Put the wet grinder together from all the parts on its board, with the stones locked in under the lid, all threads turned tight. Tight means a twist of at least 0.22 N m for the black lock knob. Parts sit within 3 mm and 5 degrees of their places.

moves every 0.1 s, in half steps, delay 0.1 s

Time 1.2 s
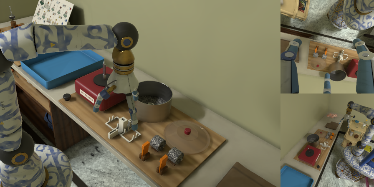C536 R493643420500600501451499587142t500418647i571541647m429541647e414589402

hold
R500494500
R500482500e500484500
R500468500e500466500
R500456500e500458500
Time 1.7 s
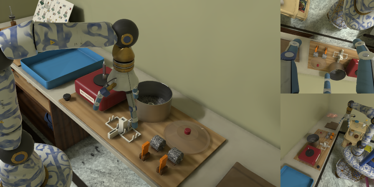C536 R493640420500600501451499587142t500418647i571541647m429541647e414588402

R500452500e500460500
R500454500e500460500
R500456500e500460500
R500462500e500460500
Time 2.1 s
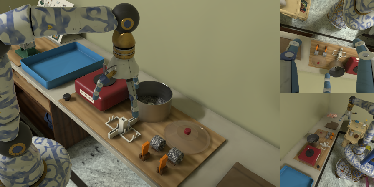C536 R493630420500600501451499587142t500418647i571541647m429541647e414579402

R500462500e500460500
R500460500e500460500
R500464500e500460500
R501476499e499462499
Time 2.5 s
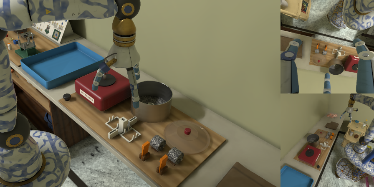C536 R493621420500600501451499587142t500418647i571541647m429541647e414570402

R501490499
hold
hold
hold
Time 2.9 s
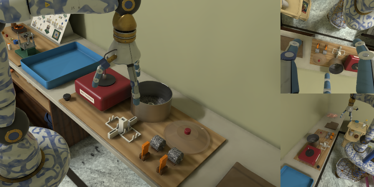C536 R493619420500600501451499587142t500418647i571541647m429541647e414565402

hold
B501500501
B506501506
B514503516
B523505526
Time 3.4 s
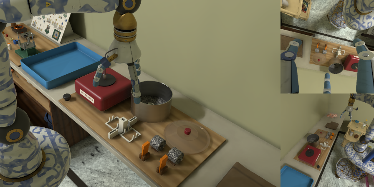C536 R494619422500600501450499587142t500418647i571541647m429541647e415565403

B530507534
B536508540
B539509544
B540510545
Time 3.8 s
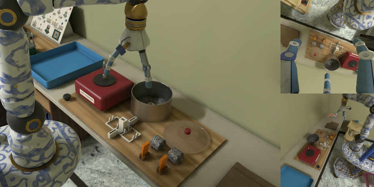C536 R501619443500600501441499581142t500418647i571541647m429541647e424565413

B539509544
B535508540
B529507533
B522505524
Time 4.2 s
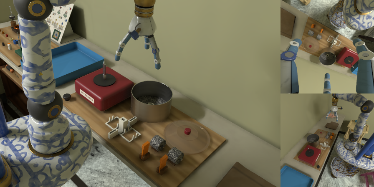C536 R507619468500600501431499572142t500418647i571541647m429541647e434565429

B513502515
hold
hold
hold
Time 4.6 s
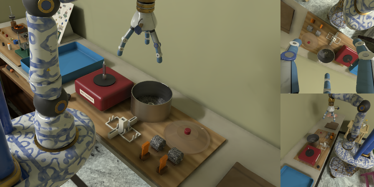C536 R507619475500600501428499570142t500418647i571541647m429541647e437565435

hold
hold
Rt500497499i503502499m497502499
Rt500489494i510506494m490506494
Rt500480487i518510488m482510488
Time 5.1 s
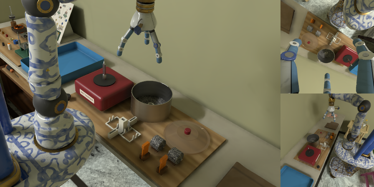C536 R507619475500600501428499570142t500418647i571541647m429541647e437565435

Rt500477483i521512484m479512484
Rt500483486i516509487m484509487
hold
Ri504502496m496502496
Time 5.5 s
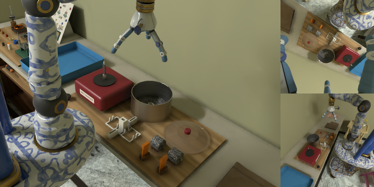C536 R507619475500600501428499570142t500394630i592553633m408553633e437565435

hold
Rt500501501i500500499m500500499
R503512510t500507505i494497504m506497504
R507530526t500512510i489494508m511494508
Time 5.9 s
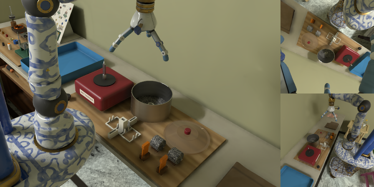C536 R507619475500600501428499570142t500391628i594554630m406554630e437565435

R513552545501500502500t500511509i489494509m511494509
R519570560504500503500t500512509i490494508m510494508
R522582570504500503500t500512508i492495506m508495506
R522588574504500503500t500512508i493496505m507496505
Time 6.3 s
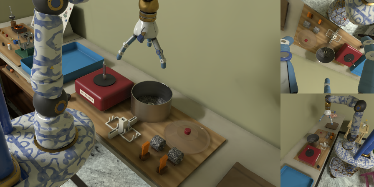C536 R511632486498600502428497570142t500406639i582547639m418547639e442565441

R523590576i494497504m506497504
R523590576504500503500t500502501i495497503m505497503
R523590576505500502500t500501500i495497503m505497503
R523590576505500502500i495497503m505497503
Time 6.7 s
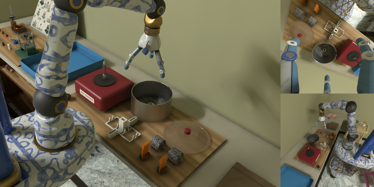C536 R515652503495600503428494570142t500415645i575543644m425543644e452569455

R523588576t500498499i501500500m499500500
R523590576504500500500t500499500i499499501m501499501
R523590576505500502500t500511504i485492505m515492505
R525590575505500502500t500502501i499500500m501500500
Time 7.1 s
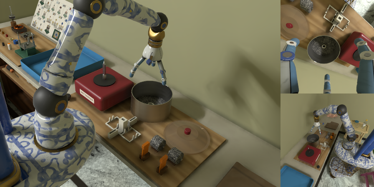C536 R520672520493600505428492569142t500414645i573542645m427542645e463578470

R523586572505500502500
R520578566e534562554
R515560553503500501500e524554544
R511542537503500501500
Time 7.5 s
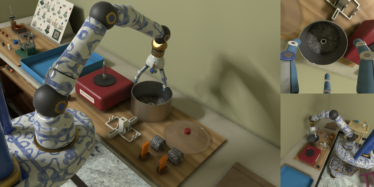C536 R525690535491599507429489569142t500416646i572542646m428542646e473592483

R506522519
R504506507
R501500502
hold
hold
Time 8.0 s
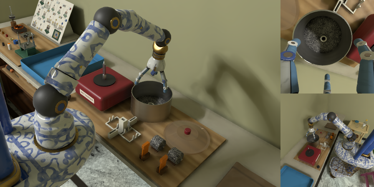C536 R526695539491599508429488569142t500416646i572542645m428542645e476598487

hold
hold
R501518497
R500538496502502499500
R501558497
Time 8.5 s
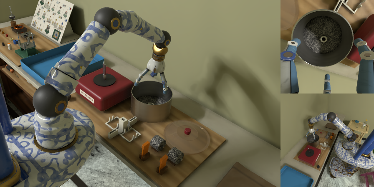C536 R526698539491599508429488569142t500416646i572542645m428542645e476599487

R500572496t500499500i501501500m499501500
R501576497t500494497i506503497m494503497
R499572498t500497498i503502498m497502498
R499554498t500492495i507504495m493504495
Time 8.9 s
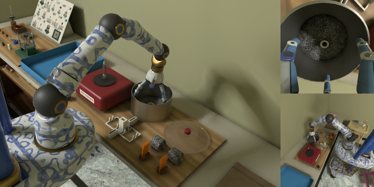C536 R526713538491599509429488570142t500413644i575543644m425543644e479605490

R500536500t500489492i510505492m490506492
R500516500t500483488i514508489m485509489
R500504500t500484487i516509488m478513483
R499500503i516509488m475513480
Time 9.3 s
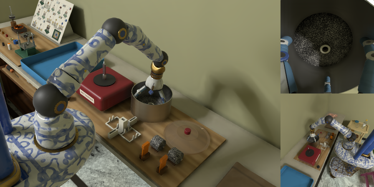C536 R526720538492599509429488570142t500401636i581547639m422546641e482609491

Rt500488490i519510485m473515476
R499500503500500500500t500486488i522512481m470516471
Rt500484487i524513478m468518467
Rt500482485i527514474m465519461
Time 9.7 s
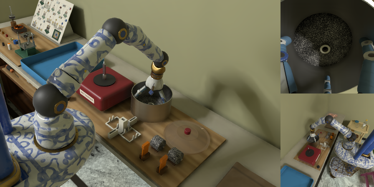C536 R526720538491599509429487569142t500401635i580547641m422545644e482609491

Rt500481483i529515469m463521456
Rt500479481i532517465m461522452
Rt500478479i534518461m461522451
Rt500476477i535519457
Rt500475476i537520454
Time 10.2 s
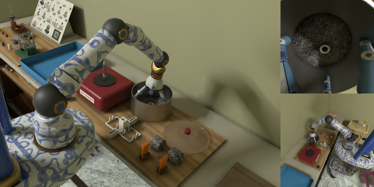C536 R526720538490599510429486569142t500401634i580546642m422544643e482609490

Rt500474474i538521451m461523451
R500500504t500473472
R500490504t500472470i538522450
R501478502t500471469m460523450
R501468502i538523449
R500462500t500472469i539523448m461525449
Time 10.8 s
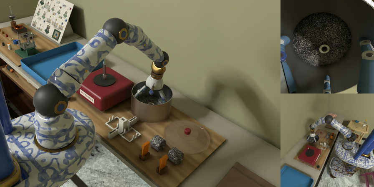C536 R526720538490599510429486570142t500399632i580545642m422543644e482609490

R500470500t500472469i539524447
Rt500472468i539525447m460526448
Rt500471467m460527447
R499486498t500471467
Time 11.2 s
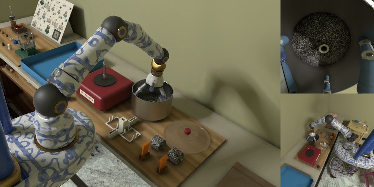C536 R526716539491599509429487570142t500398632i580544642m422542644e481607490

Rt500472468i538526447m460528446
Rt500472467m459528445
Rt500472468i538527447
Rt500471467m459529445
Rt500471467
Rt500471467i537528447m460529445
Rt500471467i537528447
R499476498t500471467i537528447m460530445e488490502
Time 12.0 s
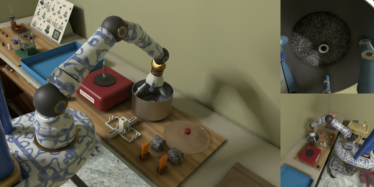C536 R526716539491599509429487570142t500397631i581543642m422542644e481607490

R499458498t500470466i537528447
R499436498t500470466i537528447
R499422498t500470465i537528447
R496410500t500470465i537528447m461530445
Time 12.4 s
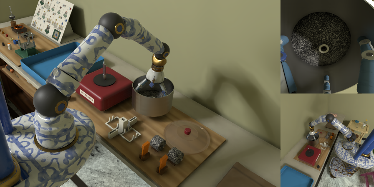C536 R526708539491599509429487570142t500398632i580543642m422542644e479604489

R488404502t500469465i537528447
R475404509t500469465i537529447
R462408514t500469465
R451416520t500469464m461530445
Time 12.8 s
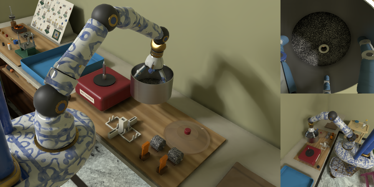C536 R523690540491599509430487570142t500398632i580544642m422542644e474595485

R442424523t500469464i536529447m461530445
R438426525t500469464m462531445
R438428525501498502500t500469464m462531445
R438428525t500469464e457474492
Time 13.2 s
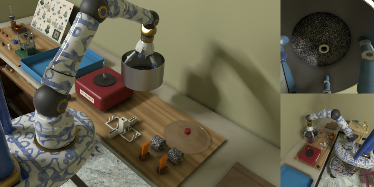C536 R510675546491599509430487570142t500398632i580544642m422542643e465587483

R436430526t500468464i536529447
R430438527t500468464i536529447m462531445
R425450530502500499500t500468464i536529447
R421464531t500468464i536529447
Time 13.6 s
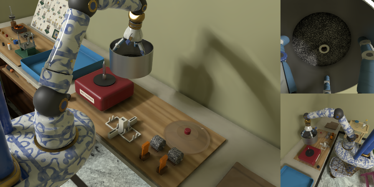C536 R495663552490599510430486570142t500399632i580544642m422543643e456582481

R418478533501498502500t500468463
R418488533t500468463i536529447
R418492533t500468463m462531445
R425492530t500468463
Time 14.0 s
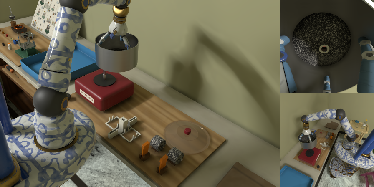C536 R477661560490599510430485570142t500399633i580545642m422543643e449581482

R434492525t500467463i536529447
R451496520t500467463
R470498512503500501500t500467463
R486496503t500467463i536529447m463531445
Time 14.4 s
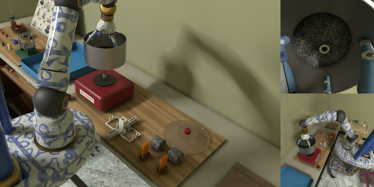C536 R463663566490599510430485569142t500399633i580545642m422544643e444581484

R496490497t500467463
Rt500467463
Rt500467462
Rt500467462
Rt500467462
Rt500467462i535529447
Rt500467462i535529447
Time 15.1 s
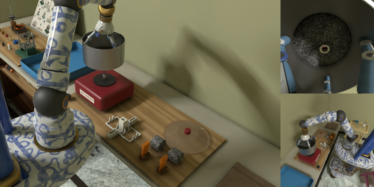C536 R462664566489599511430484569142t500400634i580546642m422545643e444581484

Rt500466462i535529447
Rt500466462i535529447
Rt500466462i535529447
Rt500467462i535529447
Rt500467462i535529447
Rt500466462i535529447
Rt500466462i535529447
Rt500466462i535529447
Rt500466462i535529447
R500488496t500466462i535529447
R500490496497500499500t500466462i535529447
R501494493496500497500t500466462
R501496493496500497500t500466462
R502496495t500466462
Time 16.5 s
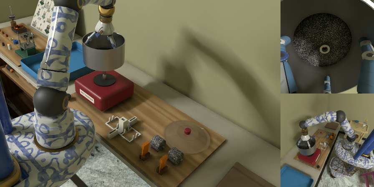C536 R463665565490599510430486570142t500400634i580546642m422545643e443582485

R501496497t500466462
R501496497t500466462
R498496496t500466462i536528447
R500496496t500466462
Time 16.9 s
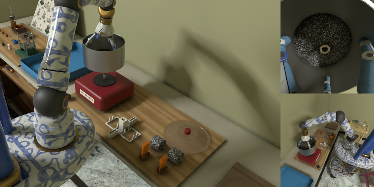C536 R463667565490599509430487570142t500400634i580547642m422545643e444582485

R500496496t500466462
R501496497t500466462
R499496498t500466462
R499496498t500466462
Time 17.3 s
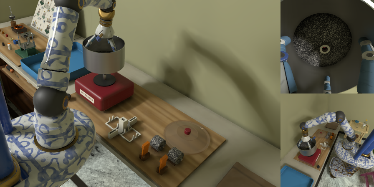C536 R463669565490599509429487570142t500400634i580547641m422545643e444583486

R500494496t500466462m463531445
Rt500466462m463531445
Rt500466462
Rt500466462
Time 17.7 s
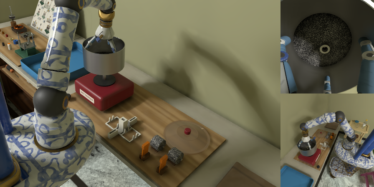C536 R463670565490599509430487570142t500401634i580546641m422545643e444583486

Rt500466462
Rt500466462
R500496500t500466462
R500510500t500466462
R500528500t500466462
R500544500t500466462e497510515
R500552500t500466462
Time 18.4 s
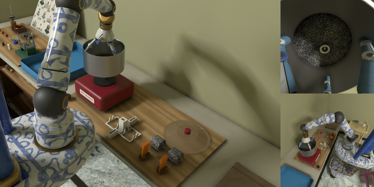C536 R463675565490599508429487570142t500400634i580546641m422545643e444584488

R498556501t500466462
R500546500502500499500t500466462
R500532500t500466462
R500518500t500466462
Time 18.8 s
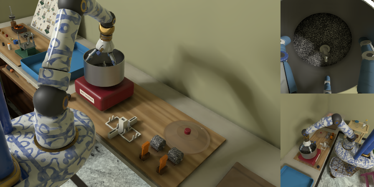C536 R463689565490599508429487570142t500400634i580546641m422545643e445588492

R500512500t500466462
R500504500t500466462
R498496501t500466462
Rt500466462
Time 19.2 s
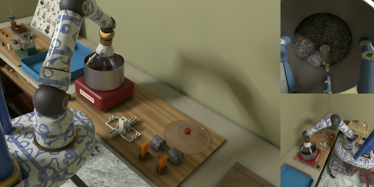C536 R463694565490599509429487570142t500400634i580546641m423546643e445590494

Rt500466462
Rt500466462
Rt500491493i515509487m482510485
Rt500493496i513507490m484508488
Rt500500502i506504495m491504493
Rt500511509i498499500m499500498
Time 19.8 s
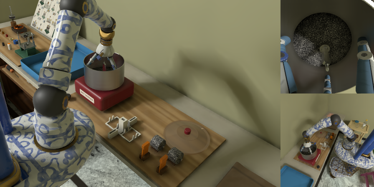C536 R463693565490599509430486570142t500400634i580545643m424545645e446590494

Rt500518512i492496503m504497501
Ri491496503m505497502
Rt500509505i496498500
Ri499500499
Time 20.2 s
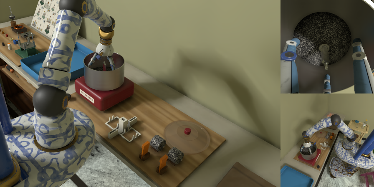C536 R463693566491599509429487570142t500416645i570540648m427542646e445589494

hold
hold
R501480497
R501454497
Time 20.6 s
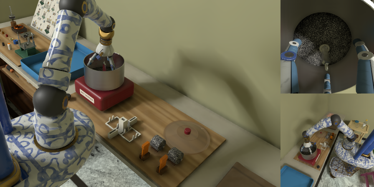C536 R463693565491599509429487570142t500418647i571541647m428541646e445589494

R500426500
R500402500t500502500i498499500m503499501
R510402485498502501500t500507500i494496500m508496501
R525418466496504502500t500512500i490494499m511494500
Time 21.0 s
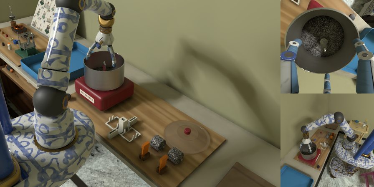C536 R463675565491599509429487570142t500419647i570540647m430540646e444584488

R544450442494508501500t500511500i491495499m510494500
R558484418492512502500t500509499i491495499m509495499e507476458
R566502405492514502500t500506500i490494500m510494500e510478460
R569510401490514503500t500505500i489494500m510494500e514482463
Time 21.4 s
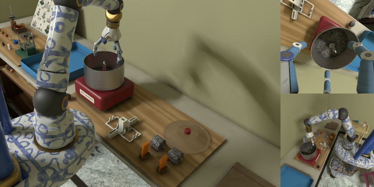C536 R474666550490599506435489575117t500433646i558533646m443533647e445578479

R571514400490514503500t500505500i495497500m504497500
R569518401490514503500t500507500i496498500m504498500
R568524404489514501500i499500500m501500500
R566532405489514501500t500502501i490494500m510495500
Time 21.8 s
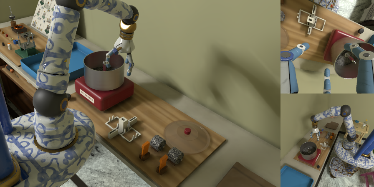C536 R489670528488599501444492582101t500440647i550529647m450529647e449574471

R566542407489514501500t500498500i499499500m501499500
R564548408491514500500t500503500
R565552410490514499500
R562554409488514500500
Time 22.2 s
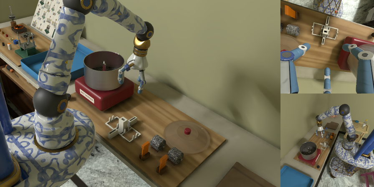C536 R504680507487599496453498588096t500442647i547527647m453527647e455575468

R563554411491514500500t500501500e542522514
R563552411491514500500
R561552412490514499500
R561554412490514499500
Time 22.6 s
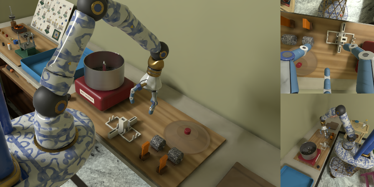C536 R518692487485598490463504593096t500444647i548528647m452528647e465580471

R556554419490514499500
R549556430492512498500
R532552455
R514544479499502498500
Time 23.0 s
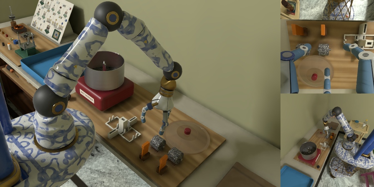C536 R530705470484598486473510596096t500444647i548528647m452528647e478588471

R503526494
R500508500499500498500
hold
hold
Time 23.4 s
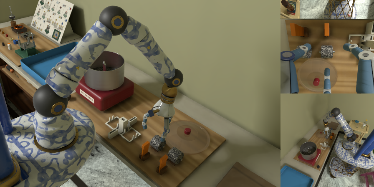C536 R531709468485598485473510596096t500444647i548528647m452528647e482592472

hold
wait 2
R503518501t500504500i496498500m504498500
R503538501t500505500
R503554501i495498500m504498500
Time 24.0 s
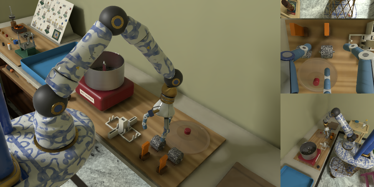C536 R531711468485598485473511596095t500444647i548527647m452527647e483592472

R503560501t500503500i496498500m504498500e526538518
R503552501t500504500
R500538500t500504500i494496500m506497500
R499528498t500501500i498499500m502499500
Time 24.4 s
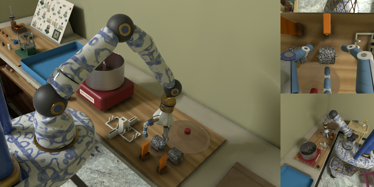C536 R532723469485598485473511596084t500450647i543525647m457525647e488600476

R500520500t500505500i495497500m505497500
R500510500t500510500i491495500m509495500
Rt500512500i490494500m500499500
Rt500512500i490494500m498501500
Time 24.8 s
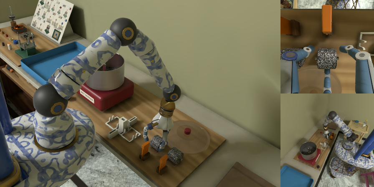C536 R532728469485598485473511596072t500456647i538522647m461522647e490603476

Rt500513500i490494500
Rt500506500i489494500
Rt500506497i492494497m510494498
Rt500513494i483488492m521488495
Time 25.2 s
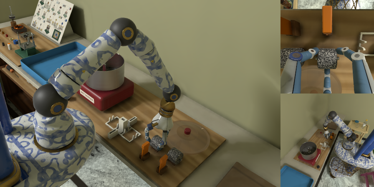C536 R532728468485598485473511596060t500466648i529519648m460523647e490603476

Rt500521491i477483487m528484491
Rm526487492
hold
Rt500520493
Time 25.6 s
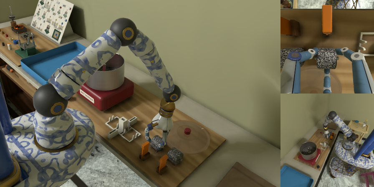C536 R532728468485598485473511596056t500466646i527517646m463521646e490603476

Rm524487492
hold
Ri478483488
hold
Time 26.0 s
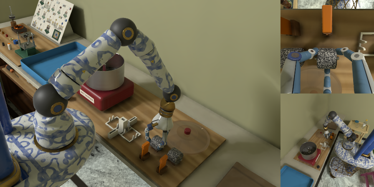C536 R532728468485598485473511596056t500466646i528517646m464521646e490603476

hold
hold
hold
R500496500i479482488
hold
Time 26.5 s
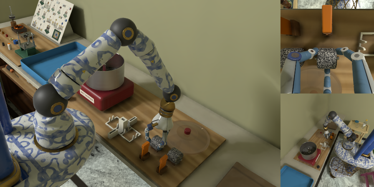C536 R532728468485598485473511596056t500466646i528517646m464521646e490603476

hold
Rm522486493
hold
R500492500
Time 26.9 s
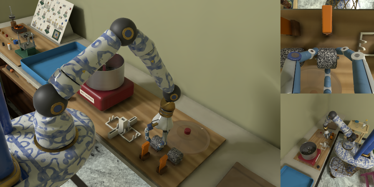C536 R532728468485598485473511596056t500466646i529516646m465521646e490603476

R500472500
R500448500
R500422500
R498406501
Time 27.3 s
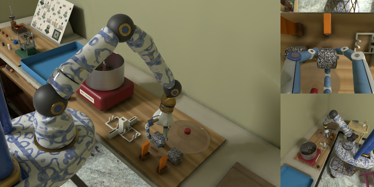C536 R532720468485598485473511596056t500466646i529516646m465521646e488599475

R495412503i478482488m521485493
R489430508e462464493
R470460523e463476507
R449488539
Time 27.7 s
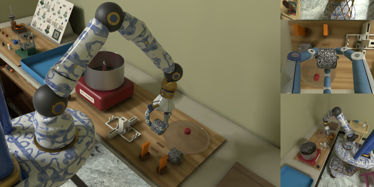C536 R530703470486598485473510596056t500466646i529516646m464521646e479589472

R430496552
R419496560
R415496565
R416494564501498502500
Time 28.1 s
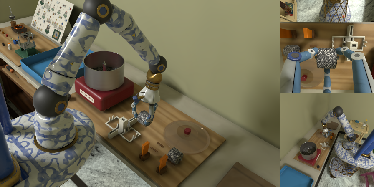C536 R513702482485598485473511596056t500466646i529516646m464521646e469584474

R417492561
R415494562i478481488m520486493
R415500562e454492516
R421510559e460500522
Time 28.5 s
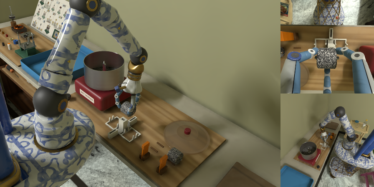C536 R494702496485598485472510595056t500466646i529516646m464520646e458580476

R437532548503498501500
R458554532
R479556516
R493544504t501520493m519487494
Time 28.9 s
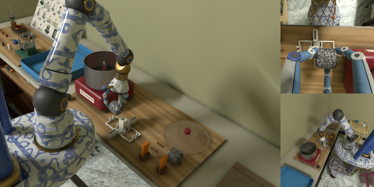C536 R482711505485598485471510595056t500466646i529516646m464520646e453583483

R500522500
hold
R500496500
hold
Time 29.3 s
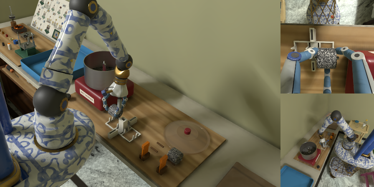C536 R481715506485598486471510595056t500466646i529516646m464520646e455586487

hold
hold
Rt501521493i478480488m518487494
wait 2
R501518497499502498500
R500540496496502497500
R501546497t501520493m517487495
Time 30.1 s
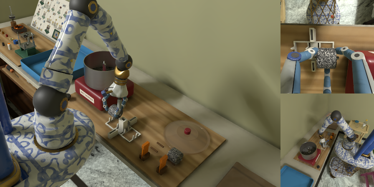C536 R481717505485598486472510595057t500465647i529515646m464520646e456587488

R500540500
R500530500
R500522500t501516495i482486492m513490497
R499512498t500506499i494495498m504497499
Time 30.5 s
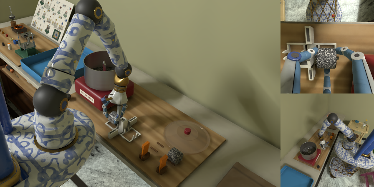C536 R481726505486598484472512595057t500465646i529515646m464520646e459593493

Rt500499500i501500500m500501500
Rt500499500i501500500m499501500
R500500500t500499500i502500500m499501500
Rt500498500i502501500m498501500
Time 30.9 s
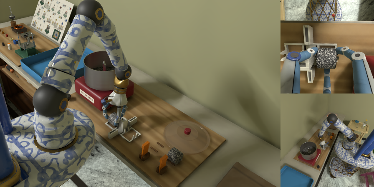C536 R481728505486598484472511595060t500463647i530517646m463521646e460594493

Rt500494500i506503500m495503500
Rt500487499i513508500m491506500
Rt500489500
Ri508505500m496503500
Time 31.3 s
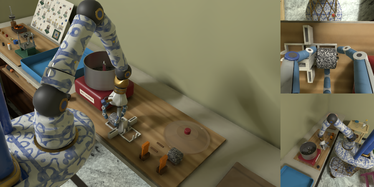C536 R481728505486598484472511595072t500457647i536520647m458524646e460594493

Rt500498500m501500500
Rm503498500
hold
hold
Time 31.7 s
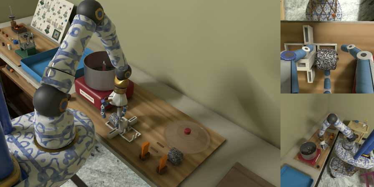C536 R481728505486598484472511595085t500450647i543524647m455526646e460594493

hold
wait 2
R500502500
hold
hold
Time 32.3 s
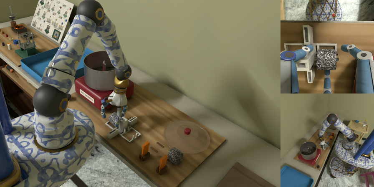C536 R481728505486598484472511595084t500450647i543524647m457525646e460595493

hold
R500476500t500495500i505503500m495503500
R502448499t500494500
R503422496i504503500e466452464
R511410492e466448455
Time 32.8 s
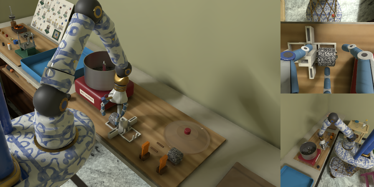C536 R481723505486598485472511595091t500446647i547526647m454527647e458591491

R530420477i501501500e486458453
R554442457
R575472441
R587494430
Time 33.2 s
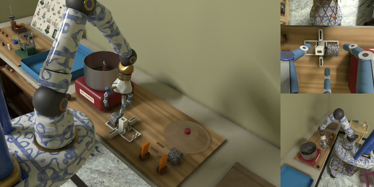C536 R488706500486598485472511595095t500444647i548528647m452528646e455581480

R591502425500500500500
R593504424
R593502424e554520486
R591502425e554522486
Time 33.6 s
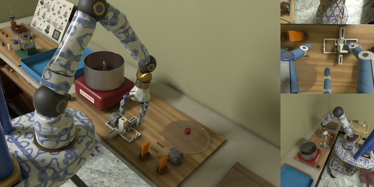C536 R508705484485598485472510596095t500444647i548528647m452528646e467583475

R591502425e556524481
R591500425500502500500e557528476
R591500425e558530473
R589500429e555532472
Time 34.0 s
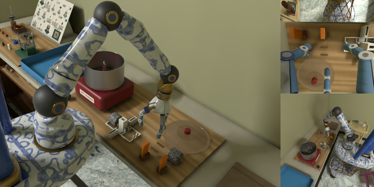C536 R529706467485598485473510596095t500444647i548528647m452528646e480589471

R576498438e547528474
R560498451e536524478
R537512471
R517524486
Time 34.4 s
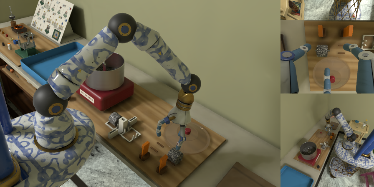C536 R546706453485598486473510596095t500444647i548528647m452528646e491596465

R507518496
hold
R498500501
hold
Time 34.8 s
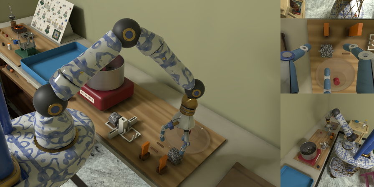C536 R549709451485598485473510596096t500444647i548528647m452528646e494599464

hold
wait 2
R501518497t500505500i496498500m505497500
R503538496
R503556496t500505500i496498500
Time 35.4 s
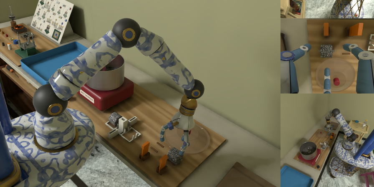C536 R548711451485598485473510596094t500445647i548528647m453527646e494599465

R501562497t500504500i496498500m503498500
R500552500i496497500m504498500
R500538500t500509499i488493499m512493499
R500528500t500504500i497498500m504498500
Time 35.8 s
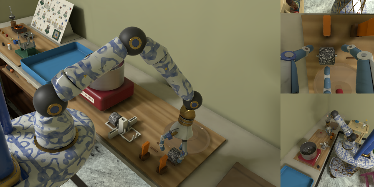C536 R549723451485598485473510596083t500451647i543525647m458524646e499606465

R500520500t500508500i494497500m500500501
R499512498t500510500i493496500m499501500
R499504498t500512500i490494500
Rt500512500i490494500
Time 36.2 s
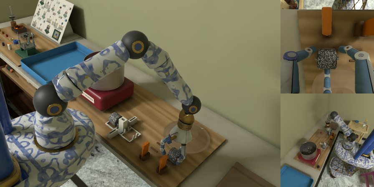C536 R549728451485598485473510596069t500460646i535520647m460523647e501609465

Rt500502500i490494500
Rt500504498i494496498m507495499
Rt500511496i486491494m518489497
Rt500520493i478487489m527485493
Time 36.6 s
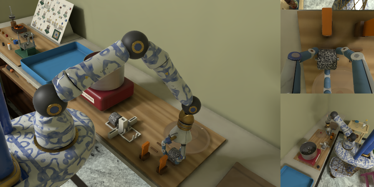C536 R549728450485598485473510596061t500465647i529517648m460523646e501609465

Rt500521493i477486489m527486492
hold
Ri477485489
Rt500519493m525485492
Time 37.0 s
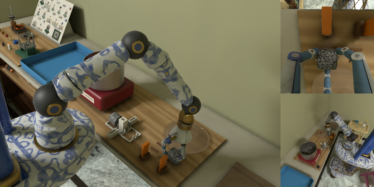C536 R549728451485598485473510596058t500467646i528517646m462522646e501609465

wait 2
R500476500
R500450500
R500424500e470456500
R500408500e465450499
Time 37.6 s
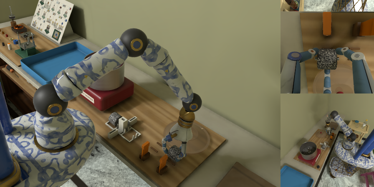C536 R549723450485598485473510596058t500467646i528517646m462522646e499606465

R496408505e464450497
R489420508i478484489
R470452523
R448484535
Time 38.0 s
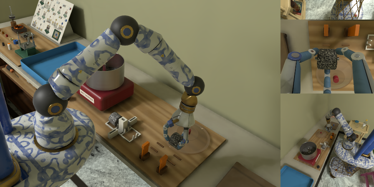C536 R548704452486598486473510596058t500467646i528517646m462522646e491595464

R431500549
R421506557
R416504559
R416498559e446474523
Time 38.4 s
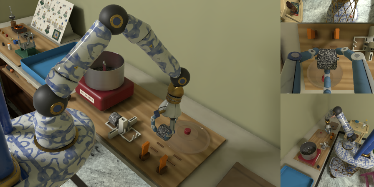C536 R533703462486598485473510596058t500467646i528517646m462522646e481588468

R416498559501498502500e445478521
R418500558
R420502557i478483489
R423510556
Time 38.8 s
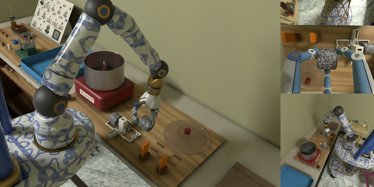C536 R515704475486598485472510596058t500467646i528517646m462522646e469583472

R439530542
R459550529
R481550515
R493538504
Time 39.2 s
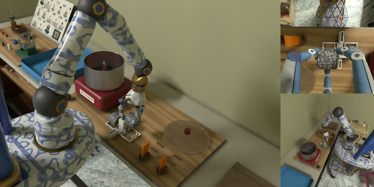C536 R501711484485598485472510596057t500466646i529517646m463522646e465584477

R500520500
hold
hold
hold
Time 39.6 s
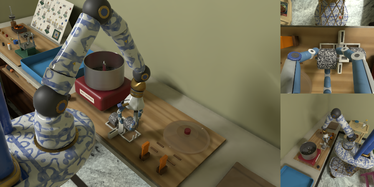C536 R500716485485598485472510596057t500466646i529516646m463522646e468587480

hold
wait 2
R501518502499500498500m523485492
R502536504
R502540504499500498500
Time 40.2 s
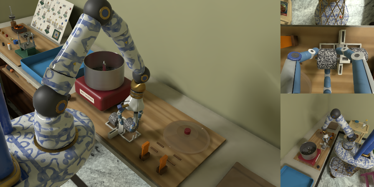C536 R500719485485598485472511595058t500466646i529516646m463522646e469588481

R501536502
R500528500e511520517
R500520500t500515495i483487492m518488495
R500510500t500505499i494495498m506496499
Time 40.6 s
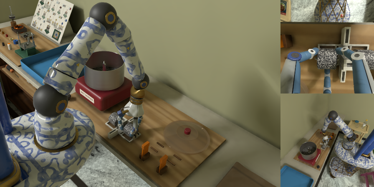C536 R501727485486598484472511595058t500466646i529516646m463522646e472594485

Rt500499500i501500500m500501500
Rt500499500i501501500m499501500
Rt500499500i501501500m499501500
Rt500499500i501501500m498501500
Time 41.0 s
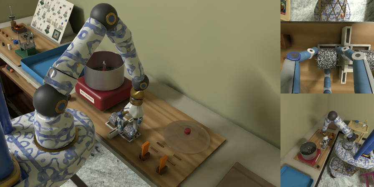C536 R501728485486598485472511595062t500464647i531518647m461523646e473595486

Rt500493500i506503500m495503500
R500500500t500486500i512507500m490505500
Rt500488500m492504500
Rm496502500
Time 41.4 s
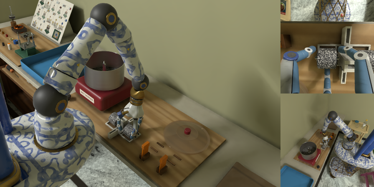C536 R501728485486598485472511595079t500454647i538522647m455526647e473595486

Rm501500500
Rm503499500
Rm504498500
hold
hold
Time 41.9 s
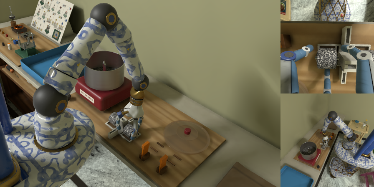C536 R501728485486598485472511595085t500450647i543525647m455526646e473595486

R500476500
R500448500
R497424504
R495414507t500503500i498499500m502498500
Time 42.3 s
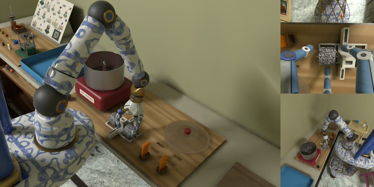C536 R501722486486598485472511595084t500450647i543525647m456525647e470591483

R485436515503500496500t500508500i493496500m507496500
R479464520510500492500t500512500i490494500m510494500
R473488530514502488500t500512500i490494500m511494500
R471504534516502484500t500512500i489494500m510494500
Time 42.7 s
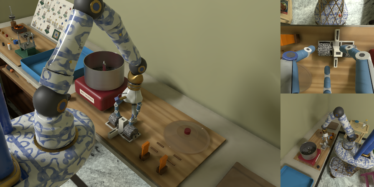C536 R498709489490599488473508596071t500457647i538522647m461522647e461581476

R472510529516500487500t500504500i497498500m504498500
R479510520511500492500t500506498i492496498m508496498
R491506512t500502500i498499500m502499500
R496502505502500499500t500504500i496498500m504498500
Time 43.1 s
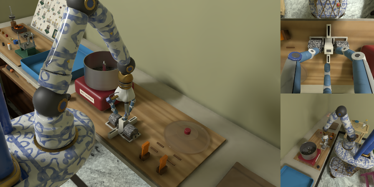C536 R492710495499600499474501597052t500467646i529517646m470517646e457578474

R498500501502500499500t500503500i495497499m505497499
Rt500512496i485491494m515491494
Rt500501500i499499500m501499500
Rt500497501i504502502m497502502
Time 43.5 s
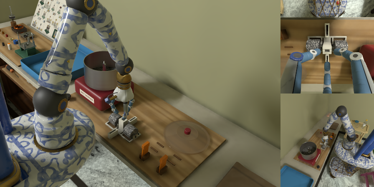C536 R492711496500600500474500597036t500473645i522513645m478513645e456578474

hold
Rt500497501
hold
hold
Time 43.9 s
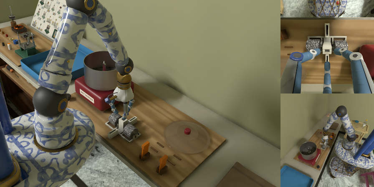C536 R492711496500600500474500597043t500470646i525514647m475515646e456578474

R502518499
R503536501
R503538501
R500532500
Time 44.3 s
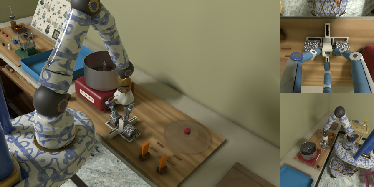C536 R492716496500600500474500597043t500470646i525515647m475515647e459580477

R500526500
R500522500t500502500i497499500m502499500
R500514500t500505500i495498500m504497500
Ri495497500
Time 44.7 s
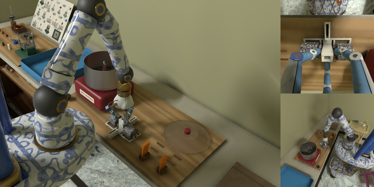C536 R492721496500600500474500597041t500471646i524514647m476514647e463584480

R500500500t500505500i496497500m504497500
Rt500499500i500499500m504498500e494502506
Rt500499500i500500499m504498500
Rm502499500
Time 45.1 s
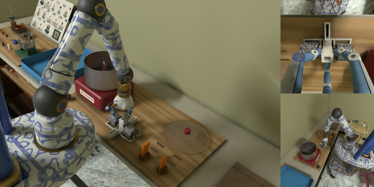C536 R492722496500600500474500597035t500473647i522513647m480511647e463585480

Rt500511496i487492494m510495495
Rt500518493i479487490m519490490
Rt500518493i479487489m519489489
Rt500519492i477486488m521488488
Rt500518492
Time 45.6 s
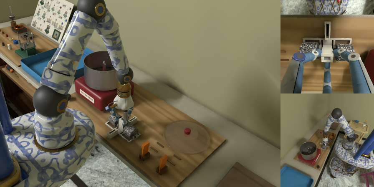C536 R492722496500600500474500597030t500476646i520513646m483510646e463585481

hold
Ri478485487m520489488
hold
hold
R500492500
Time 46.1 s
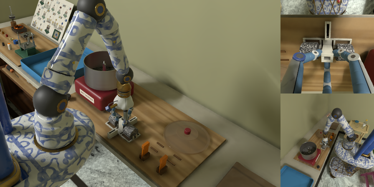C536 R492722496500600500474500597029t500476646i520513646m483510646e463585481

R500482500
R499476498
R499474498
R500466500i479484487m520490488
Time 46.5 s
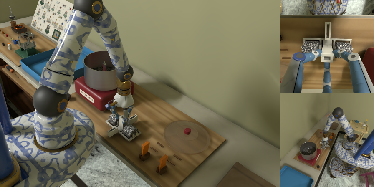C536 R492718496500600500474500597029t500476646i520513646m483509646e461583479

R500452504t500519491i477483486m522489487
R496432514t500522490i474481484m524488485
R491412521t500524488i471480481m527486482
R488404527t500525487i470479479m528485481
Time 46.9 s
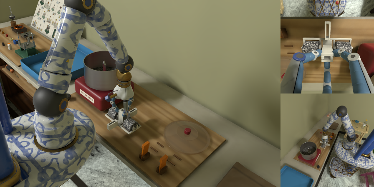C536 R491707498500600500474500597029t500476646i520513646m483510646e455578474

R487406530
R488406532
R488406532
R488406532500498500500
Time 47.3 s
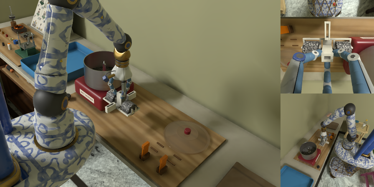C536 R488686505500600500474500597028t500476646i520513646m484509645e445570464

R488406532
R487408534
R485410535
R482418546
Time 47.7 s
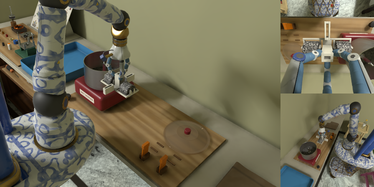C536 R485666512500600500473500596028t500476646i520513646m484509645e441567455

R475432559500498500500
R470454574
R464472581i470479478m526486482
R463486586e491520562
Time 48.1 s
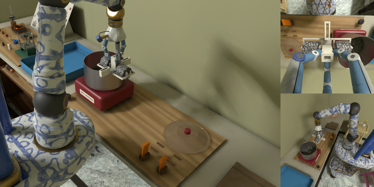C536 R479654526500600500472500596028t500476646i520513646m484509645e439568458

R463494586
R463494586
R463494586502498499500
R465498585
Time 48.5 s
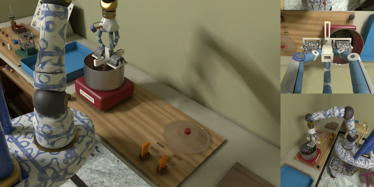C536 R471653546500600499472501596028t500476646i520513646m484510645e438573472

R465508583
R472528565
R482544542
R491542521
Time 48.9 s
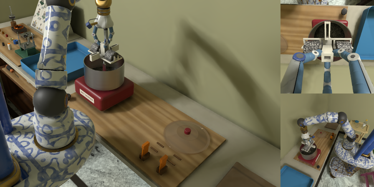C536 R464658562500600499471501596028t500476646i520513646m484510645e437582486

R498532505
R499514498
hold
hold
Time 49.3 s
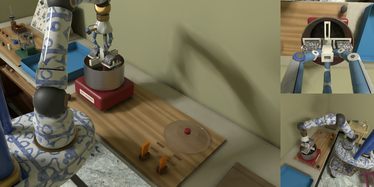C536 R463665564500600500471500596028t500476646i520513646m484510645e437584489

R502494499
Ri470478477m526486483
hold
hold
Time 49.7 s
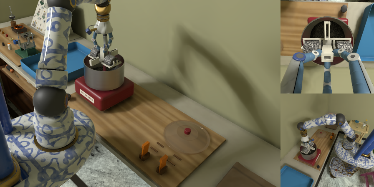C536 R463665564500600500471500596028t500476646i520512646m484510645e437584489

hold
hold
R499492498
R498492496
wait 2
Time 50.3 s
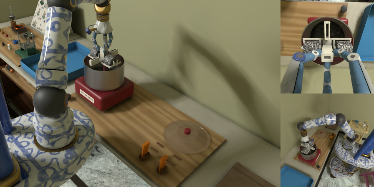C536 R463665564500600500471500596028t500476646i520512646m484510645e437584489

hold
hold
R501496497
R501498497499500503500
R501498497499502503500
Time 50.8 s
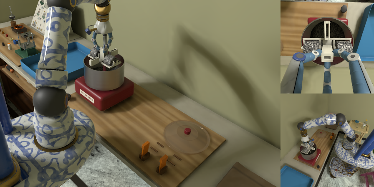C536 R463665564500600500471500596028t500476646i520512646m484510645e437584489

R502498499499502503500
R501500497
R501504497
R499504498
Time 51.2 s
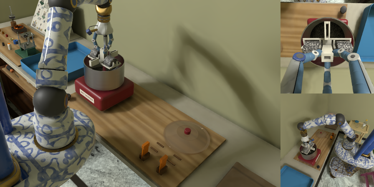C536 R463666563498600499472500596028t500476646i520512646m484510645e437585490

R500504500
R499504498
R501504497
R501504497i470477476m525486484
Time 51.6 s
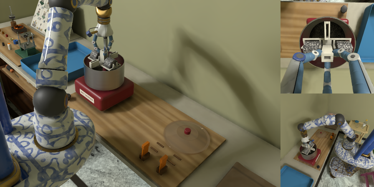C536 R463669563498600499472500596028t500476646i520512646m484510645e437585490

R500504500
R500506500
R499504498
R501500497
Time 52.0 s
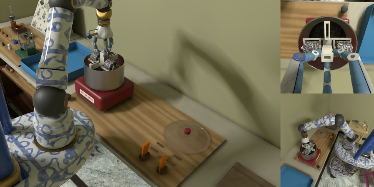C536 R463671564498600499472500596028t500476646i520512646m484509646e438586491

hold
hold
R499512498
R499532498
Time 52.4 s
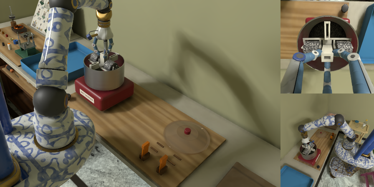C536 R463672563498600499472500596028t500476646i520512646m484509646e438586491

R499542498503500501500e495510512
R499542498
R500532496
R501522497
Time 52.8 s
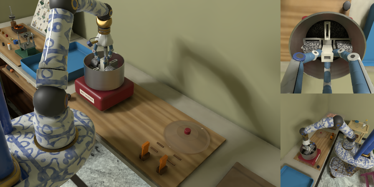C536 R463682563498600500472499596028t500476646i520512646m484509646e437588493

R500514496
R502510495
R502504495
R501500497
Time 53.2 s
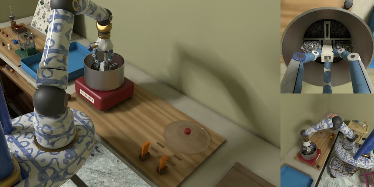C536 R464687563498600501472499596028t500476646i520512646m484510646e437589495

R496500500
R493500504
hold
Rt500524488i472478478m523488486
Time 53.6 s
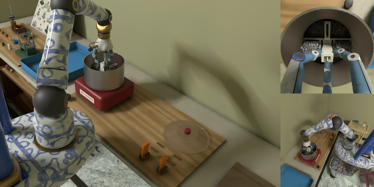C536 R463687564498600500472499596028t500476646i520512646m484509646e437590495

R499498498t500522490i475479481m521490489
R501498497t500518492i478480485m517492492
R501500497t500515494i482482488m512495495
R501504497t500510496i487489493m508497497
Rt500504499i495495498m503499499
Rt500499500i499500500m500499500
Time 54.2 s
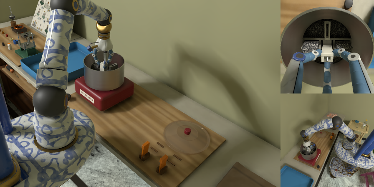C536 R463687563498600501472499596030t500476646i520513646m483510646e437590495

Ri501500500m499500500
Rt500499500
hold
Rt500498499i501500499m499501499
Rt500495500i504501500m493504500
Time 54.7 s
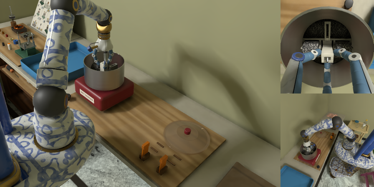C536 R463687563498600500472499596034t500474646i522514647m481511646e437590495

Rt500494500i505501500m492505500
Rt500497500i505501500
Rt500501500i502500500m497502500
Rt500502500
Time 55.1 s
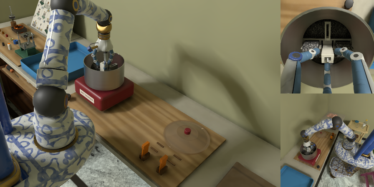C536 R463687563498600500472499596046t500469646i527515646m474515646e437590495

Ri499500500m501500500
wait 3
R500476500
R501450497
R505432488
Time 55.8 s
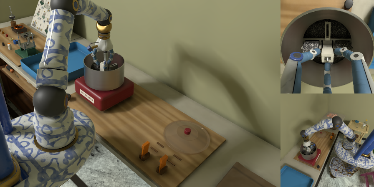C536 R463685563498600500472499596044t500470646i526515646m474515646e437589494

R510424481500504500500t500502500i498499500m502499500
R515444469498522501500t500504500i497498500m504498500
R520472457497542499500i497498500m504498500
R530494443497556499500t500500501i499499500m500499500
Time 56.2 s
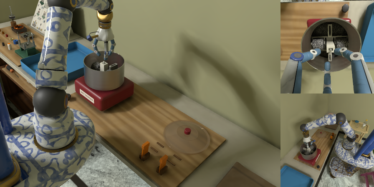C536 R465671559498600501479499598041t500472646i525515646m476514646e437583487

R537506425498564501500t500506498i492495497m508495497
R541512416498568501500t500501500i499499500m501499500
R540516414497568499500t500504499i496498499m504497499e494478464
R541520416497568499500t500508497i491495496m509494496
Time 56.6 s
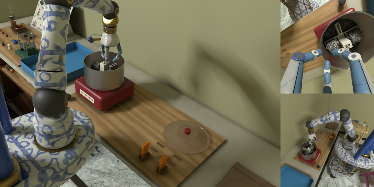C536 R473672543498600501527500596030t500477645i520511645m481511645e437577479

R541522416497568499500t500499501i501501501m498501501
R541526416497568499500
R539530417497568499500
R540530419499566498500
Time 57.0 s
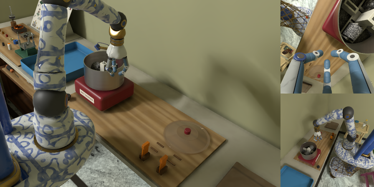C536 R482677525498600501572501569028t500477646i519511645m482510645e438573472

R540532419499566498500
R540532419497568499500
R540534419497568499500e508504507
R538534420497568499500
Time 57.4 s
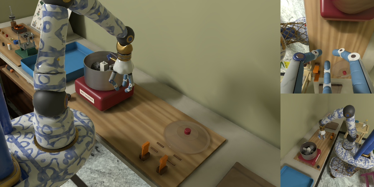C536 R491684507498600501597502524033t500475647i521512646m479512646e440572469

R538532420497568499500
R539532417499568498500
R540534419499566498500
R538534420499566498500
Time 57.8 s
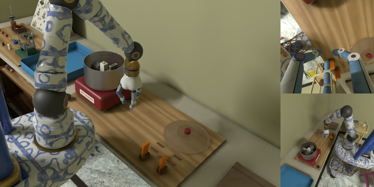C536 R500692488498600501596502471033t500475647i521512646m479512646e444574471

R540534419497568499500
R540534419497568499500
R538532420499566498500
R535530426499562498500
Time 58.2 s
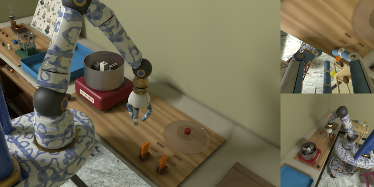C536 R509700470499600500568501427033t500475647i521512646m479512646e454578475

R530526434499556498500e549528514
R523520451499542498500
R517514468499526498500
R507506485499512498500
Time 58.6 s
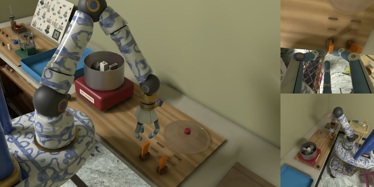C536 R516706456500600501532501405033t500475647i521512646m479512646e465584477

R502500495500504500500
hold
hold
hold
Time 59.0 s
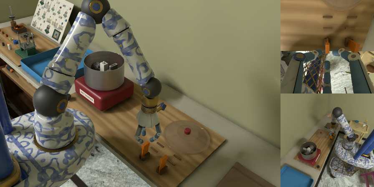C536 R517706454500600501526501404033t500475647i521512646m479512646e467585477

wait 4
R499502503
hold
R500500500
hold
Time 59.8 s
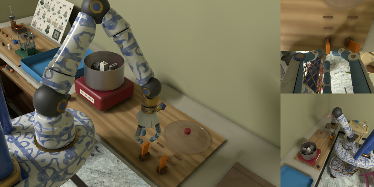C536 R517707454500600501527501404033t500475647i521512646m479512646e467585478

hold
R498516496498502501500
R496532493
R497536495499502498500
R498530496t500503500i498499500m502499500
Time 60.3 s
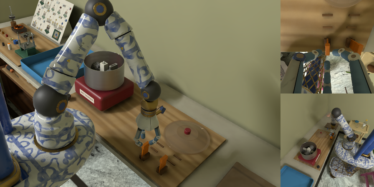C536 R517711453500600500525500403033t500475647i521512646m479512646e470587478

R499524498500500500500t500505500i497498500m504498500
R501520502t500505500i496498500
Rt500505500i496498500m504498500
R500502500t500505500i496498500m504498500
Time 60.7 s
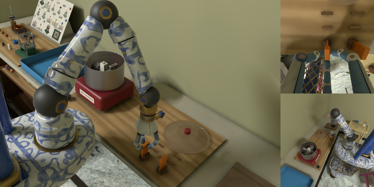C536 R517717453500600500525500403025t500480647i518511646m482510646e474590479

Rt500505500i496498500m504498500
Rt500505500i496498500m504498500
Rt500505500i496497500m504498500
Rt500502499i498498499m503498499
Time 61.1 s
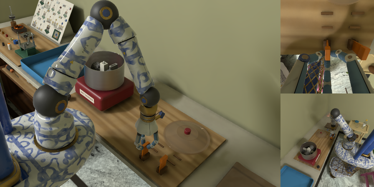C536 R517717453500600500525500403016t500486647i514509647m485509647e474590479

Rt500507496i492494495m509495495
Rt500511493i486491491m515491491
Rt500513493i484490490m516490490
Rt500513493i484491490
hold
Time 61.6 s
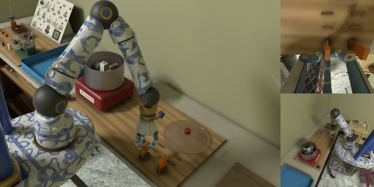C536 R517717453500600500525500403013t500487646i513508646m487507646e474590479

Ri484490490m515491490
Rt500513493m516491490
Ri483490490
hold
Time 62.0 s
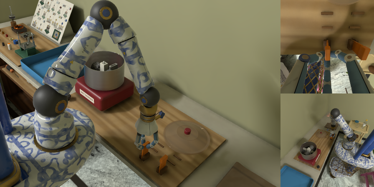C536 R517717453500600500525500403012t500487646i513508646m488507645e474590479

hold
R499488498
R499474498
R500460500
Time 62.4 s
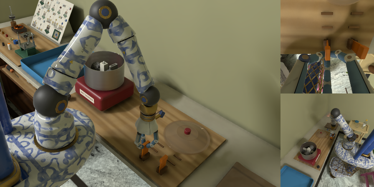C536 R517715453500600500525500403012t500487646i513508646m488507645e473589478

R500446504
R493434520
R485428540
R476434565
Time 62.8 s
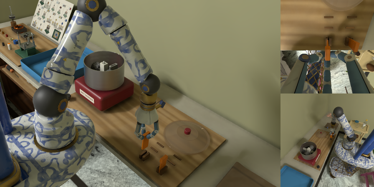C536 R515702456500600500525500403012t500487646i513508646m488507645e464583477

R472446586e417484515
R467452593
R468452595499500498500
R467452593
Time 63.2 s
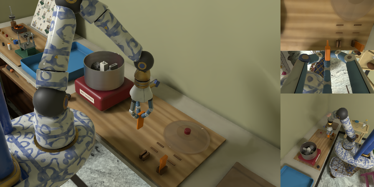C536 R509690475500600500525500403012t500487646i513508646m488507645e446578479

R467454593
R467454593
R467454593
R468454592i484489490
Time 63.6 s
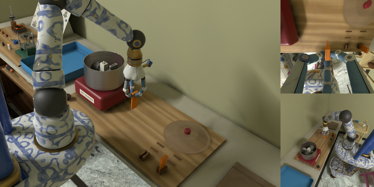C536 R501679495501600499525499403012t500487646i513508646m488507645e433577479

R468454592500502500500
R468452592e470516521
R468452592e477518524
R468454592
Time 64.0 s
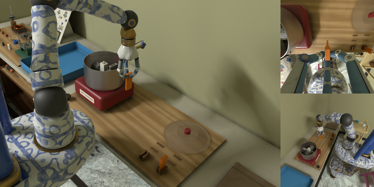C536 R494668516501600499525498403012t500487646i513508646m488507645e424580483

R468456592
R467460593
R466466596
R467474598
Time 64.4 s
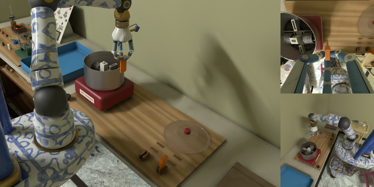C536 R486659537501600499525498403012t500487646i513508646m488507645e422584488

R466478601
R467482602
R468488600
R470508591
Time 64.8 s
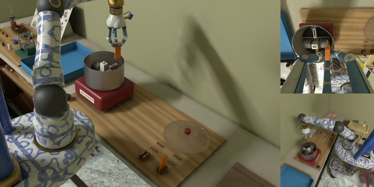C536 R478654560501600498525498403012t500487646i513508646m488507645e424593498

R476532577502502499500
R486562549e501546531
R494582522503500501500e484534520
R498572505
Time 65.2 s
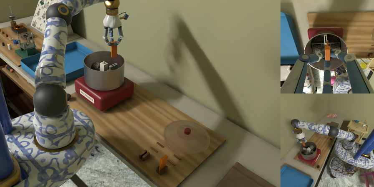C536 R473663574501600498524498403012t500487646i513508646m488507645e428604507

R502550499
R502526499
R500508500
hold
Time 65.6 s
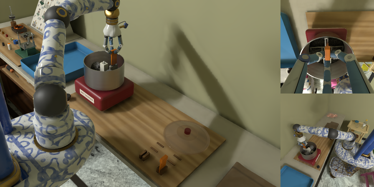C536 R473673574501600499524499403012t500487646i513508646m488507645e426608508

hold
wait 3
R500500500502498499500
R497504499504496498500
R497506499504496498500
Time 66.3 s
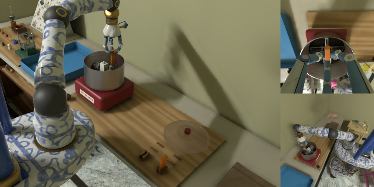C536 R473673574501600499525499403012t500487646i513508646m488507645e425607508

R497506499
R500506500
R500506500
R500508500
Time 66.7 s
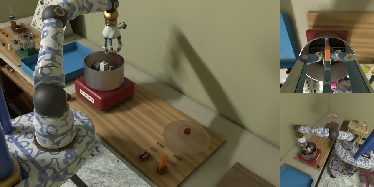C536 R473674574502600501527501404012t500487646i513508646m488507645e424607508

R500498500i483489489m515491491
R500498500
hold
hold
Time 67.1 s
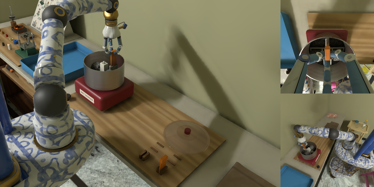C536 R473674574502600501527500404012t500487646i513507645m488507645e424607508

hold
hold
R499500498
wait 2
R500498500
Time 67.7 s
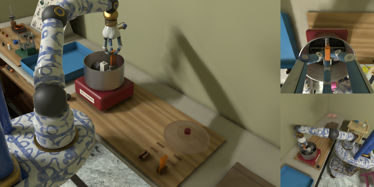C536 R473675574502600501527500404012t500487646i513507645m488507645e424607508

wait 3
R500498500t501514493m514492492
R500496500
R500494500
hold
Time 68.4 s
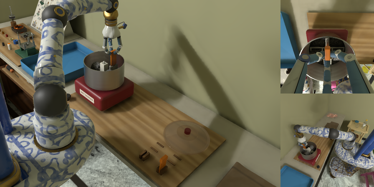C536 R473674574502600501527500404012t500487646i513508645m488507645e424607508

R500500500
R500504500
R500506500
R499506498
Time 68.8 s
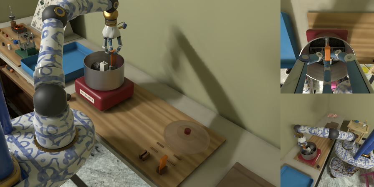C536 R473674574502600501527500404012t500487646i513508645m488507645e424607508

R499506498
R500508500
R500508500
hold
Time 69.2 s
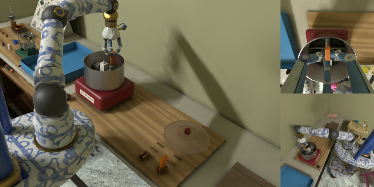C536 R472676574502600501527500404012t500487646i513508645m488507645e424607508

hold
hold
R502514499
R502530499
R502534499
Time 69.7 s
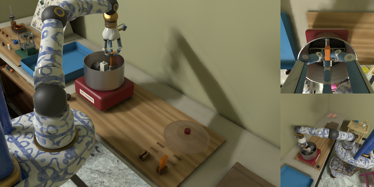C536 R472678574502600501527500404012t500487646i513508645m488507645e423608508

R502530499
R502524499t501513493i484490490m513492493
R500518500t501510495i488492493m509494495
Rt500503498i496497498m503498498
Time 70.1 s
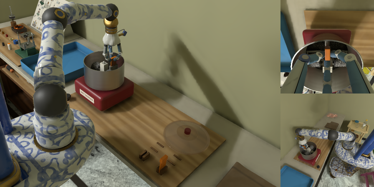C536 R473685574502600501527500404012t500487646i513508646m488507645e423610509

Rt500499500i501500500m500501500
Rt500499500m499501500
R500500500t500499500i501501500m499501500
Rt500498500i502501500m498501500
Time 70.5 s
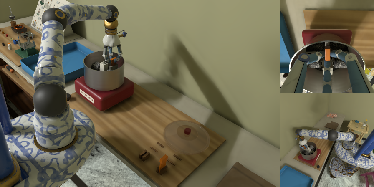C536 R473686574502600501527500404016t500485646i515509646m486508646e423610509

Rt500494500i504502500m496502500
Rt500494500i505502500
Ri503501500
Rm498501500
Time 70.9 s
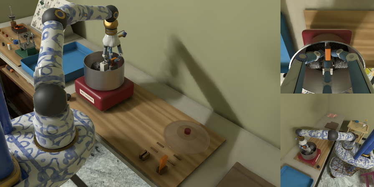C536 R473686574502600501527500404024t500480646i518510646m483510646e423610509

hold
Rm499501500
Rm499501501
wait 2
R500474500t500497500i502502500m497501500
R501448497
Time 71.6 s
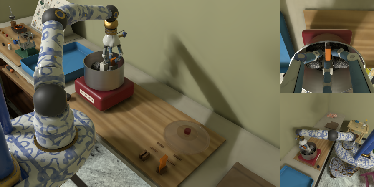C536 R473686574502600501527500404028t500478646i519511646m481511647e423610509

R507434485500496500500m498501500
R515432469500488500500
R523454446500468500500e495456471
R532484425498448501500
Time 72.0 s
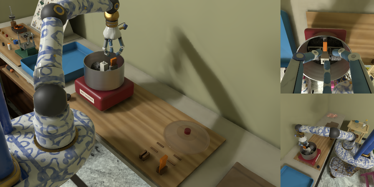C536 R474673571502600502531501405033t500475646i521512646m479512647e424603505

R543506408496436502500
R550516395496430500500
R552522387497428499500
R552524387497426499500
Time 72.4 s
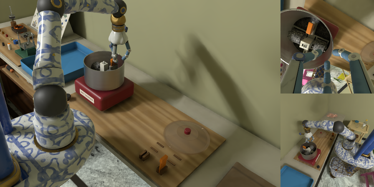C536 R484672551501600502570500429034t500475646i521513646m479512647e425591496

R553528389497426499500e536460458
R552530390496428500500e539468463
R550532391496428500500e547472461
R551532393498428501500e551476461
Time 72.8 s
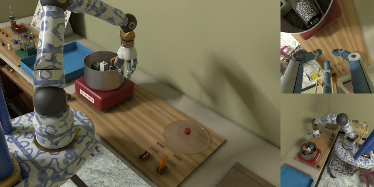C536 R495679526501600501597499477034t500475646i521513646m479512647e433581485

R551532393498428501500e553482464
R551532393497426499500e554486466
R551532393497426499500e556492469
R552532394498428501500
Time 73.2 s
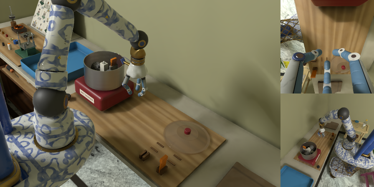C536 R507686502501600501595499532034t500475646i521513646m479512647e445577477

R550534395498428501500
R549534394498428501500
R549532394498428501500
R551532393498426501500
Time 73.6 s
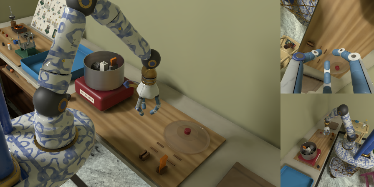C536 R518694478500600500563500577034t500475646i521513646m479512647e459576469

R549534394500426500500
R547532394500428500500e563518457
R546530400499432498500
R541528412499440498500
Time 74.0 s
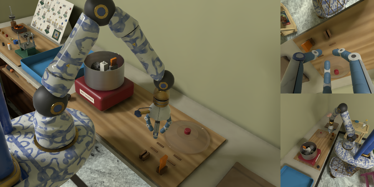C536 R529702454499600500512500599034t500475646i521513646m479512647e474580460

R531520431499454498500
R520512453500470500500
R509506479500484500500
R502502495
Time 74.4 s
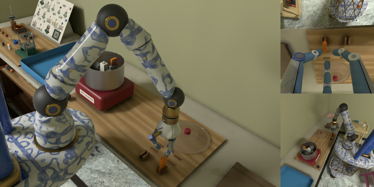C536 R536706439500600500476500597034t500475646i521513646m479512647e483583450

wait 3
R500500500
hold
hold
R504516503
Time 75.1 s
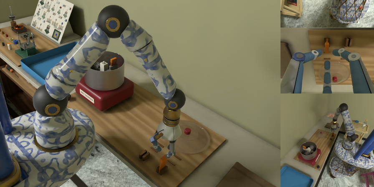C536 R537707438500600500474500597034t500475646i521513646m479512647e484583450

R506532503
R505536502
R500532500t500502500i499499500m502499500
R500524500t500504500i497498500m504497500
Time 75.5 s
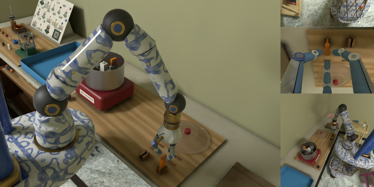C536 R538712438500600500474500597034t500475646i521513646m479512647e488587450

R500520500t500504500m504497500
Rt500504500i497498500m505497500
Rt500504500i497498500m505498500
R500500500t500504500i497498500m505498500
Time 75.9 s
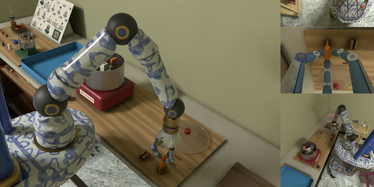C536 R538717438500600500474500597025t500480646i519511646m482510647e490589450

Rt500504501i497498501m505497500
Rt500504500i497498500m505497499
Rt500505500i496498500m505497500
Rt500506500i495497500m501500500
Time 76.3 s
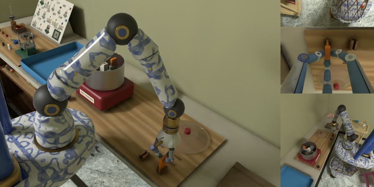C536 R538717438500600500474500597016t500484647i515509647m488507647e490589450

Rt500504498i495497497m505497497
Rt500509495i488493493m512492492
Rt500512492i483490489m517489488
Rt500510494i487492492m513492492
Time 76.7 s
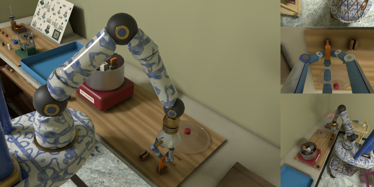C536 R538717438500600500474500597012t500486647i514508647m489506646e490589450

Ri488492493m512493493
hold
hold
R500488500
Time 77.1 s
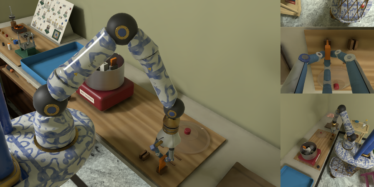C536 R538717438500600500474500597011t500487646i513508646m490506646e490589450

R500474500
R500458500
R498444501e465474508
R488434516
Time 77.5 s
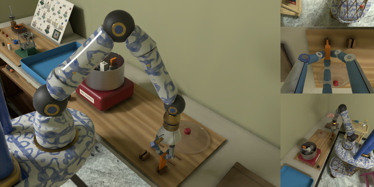C536 R538711438500600500474500597011t500487646i513508646m490506646e487586450

R474432537i487492493m513493493
R459442559498500501500t500512494i485491491m514492491
R446456577t500513493i483490490m516491490
R440460583t500514493i483489489m517490489
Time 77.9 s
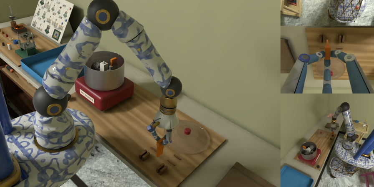C536 R532697446500600500474501597011t500487646i513508646m490506646e474578453

R440462583499498503500
R440462583
R441462584
R441462584
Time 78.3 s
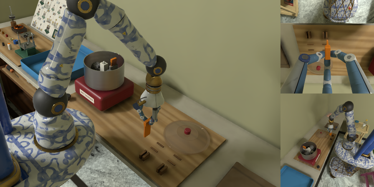C536 R519689465500600499473501596010t500487646i513507646m491505645e459571454

R441462584
R443462583
R443462583501498502500
R440462583
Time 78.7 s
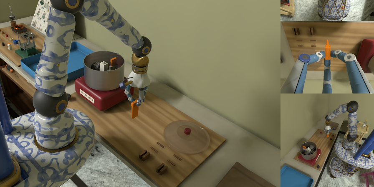C536 R505680483500600499473501596010t500487646i513507646m491505645e449568453

R440462583
R441462584499500503500
R443462583
R443462583
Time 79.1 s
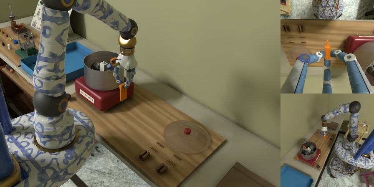C536 R492671502499600498473502596010t500487646i513507646m491505645e444567453

R440462583501498502500m516491490
R441464584
R441464584
R441466584502500504500e488510541
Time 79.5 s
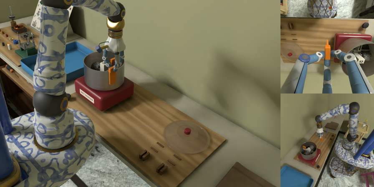C536 R478663521498600497472502596010t500487646i513507646m491505645e442568458

R441470584
R440472585501498502500
R441478584
R446500577
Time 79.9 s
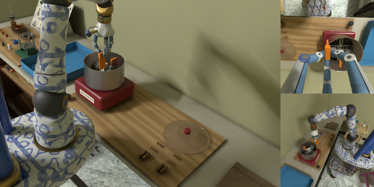C536 R465656540497600497471502596010t500487646i513507646m491505645e440571468

R455526563
R471558539
R488580516
R497572504
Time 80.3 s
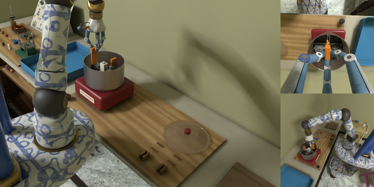C536 R455661553497600497471502596010t500487646i513507646m491505645e438577479

R500550500
R500526500
hold
hold
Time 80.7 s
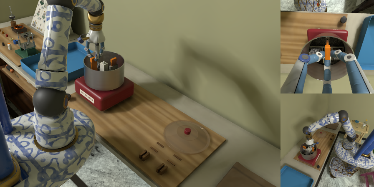C536 R454673554497600497471501596010t500487646i513507646m491505645e439580483

hold
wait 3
R499500498
R499504498498502501500
R500506500499504503500
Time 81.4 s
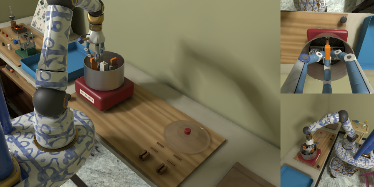C536 R454673554497600498471501596010t500487646i513507646m491505645e439579483

R501506502
R502506499
R500506500
R500506500
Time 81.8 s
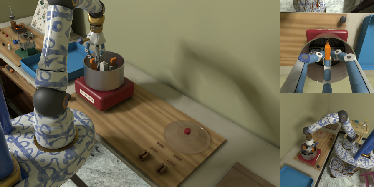C536 R454675554495600497473501596010t500487646i513507646m491505645e439580483

R500508500m515491491
R500506500
hold
hold
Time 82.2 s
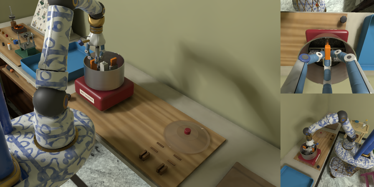C536 R454676554495600497473501596010t500487646i513507646m491505646e439580484

R501516497
R501532497497500499500
R502534499
R501530502t500513493i484490490m513492491
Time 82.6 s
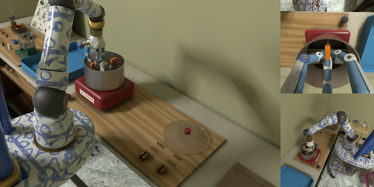C536 R454681554496600496473502596010t500487646i513507646m491505646e439581485

R499524498503500496500t500510495i487492492m510493494
R499518498504500495500t500507497i491494495m507495496
Rt500503499i497498499m503498499
Rt500500499i501500500m500501500
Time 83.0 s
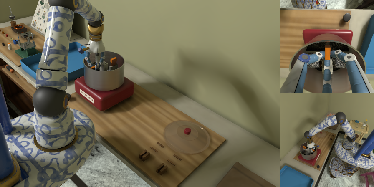C536 R454686554498600498473502596011t500486646i513507646m490505646e439583487

Rt500499500i501500500m499501500
R500500500t500499499i501501499m499501499
Rt500498500i501501500m498501500
Rt500494500i505503500m494504500
Rm493504500
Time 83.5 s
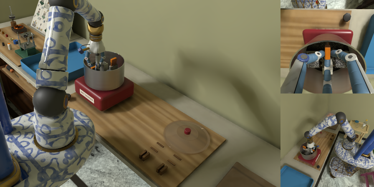C536 R454686554498600498473501596016t500484646i516509646m489507646e439583487

Ri503502500m494503500
hold
Rm498501501
hold
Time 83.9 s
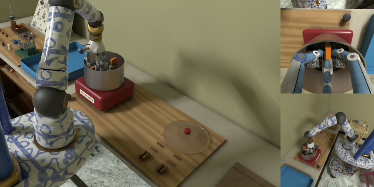C536 R454686554498600498473501596027t500479646i519511646m482510646e439583487

Rm498501501
hold
hold
R500478500t500494500i505503500m492504500
R498454501t500488500i510505500m486508500
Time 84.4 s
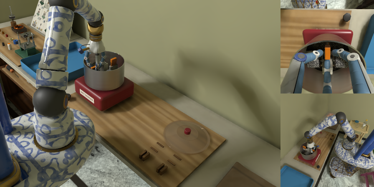C536 R454685554498600498473501596028t500478646i519511646m481511646e439583487

R487436498t500487500i511506500
R476428497500496500500e481480474
R469448497500480500500m497502500
R460474497500464500500
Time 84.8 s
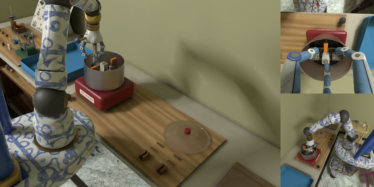C536 R451671554498600499469501595055t500465646i530517646m469518646e437579482

R448492496500454500500
R434504495502446499500
R426514495503442501500
R428522494501442502500
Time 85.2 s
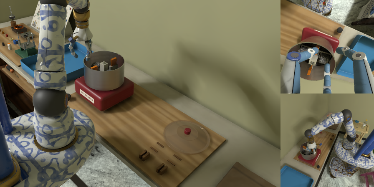C536 R438671552499600499436500577056t500464646i531518646m468518646e434577479

R433532493500444500500
R437542493502444499500
R445550496501444502500
R454560495500442500500
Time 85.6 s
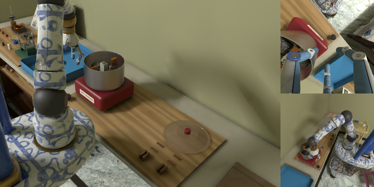C536 R423679551500600500409500542056t500464646i531518646m468518646e431577480

R461568496502442499500
R466574496502446499500
R473586496501466502500
R481600499501484502500
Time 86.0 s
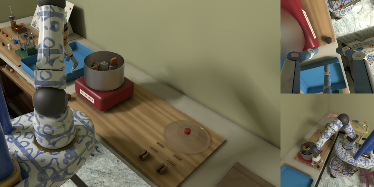C536 R415695550500600500400501502056t500464646i531518646m468518646e429582486

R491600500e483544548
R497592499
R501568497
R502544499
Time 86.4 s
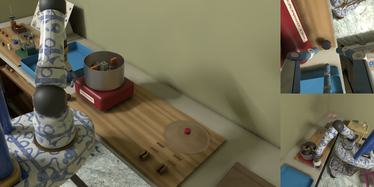C536 R413716550500600500400500498056t500464646i531518646m468518646e427592497

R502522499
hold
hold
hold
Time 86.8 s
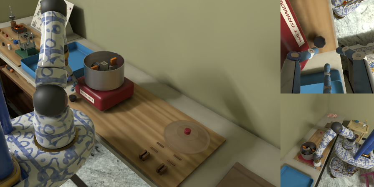C536 R413720550500600500400500499056t500464646i531518646m468518646e426595500

hold
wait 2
R499478498
R500452500
R500426500
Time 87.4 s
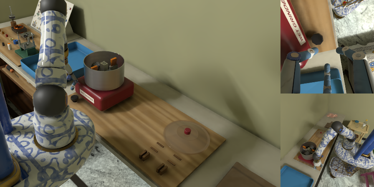C536 R413717550500600500400500499056t500464646i531518646m468518646e427594499

R500408500
R504396500
R511394499502502499500
R524412494512516493500
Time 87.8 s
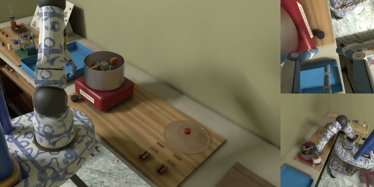C536 R414696550500600501400500499056t500464646i531518646m468518646e429584489

R534436488523528488500
R534460488525528487500
R529480491522524490500
R522498495517518493500
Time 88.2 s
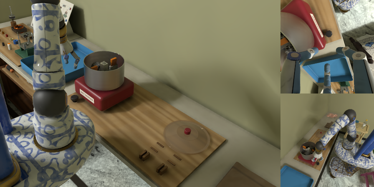C536 R421683548509598516402506518056t500464646i531518646m468518646e428574475

R518512495509512495500
R512540498504506498500
R506568499
R502592499
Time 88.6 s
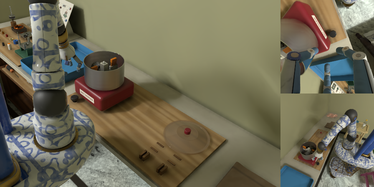C536 R425690548513597522404507526056t500464646i531518646m468518646e426574473

R499604498
R499602498
R499588498
R500566500
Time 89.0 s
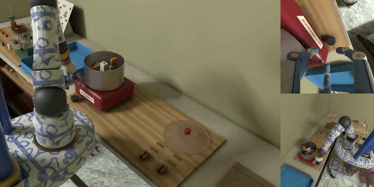C536 R425712548513597521404508526056t500464646i531518646m468518646e422583487

R500544500
R502522499
hold
hold
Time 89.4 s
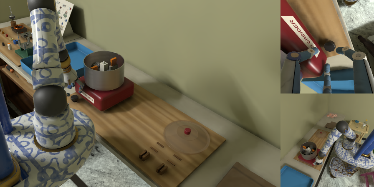C536 R425720548513597522404508526056t500464646i531518646m468518646e418589493

hold
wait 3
R500504500507498505500
R500512500515496510500
R502518499519496515500
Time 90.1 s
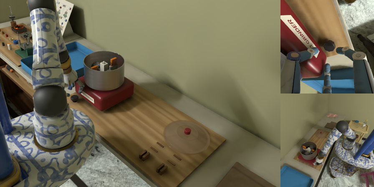C536 R425721548511596526403504525056t500464646i531518646m468518646e418589493

R502522499520496516500
R502528499516498512500
R502534499t500502500i498499500m502499500
R502532499502500504500t500505500i496498500m504498500e500524521
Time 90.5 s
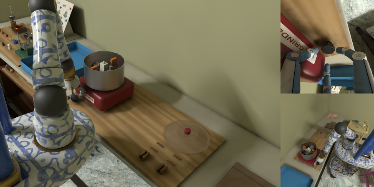C536 R425726548501593537403492523056t500464646i531518646m468518646e418592496

R502524499501500502500e504518516
R502512499t500505500i496498500m504498500
Rt500505500i496498500m504498500
Rt500505500i496498500m504498500
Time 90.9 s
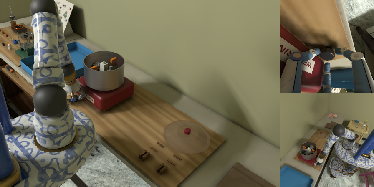C536 R425731548501593538403491523046t500470646i527516646m473516646e418596499

Rt500499500i501500500m504498500
Rm504498500
Rm504498500
Rm504498500
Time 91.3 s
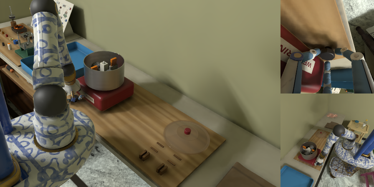C536 R425731548501593538403491523043t500470647i527516647m477514646e418596499

Rm504497500
Rm504497500
Rm504497500
Rt500503499i497498499m502498499
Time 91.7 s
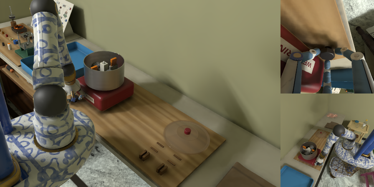C536 R425731548501593538403491523040t500469647i527516646m481511647e418596499

Rt500509497i489494496m509495495
Rt500514495i483490493m515491491
Rt500515494i481489492m517490490
R500496500
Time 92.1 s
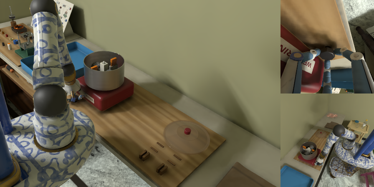C536 R425731548501593538403491523035t500471646i525515646m483510645e418596499

R500476500m516491492
R500452500t500514495
R499428498
R500410500
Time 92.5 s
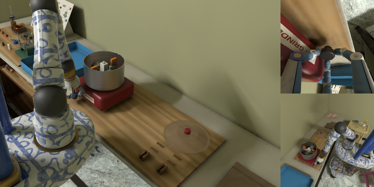C536 R425723548501593538403491523035t500472646i525515646m484509645e419591496

R500400500
R501398502
R501396502
R501396502
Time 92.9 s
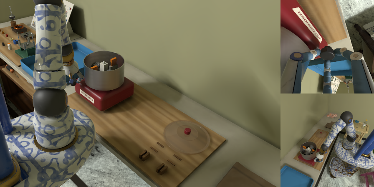C536 R425701548501593538403491523035t500472646i525515646m484509645e428578480

R505400502500498500500
R509408504497492499500
R516426509492474498500
R523450513488454495500
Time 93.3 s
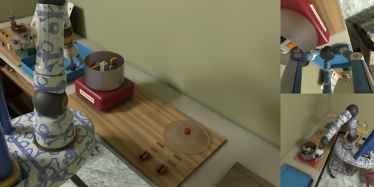C536 R426680548499593537402493517035t500472646i525515646m484509645e436570465

R531464515488446495500
R535470518489446497500e532508512
R539480517492444498500
R543488520493444499500
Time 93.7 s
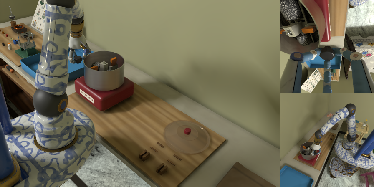C536 R433672551490596526403496478035t500472646i525515646m484509645e443570464

R547496520493444499500
R549500519496444500500
R549502519497444504500
R549504519498444505500
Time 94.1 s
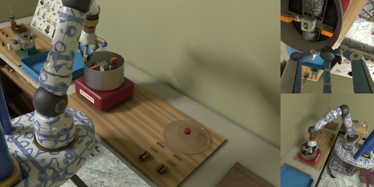C536 R443671555480597516421494439035t500472646i525515646m484509645e454575471

R548504522499444507500
R548502522501446506500
R549502519502446508500
R546504518503446510500e558560532
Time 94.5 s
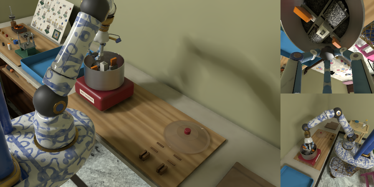C536 R453672560471596505454490412035t500472646i525515646m484509645e466585479

R541506516503454510500e566568525
R533504514503464510500e573578517
R523508508504476507500e560568510
R515514506502488504500e537548505
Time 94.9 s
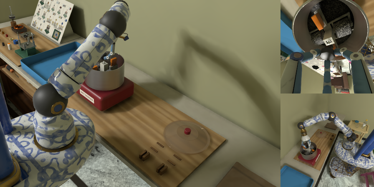C536 R462673563464593496486490402035t500472646i525515646m484509645e481600484

R504510503i483489492m515491492e518526504
R500504500500498500500e506508499
hold
hold
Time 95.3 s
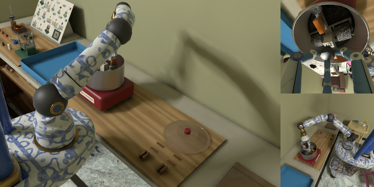C536 R463674563463593495490491401035t500472646i525514646m484509645e486607485

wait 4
R499502498
R497504499e506506494
R497504499502500499500e512510493
R499504498e511508494
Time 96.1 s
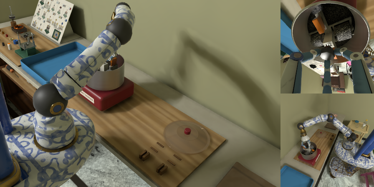C536 R462675563463593495490491401035t500472646i525514646m484509645e487607485

R499504498
R500506500
R500508500
R500508500
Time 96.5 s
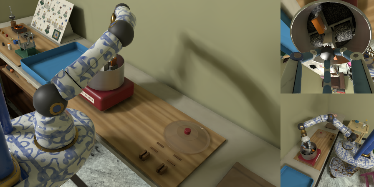C536 R462676563463593496490491401035t500472646i525514646m484509645e488609485

R500498500
hold
hold
hold
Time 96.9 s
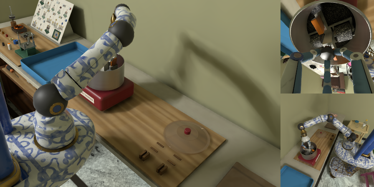C536 R462676563463593496490491401035t500472646i525515646m484509645e488609485

Ri483488492m514491493
hold
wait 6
R500498500
R500496500
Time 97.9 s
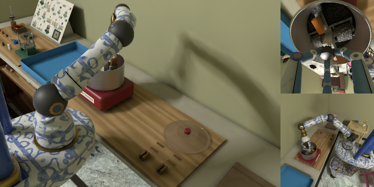C536 R462676563463593496490491401035t500472646i525514646m484509646e488609485

R500494500
R502496499
hold
R502504499
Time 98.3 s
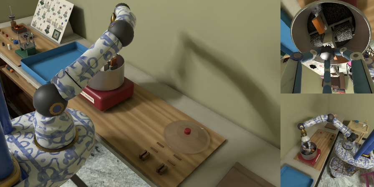C536 R462676563463593496490492401035t500472646i525514646m484509645e488608484

R502506499
R500508500
R500508500
R500508500
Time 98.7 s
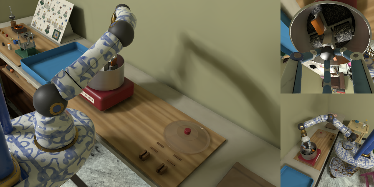C536 R463677563463593496490491401035t500472646i525514646m484509645e488609485

R500506500
R500506500
R500506500
R500500500
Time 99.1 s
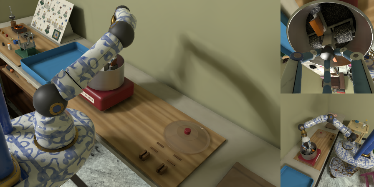C536 R462678563463593496490491401035t500472646i525515646m483510646e488609485

hold
R501500502
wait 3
Rt500511496i487491494m511493494
Rt500504499i495497499m504498499
Rt500499500i501500500m499500500
Ri501500500m499500500
Rt500498500i502500500m499500500
Rt500498500i502500500m498501500
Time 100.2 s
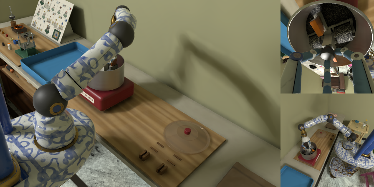C536 R463678563463593496490491401040t500470646i527516646m481511646e488609485

Rt500497500i503501500m497501500
Rt500498500
Rt500500499m497501500
Rt500501500i500500501m493504500
R500500500500500496500t500500501i499499500m493504500
R497500499503500469500t500499501
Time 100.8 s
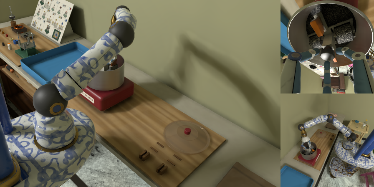C536 R463678563464593496490492401047t500468646i529517646m476514646e488609485

R496502500506500444500m497502500
R493500499507500451500
R496500502505500468500
R500500500502500483500
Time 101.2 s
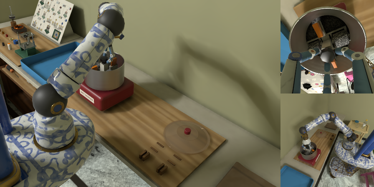C536 R463679563495600500488499401050t500467647i529516646m472516646e480599485

Rt500503500i498499500m502499500
Rt500505500i494496500m507496500
Rt500505500i492495500m508495500
Rt500505500i497498500m504498500
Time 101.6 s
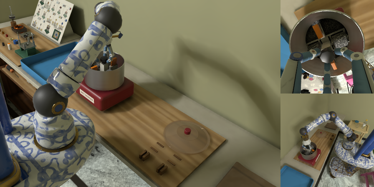C536 R463679563500600500488500401043t500471647i526515646m475514647e477597485

Rt500501500i499500500
Rt500506498i493496497m506497497
R500500500t500510496i486492495m512493495
Rt500507497i491494496m507496497
Rt500508497i490493496m508496497
Rt500509497i488492495m510495496
Rt500510496i487492494m511494495
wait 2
R498500501500548500500
R499500503500598500500
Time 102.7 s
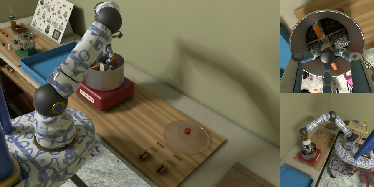C536 R463679563500600500483500402036t500473646i524514646m480512645e477597485

R499500503500614500500t500511496i486491494
R501500502500614500500t500512496i484490493m512492494
R501500502502614499500t500514495i482489492m514491493
R501500502502614499500i481489491m515491493
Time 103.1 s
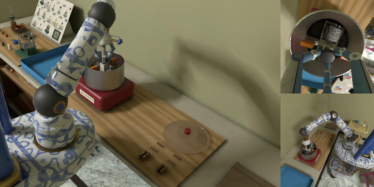C536 R463679564500600500414500449036t500473646i524514646m480512645e471594486

R501500502500614500500
R503500501500614500500
R503500501502614499500
R502500499502614499500
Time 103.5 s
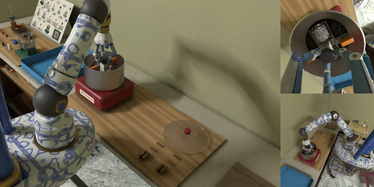C536 R463679564500600500406500534035t500473646i524513646m480512645e465590487

R502500499500614500500
R502500499500614500500
R502500499500614500500
R501500497502614499500
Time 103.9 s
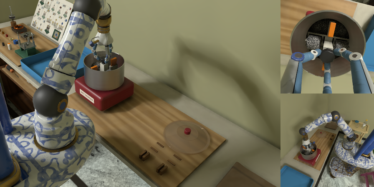C536 R464679564500600500467500594035t500473646i523513646m480512645e459588488

R501500497502614499500e482494501
R501500497500614500500
R501500497500614500500
R500500496500614500500
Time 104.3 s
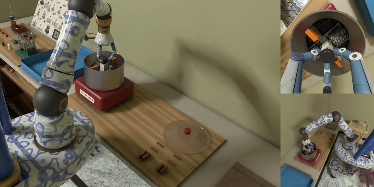C536 R464679563500600500551500586035t500473646i523514646m480512645e454587488

R498500496500614500500
R498500496499614498500t500514494i482487491
R498500496501612497500
R498500496502614499500
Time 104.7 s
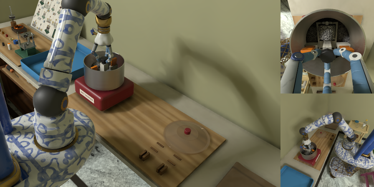C536 R464680563500600499599500515035t500473646i524513646m480512645e448586490

R497500499500614500500
R497500499500614500500t500511496i486491494m511493495
R497500499499614498500t500504499i495497499m504498499
R497500499499606498500t500499500i500501500m499500500
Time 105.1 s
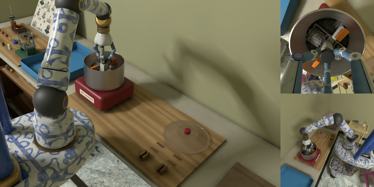C536 R463679563499600500575501433036t500473646i524513646m481512645e443586490

R498502501500564500500t500499500i501501500m499501500
R500502500500522500500t500499500m498501500
Rt500498500i501501500m498501500
Rt500497500i503502500m496502500
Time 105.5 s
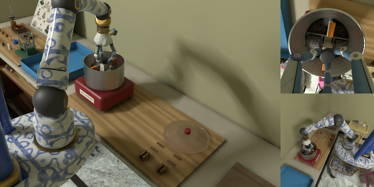C536 R463680563499600500542500409040t500471646i526514646m479513646e439587492

Rt500497500m497501500
R500500500500488500500i501501500m495502500
R502500499500446500500i500501500
R504498498502404499500m496502501
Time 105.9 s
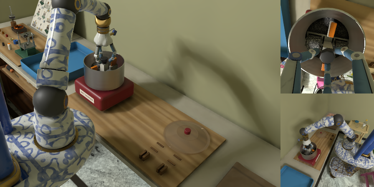C536 R463680563499600500551500414047t500468646i529515646m475515646e440587492

R504498498501388502500i500501500
R504498498500386500500
R504500500500386500500
R504500500500386500500
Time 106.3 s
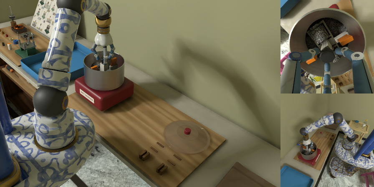C536 R464680563500600500598500481049t500467646i528516646m472516647e444586490

R503500501500386500500
R501500502498388501500
R502500504498388501500
R502500504501386502500
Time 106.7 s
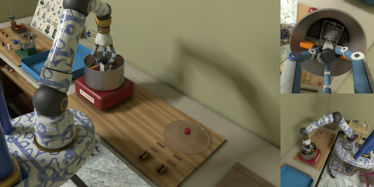C536 R464680563500600500577500564049t500467646i528516646m472517647e450586489

R502498504501386502500
R501498502500386500500
R499500503498386501500
R499500503498386501500
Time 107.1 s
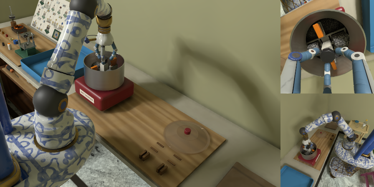C536 R464680564500600500500500600049t500467646i528516646m472517647e456587488

R497500504500388500500e530510497
R496500502500386500500
R498500501500386500500
R498500501500388500500
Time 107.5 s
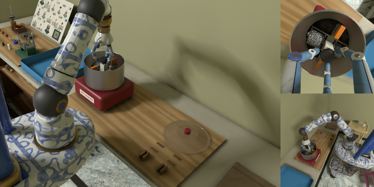C536 R464680564500600500423500563049t500467646i528516646m472517647e462590488

R496500500500388500500
R495500498500386500500
R496500497500386500500
R498500496500386500500
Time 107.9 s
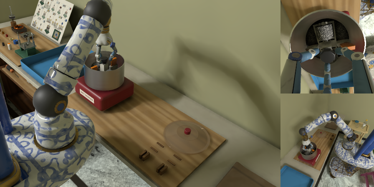C536 R463680564500600500402500481049t500467646i528516646m472517647e467592487

R498498496500386500500
R498500496500386500500t500503500i497499500m503498500
R499500498499386498500t500505500i493496500m504497500
R501500497499398498500i496498500m504497500e529520498
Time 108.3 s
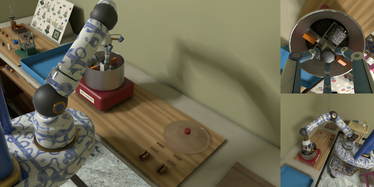C536 R463680563500600500452500412047t500469646i527516646m473516647e473595486

R501500497500440500500t500505500i499499500m505497500
Rt500500501i501500500m505497500
Rt500503499i495496498m504498498
Rt500508497i488492496m509495496
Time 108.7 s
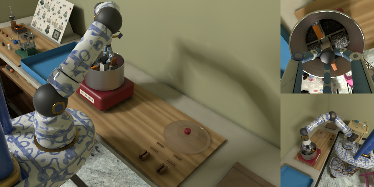C536 R463680563501600500488500401040t500472647i525515647m478513647e477597485

R500498500500510500500t500514494i482489492m513492493
R498498501500552500500m513492493
R499498503500596500500
R499498503500612500500t500513495i483489492m513492494
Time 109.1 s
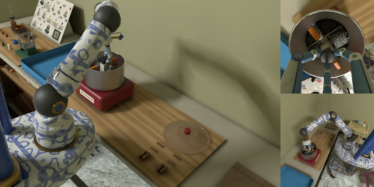C536 R463680563501600500461500408036t500473646i523514646m480512645e476596485

R499498503500614500500t500515494i481488491m515491493
R499498503501614502500
R501498502502614499500i481489491m514491493
R501498502502614499500
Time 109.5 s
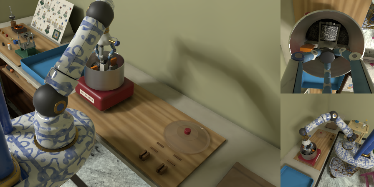C536 R463680564500600499404500471035t500473646i524514646m480512645e469593487

R503498501500614500500
R503500501500614500500
R502500499500614500500
R502498499502614499500
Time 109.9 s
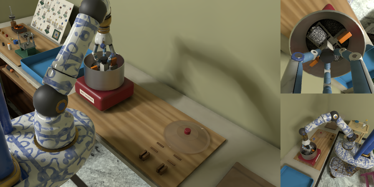C536 R463680564500600499417500556035t500473646i523514646m480512645e463590488

R502500499502614499500
R501500497500614500500
R501500497500614500500
R501500497500614500500
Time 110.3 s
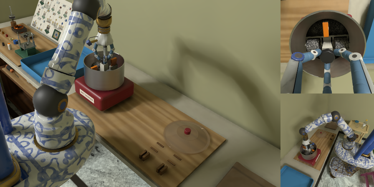C536 R464680564499600500490500599035t500473646i523514646m480512646e458588488

R501498497502614499500
R500500496502614499500
R500500496500614500500
R498500496500614500500
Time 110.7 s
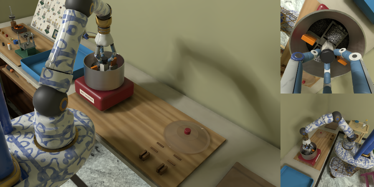C536 R464680563499600501570500571035t500474646i523514646m480512646e452586489

R498500496499614498500e480498502
R498500496499614498500i482487491m514490493
R498500496500614500500
R496500497500614500500
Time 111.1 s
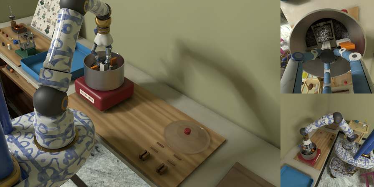C536 R464680563500600500600500491035t500473646i523514646m480512646e447586489

R496500497500614500500t500510496i487491494m510493495
R496500497499614498500t500503499i496498499m503498499
R497500499499604498500t500499500i500501500m499500500
R497500499500560500500t500499500i500501500m498501500
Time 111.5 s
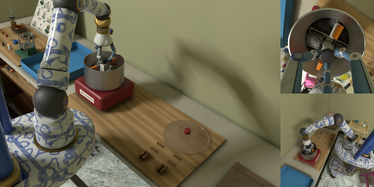C536 R463680563500600500558500418037t500472646i524514646m480512646e441586491

R499500498500518500500t500499500i501501500m498501500
Rt500498500i501501500m497501500
Rt500497500i502502500m497502500
R500500500500500500500t500497500
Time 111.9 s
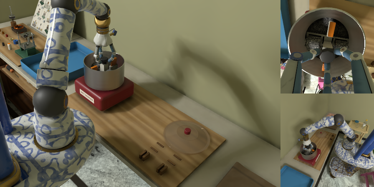C536 R463680563500600500543500410042t500470646i526515647m477513646e439586491

R500500500500486500500m496502500
R502498499500442500500
R504498498500402500500i501500500m497502501
R504500498500388500500m498501501
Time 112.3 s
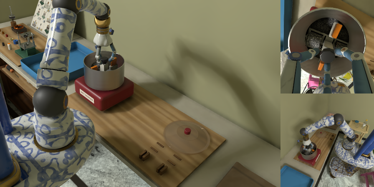C536 R463680563500600500568500426048t500467646i528516647m474515646e440586491

R504500500500386500500
R504498500498386501500
R504498500498386501500
R504500503500386500500
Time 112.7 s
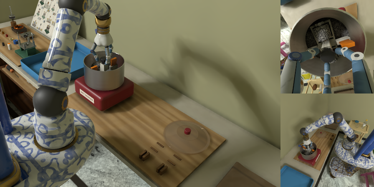C536 R464680562500600500600500505049t500467646i528516647m472516647e446586489

R502500504500386500500
R502500504498386501500
R502500504498386501500
R501498502498386501500
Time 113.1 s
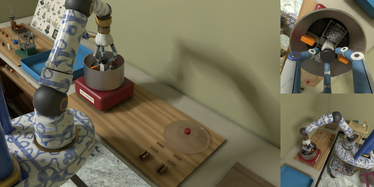C536 R464680563500600500559500580049t500467646i528516647m472516647e452587489

R499498503500386500500
R497500504500386500500
R497500504498386501500
R499500503498388501500
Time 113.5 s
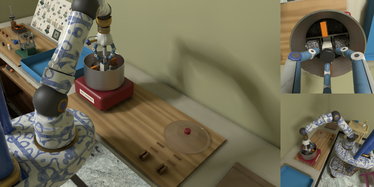C536 R464680564500600500476500597049t500467646i528516647m472516647e457588488

R498500501500388500500
R496500502500386500500
R496500500498386501500e532514496
R497500499498386501500
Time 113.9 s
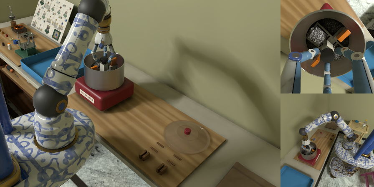C536 R463680564500600500410500543049t500467646i528516647m472516647e463590487

R497500499500386500500
R496500497500386500500
R496500497500386500500
R498498496500386500500
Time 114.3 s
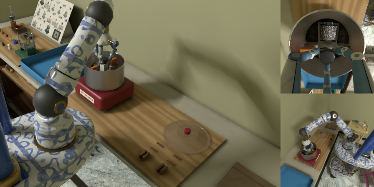C536 R463680564500600500409500458049t500467646i528516647m472516647e469593487

R500498496500386500500t500504500i496498500m504498500
R500500496498388501500t500509500i495497500m505497500
R499502498498402501500t500505500
R500500500500444500500t500499500i495497500m505497500
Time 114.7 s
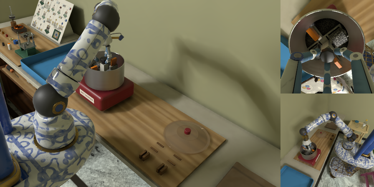C536 R463680563500600499472500404041t500472647i525515647m475514647e475596486

Rt500502499i497498499m502499499
Rt500509497i491493496m509495496
Rt500512496i487491494m512493494
R498500501500514500500t500509497i489493495m508495496
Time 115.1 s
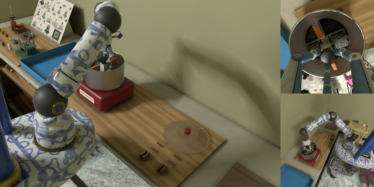C536 R463680563500600500488500401037t500473646i524515647m479512646e476597485

R498500501500558500500t500509497i488492495m509495496
R499500503500598500500t500511497i486492494m510494496
R499498503500612500500t500512496i484491493m511493495e479486503
R499500503500614500500t500513495i482490492m513491494
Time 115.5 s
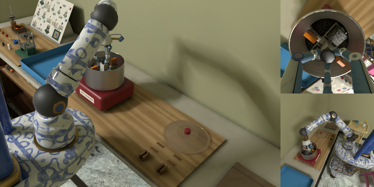C536 R463680563500600499440500420036t500473646i524514647m480512645e473595486

R501500502502614499500t500515494i480489491m515490493
R501500502502614499500i480489490m515490492
R501500502500614500500
R503500501500614500500
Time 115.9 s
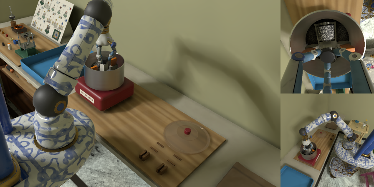C536 R463680564500600500400500495035t500473646i523514646m480512645e468592487

R503500501500614500500
R503500501500614500500
R502500499502614499500
R502500499502614499500
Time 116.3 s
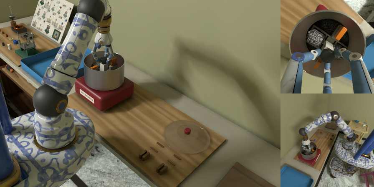C536 R464680564500600500433500574035t500473646i523514646m480511645e462590488

R502500499500614500500
R504500498500614500500
R503500496502614499500
R501500497502614499500
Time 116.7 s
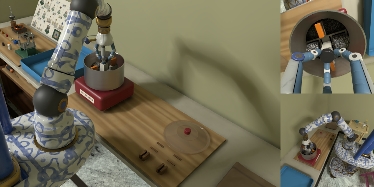C536 R464680564500600500514500599035t500473646i523514646m480511645e456588489

R501500497502614499500
R500500496500614500500
R500500496500614500500
R498500496502614499500i482489491m516492492
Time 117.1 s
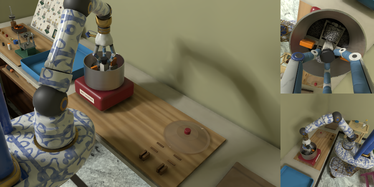C536 R464680563499600500585501552035t500474646i523514646m480512645e450586489

R498500496501614497500
R498500496499614498500e481500503
R496500497500614500500
R496500497502614499500t500510496i487493495m510494495
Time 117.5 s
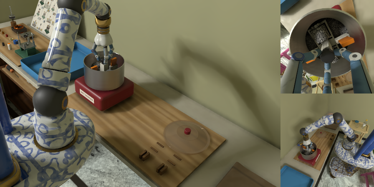C536 R463680563500600500595500468035t500474646i523514646m481512645e445586490

R497500499499614498500t500502499i497498499m502498499
R497500499499600498500t500499500i500501500m499500500
R499500498500556500500t500499500i501501500m498501500
R499500498500516500500t500499500i501501500m498501500
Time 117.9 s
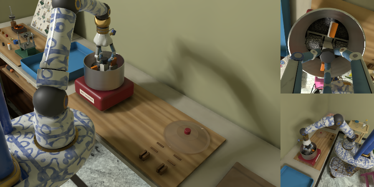C536 R463680563500600500545500411038t500472646i525514647m480513646e440586491

Rt500498500i501502500m498501500
Rt500496500i503503500m496502500
hold
Rt500498500i501501500m496502501
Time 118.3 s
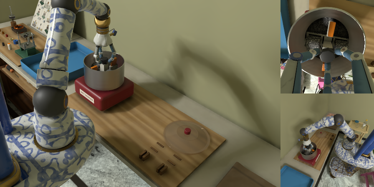C536 R463680563500600500543500410045t500468647i528517647m477514646e439586491

R502500499500482500500m496502501
R502500499500438500500i500499500
R503500501500400500500
R504498500500388500500m498500500
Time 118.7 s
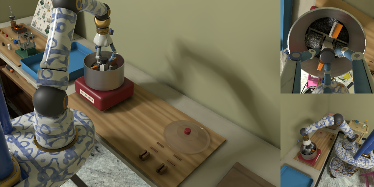C536 R463680562501600500569500428049t500467647i528517647m473516646e441586491

R504498500498386501500
R505500502498386501500
R504502503499386503500
R504500503501386502500
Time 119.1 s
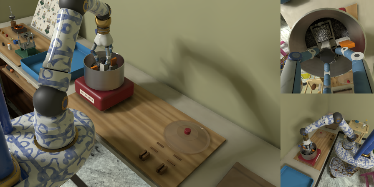C536 R464680563500600500600500507050t500467647i529516647m472516646e446586490

R504498503500386500500
R502500504500386500500
R500500504498386501500
R501500502498386501500
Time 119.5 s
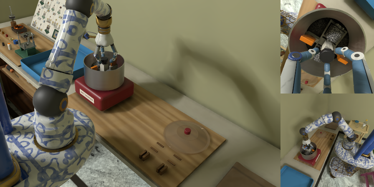C536 R464680564500600500558500582050t500467647i529516647m471516646e452587489

R499500503500386500500
R497500504500386500500
R497500504498386501500
R499500503498388501500
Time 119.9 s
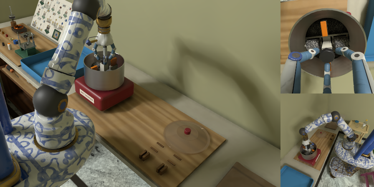C536 R464680564500600500474500596050t500467647i529516647m471516646e458588488

R498500501500386500500
R498498501500386500500
R496500500500388500500
R496500500500386500500e532514496
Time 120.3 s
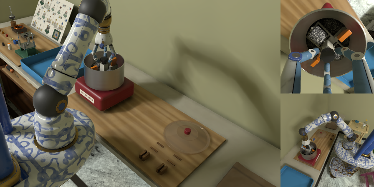C536 R464680565500600500409500541050t500467647i529516647m471516646e463591488

R497498499498386501500
R498500496498386501500
R496500497500386500500
R496500497500386500500
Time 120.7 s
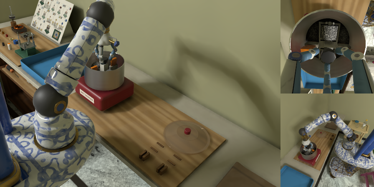C536 R463680564500600499410500456050t500467647i529516647m471516646e470594487

R498500496500388500500t500504500i496498500m504498500
R500500496500388500500t500505500i495497500m508495500
R501498497500404500500t500505500m504498500
R500500500500448500500t500505500i500499500m504498500
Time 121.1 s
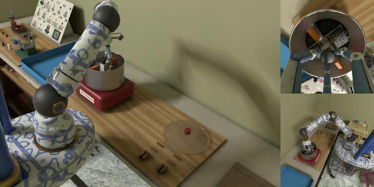C536 R463680563501600500474500403042t500471647i526515647m476514647e475596486

Rt500505500i501500500m503498500
R500500500t500502499i496497498m503498499
Rt500505498i489493496m508496497
R500500500500518500500t500509496i484490494m512493494
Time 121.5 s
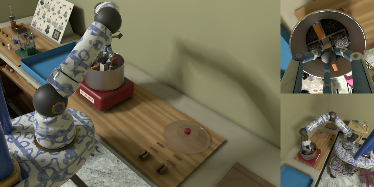C536 R463680564501600500488500401038t500474647i525516647m478512647e476598486

R501500502500564500500m513493494
R499500503500600500500
R499500503500612500500t500510496i484491493m514492494
R502500504500614500500t500512495i481490492m515492493
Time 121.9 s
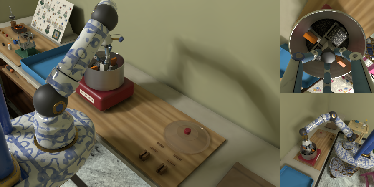C536 R463680564500600500438500421036t500475646i525514646m479512646e473596486

R502500504501614502500t500514495i479490491m516491492
R504500503502614499500m516490492
R503500501502614499500e480490502
R503500501500614500500
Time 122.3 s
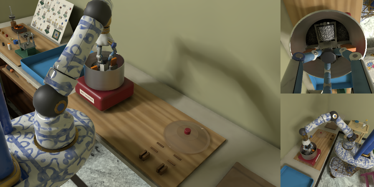C536 R464680564500600500400500498035t500475646i525514646m480512646e467592487

R503500501500614500500
R503500501502614499500
R503500501502614499500
R504500498500614500500
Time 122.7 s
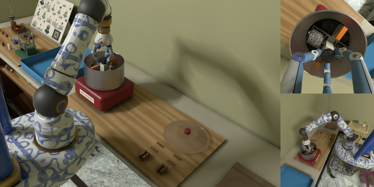C536 R464680564500600500434500576035t500475646i525514646m480512646e462590488

R504500498502614499500
R502500499502614499500
R501500497502614499500
R501500497500614500500
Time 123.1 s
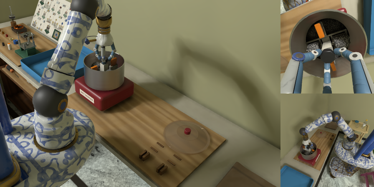C536 R464680563500600500516500599035t500475646i525514646m480511646e457588488

R501500497500614500500
R501500497501614497500
R501500497501614497500
R499500498500614500500
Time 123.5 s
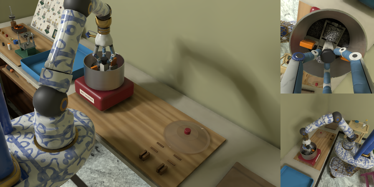C536 R464680563500600500586500551035t500475646i524514646m480511646e451587489

R499500498500614500500
R499500498501616497500
R499500498501614497500
R499500498499614498500t500509496i487494495m510494495
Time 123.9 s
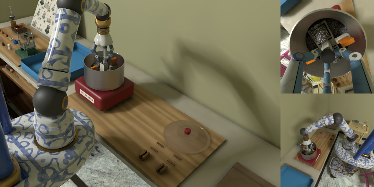C536 R463680563500600501594500465035t500475646i524514646m480511646e445586490

R498502501500614500500t500502499i498499499m502499499
R498500501500596500500t500499500i501501500m499501500
R499500498499550498500t500499500i501501500m499501500
R499502498499514498500t500498500i501501500m498501500
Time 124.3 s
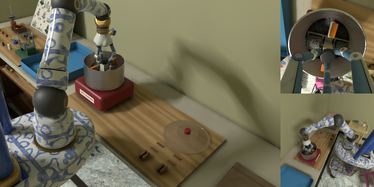C536 R463680563500600500545500411039t500473647i526514647m478512646e439587492

Rt500498500i502501500m498501500
R502500499t500495500i504503500m494503500
Rt500495500m495503500
Rt500497500i501501500m496503500
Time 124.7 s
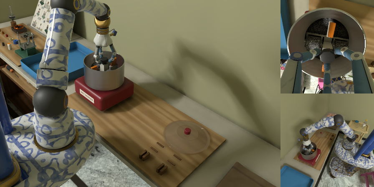C536 R463681563501600500543500410046t500469647i529516647m475514646e439587492

R500500500500494500500i499500500
R500500500500458500500
R502498499498416501500
R504498498498396501500
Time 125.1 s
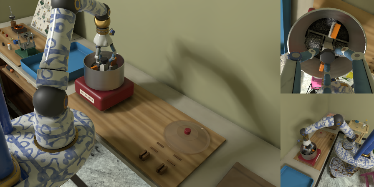C536 R463681563501600500562500422050t500467647i529517647m472516646e439587491

R504500500498394501500
R504500500498392501500
R504498500499392503500
R504498503499392503500
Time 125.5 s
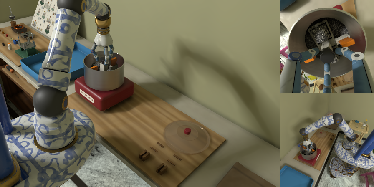C536 R464681563501600499600499493050t500467647i529517647m472516646e445587491

R504498503500392500500
R502500504500392500500e531502494
R501500502498392501500
R502500504498394501500
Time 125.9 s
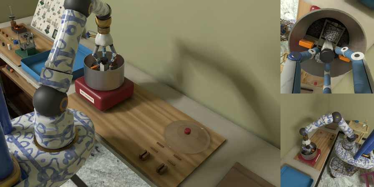C536 R464680563501600500572500569050t500467647i529517647m472516646e451587489

R500500504501392502500
R499500503501392502500
R499498503498394501500
R497498504498394501500
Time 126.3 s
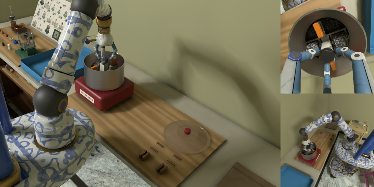C536 R464680564500600500497500600050t500467647i529517647m472516646e457588488

R496500502500392500500
R498500501500392500500
R498500501500392500500
R496500502500392500500
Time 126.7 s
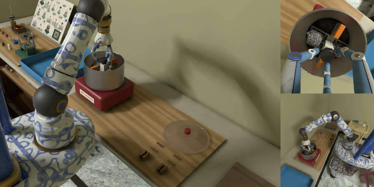C536 R464680565500600500424500565050t500467647i529517647m472516646e462590488

R497500499500392500500
R496500497500392500500
R496500497500392500500
R497500499500394500500
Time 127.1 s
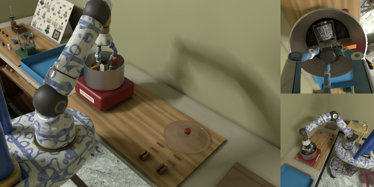C536 R463680564500600501401500487050t500467647i529517647m472516646e467592487

R499500498500394500500t500502500i498499500m501499500
R498500496498392501500t500508500i496497500m506497500e530518497
R498498496500398500500t500505500i496497500m508495500
R501500497500434500500t500505500i500499500m504498500
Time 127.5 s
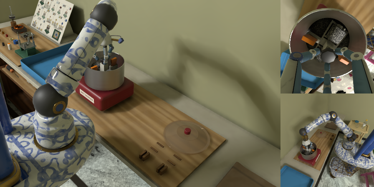C536 R463680564499600500442500419044t500471647i527516647m475515646e473595486

R500500500500476500500t500505500m504498500
Rt500505499i494496498m504498499
Rt500507497i487492495m509495496
R499500498500506500500t500509495i483490493m512493494
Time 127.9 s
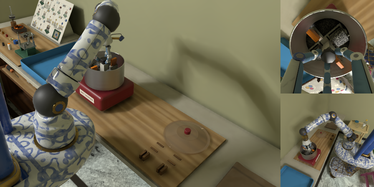C536 R463680564499600500459500409038t500475647i526516647m479512646e475596486

R500500500500544500500t500509496i485491494
R501500502500590500500m511494495
R501498502500610500500t500510496i484492494m512494495
R501498502500614500500t500512496i482491493m513493494
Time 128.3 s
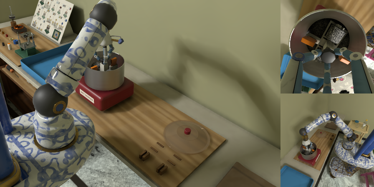C536 R463680564500600500423500436036t500475646i526514646m480512645e472595486

R503498501500614500500t500514495i480490492m515492493
R503500501500614500500t500514494i479490491
R503500501502614499500
R502500499502614499500
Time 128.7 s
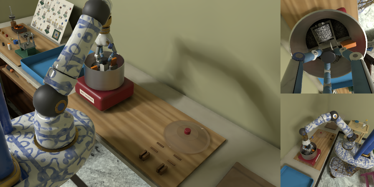C536 R464680564500600500402500519035t500475646i525514646m480511645e466591487

R502500499500614500500e480494504
R502500499500614500500
R502500499500614500500
R502500499500614500500
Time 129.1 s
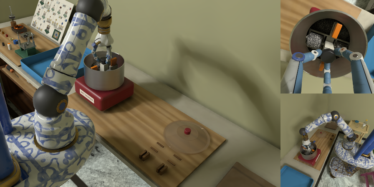C536 R464680564500600500452500588035t500475646i525514646m480511645e461589488

R501500497500614500500
R501500497501614497500
R499500498501614497500
R499500498500610500500i478494491m513490492
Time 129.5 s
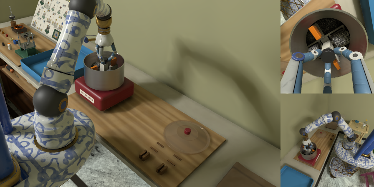C536 R464680563500600500537500593035t500475646i526513646m481512645e455587488

R499500498500584500500
R500500500500556500500
R500500500500542500500
R500500500500538500500
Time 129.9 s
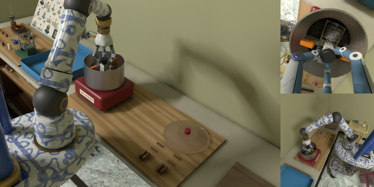C536 R464681563500600500582501558035t500475646i526513646m481512645e451587489

R500500500500484500500
hold
hold
hold
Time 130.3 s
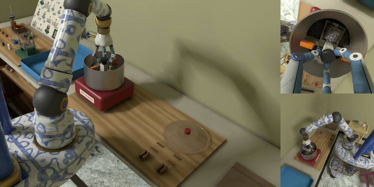C536 R464681563500600500580501561035t500475646i523516646m479510645e451587489

Ri481490492m517493493
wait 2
R500500500500506500500
R500500500500516500500i482489492
R500500500500524500500
R500500500500526500500
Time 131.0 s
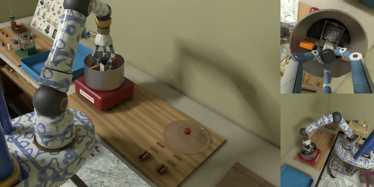C536 R464681563500600500583501556035t500475646i524515646m479511645e450587489

R500500500500526500500
R499500503500526500500i478493492
R499500503500522500500i477495491m513489493
R499500503500516500500
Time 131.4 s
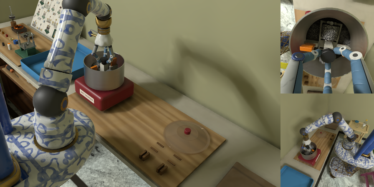C536 R464681562499600500592501539035t500475646i527512646m482513645e449587489

R499500503500512500500
R499500503500510500500i476496491m512488493
R499500503500510500500
R499500503500510500500
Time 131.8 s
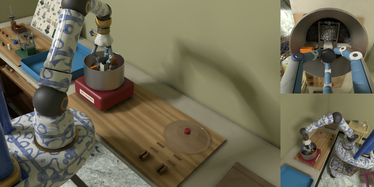C536 R464681562499600500595501530035t500475646i527512646m482513645e448586490

R499500503500508500500
Ri475497491m512487493
hold
R500500500500500500500i475498491m511486493
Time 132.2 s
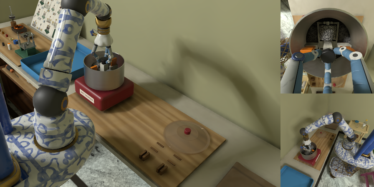C536 R464681563499600500596501527035t500475646i526512646m482513645e448586490

hold
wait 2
Rt501513495i475498491m511485492
R500500500500500500500t500507498i488497497m506493497
R500500500500494500500t500500499i500499500m501500500
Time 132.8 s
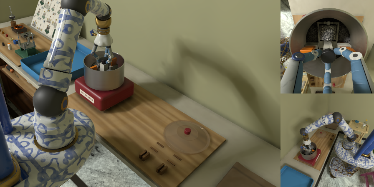C536 R463681563499600500596501528035t500476646i526513646m481513645e448586489

R501500502500490500500t500499500i501500500m500501500
R501500502500490500500t500498500i501501500m499501500
R500488500500492500500i501501500m498501500
R502466499t500498500i502502500
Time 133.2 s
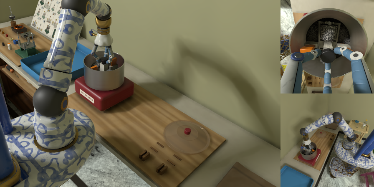C536 R464680563500600500594500534039t500473646i528513647m479514646e449586489

R510452492t500497500i503502500m497502500
R524454482t500496500i501502500m495502500
R546470468i499501500m494502501
R568496449498502501500t500497501
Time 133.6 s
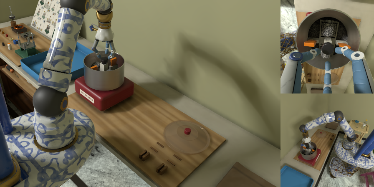C536 R466672561500600500593500536045t500470646i530515647m477516646e449583486

R583514439
R591518432500502500500
R592518431500504500500i500501500m499500500
R592522431
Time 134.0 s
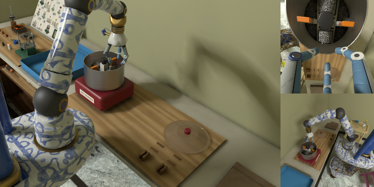C536 R484673548499600500594501535049t500467647i529516647m472517647e454580479

R592530434499502498500
R590538435499502498500
R587544434
R585546435500502500500
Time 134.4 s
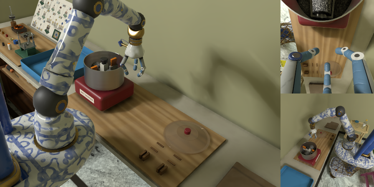C536 R504680533499600500594501533050t500467647i529517647m472517647e462580474

R586544437500504500500
R586544437
R586546437499502498500
R586546437499502498500
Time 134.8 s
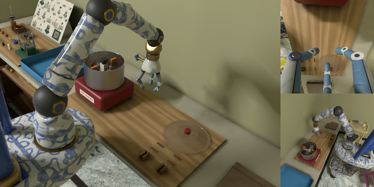C536 R524690519499600500595501531050t500467647i529517647m472517647e473585472

R586546437501504497500
R586546437
R586544437500502500500
R586544437500502500500
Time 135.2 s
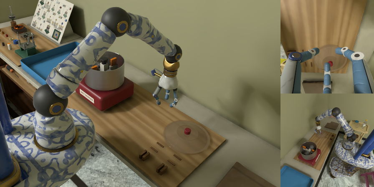C536 R543701505500600500596500529050t500467647i529517647m472517647e486593470

R583544439
R574540444501502497500
R560532456
R545522469499502498500
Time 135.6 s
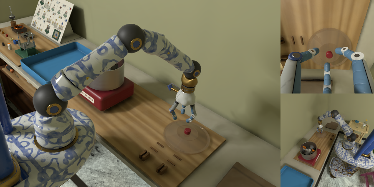C536 R562710492499600500596501528050t500467647i529517647m472517647e498605465

R524512482
R509506491
hold
hold
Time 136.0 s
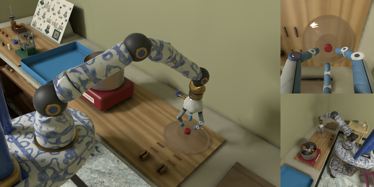C536 R568714487500600500596500527050t500467647i529517647m472517647e502610463

R499498503
hold
hold
hold
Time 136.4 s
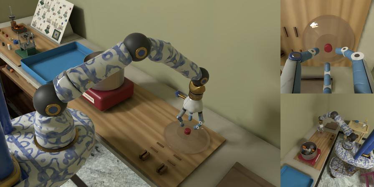C536 R568714487500600500596500527050t500467647i529517647m472517647e502610463

R503518501t500502499i498499499m502498499
R506538503502500499500t500508498i491495497m509495497
R504542503t500502499i498499499m502498499
R501536502t500506499i493496498m508496498
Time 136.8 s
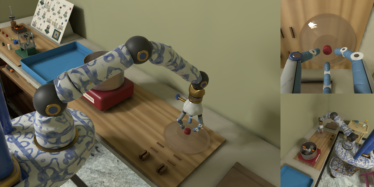C536 R569719488500600500596500527041t500471646i524514645m476514645e504613463

R500528500t500500501i501501502m499501502
R500522500t500503501i499499502m502499502
R500512500t500503501i499499502m501499502
Rt500504500i496498500m504498500
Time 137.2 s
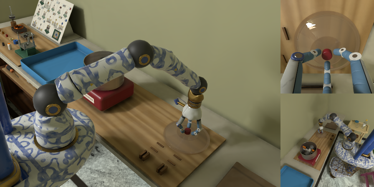C536 R569725488500600500596500527037t500474646i524514647m478513647e505617464

Rt500505500i495497500m505497500
Rt500505500i495497500m505497500
Rt500502500i496497500m505497500
Rt500499500i499499500m505497500
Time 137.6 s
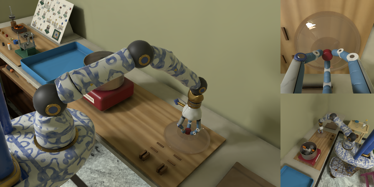C536 R569725488500600500596500527027t500478647i519511647m482510647e505617464

Rt500506498i493496497m507496497
Rt500513495i485492492m514492492
Rt500517493i480489489m518490489
hold
Rt500515493m518489489
Ri481488489
hold
Rt500516492m519488488
R500494500i480488488
R498474501i479487488m519488487
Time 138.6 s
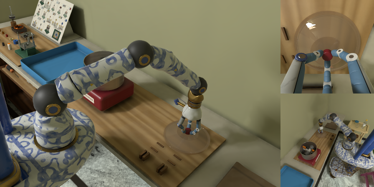C536 R569725488500600500596500527023t500480646i518510646m485509647e505617464

R493450504t500517492i479487487m520487487
R480426513
R464414526
R446418539
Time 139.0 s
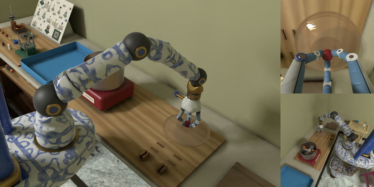C536 R566713490501600501596499527023t500480646i518510646m485509646e502610464

R433430548
R428438553498500501500
R425442555
R423442556
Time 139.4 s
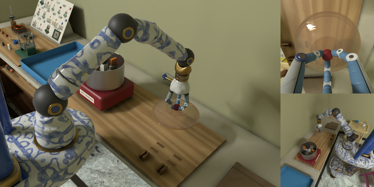C536 R551697500501600500596499527023t500480646i518510646m485509646e490596467

R425442555
R425442555
R425442555498500501500
R425442555
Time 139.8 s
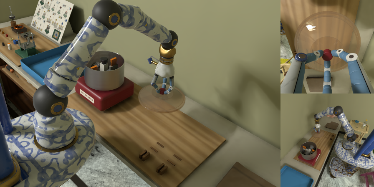C536 R534685513501600500596499527023t500480646i518510646m485509646e477586469

R428442555
R425442555
R425444555
R421452557
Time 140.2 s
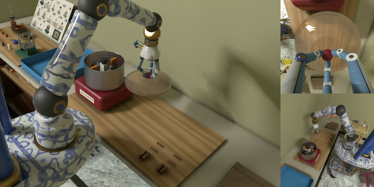C536 R517672525501600499596499527023t500480646i518510646m485509646e466580470

R418462558498502501500
R415474562
R414484563500500500500
R414490563
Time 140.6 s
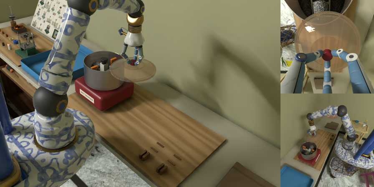C536 R498665538501600498596500526023t500480646i518510646m485509646e458578473

R412494564
R412498564
R414498563500500500500
R419498560i480486488m519486488
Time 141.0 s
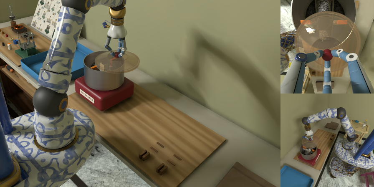C536 R479664552501600498596500526023t500480646i518510646m485509646e452579479

R427498554
R448506538
R469512522
R487508509
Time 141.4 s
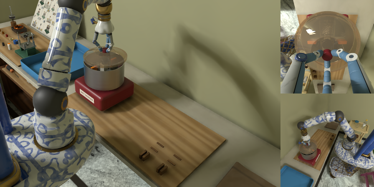C536 R465665562501600497596500526023t500480646i518510646m485509646e447583486

hold
hold
hold
hold
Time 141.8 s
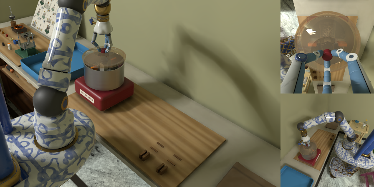C536 R464665563501600498596500526023t500480646i518510646m485509646e446584487

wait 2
R502512499501500502500
R502524499504500503500
R502522499
R500516500
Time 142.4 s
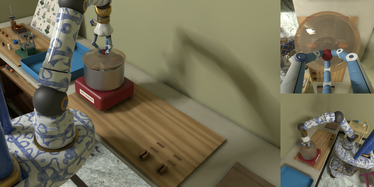C536 R464668563500600499596500526023t500480646i518510646m485509646e447584487

R500514500
R500512500t500513494i484490492m514489492
Rt500505498i495496497m505496497
R499500498t500499500i501500500m499500500
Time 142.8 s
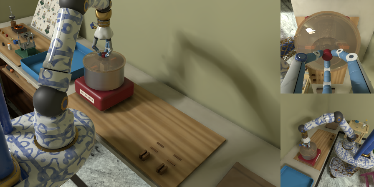C536 R464672563500600499596500526023t500480646i518510646m484509646e447585488

Rt500499500i501501500m499501500
Rt500498500i501501500m499501500
Rt500498500i502501500m499501500
Rt500495500i505502500m494503500
Rt500494500i506503500m492504500
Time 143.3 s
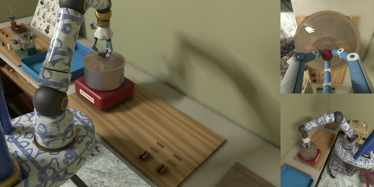C536 R464672563500600499596500526029t500477647i520512647m482511647e447585488

Ri504503500
Rm496502500
hold
hold
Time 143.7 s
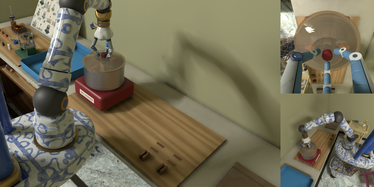C536 R464672563500600499596500526042t500471647i525515647m475514647e447585488

R500482500
R500460500
R500440496
R496428489t500498500i502501500m498501500
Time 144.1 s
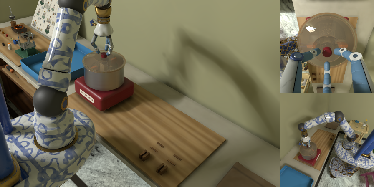C536 R464666563500600500596500526042t500471647i525515647m475515647e447584487

R491426471t500492500i507504500m493504500
R486432453t500487500i512506500m489507500
R485444442i510506500m490506500
R485456442t500493500
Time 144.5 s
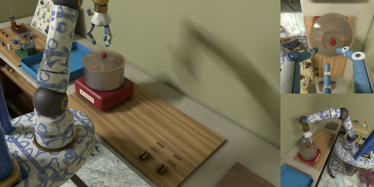C536 R461650555500600500596500526060t500461647i533519647m467519647e445577478

R487470455
R491480471
R495490487i501500500
hold
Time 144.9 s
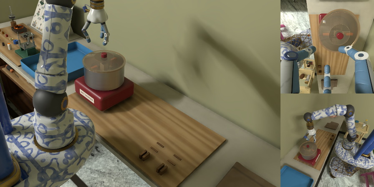C536 R459644546500600500596500526070t500457647i537522647m463522647e442572468

hold
hold
R502500499
hold
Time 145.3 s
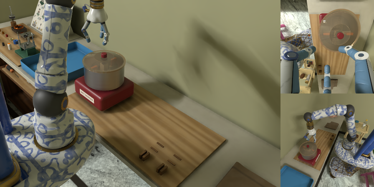C536 R459644546500600500596500526070t500457647i537521647m463522647e442572468

hold
hold
hold
hold
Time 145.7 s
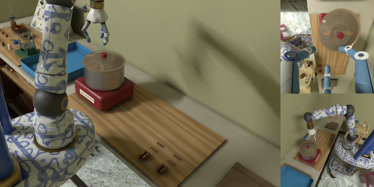C536 R459644546500600499596500526070t500457647i537521647m463522647e442572468

hold
hold
hold
hold
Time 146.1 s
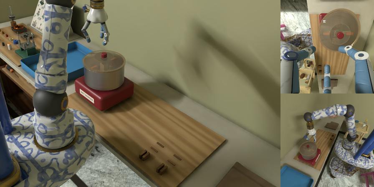C536 R459644546500600499596500526070t500457647i537521647m463522647e442572468

done
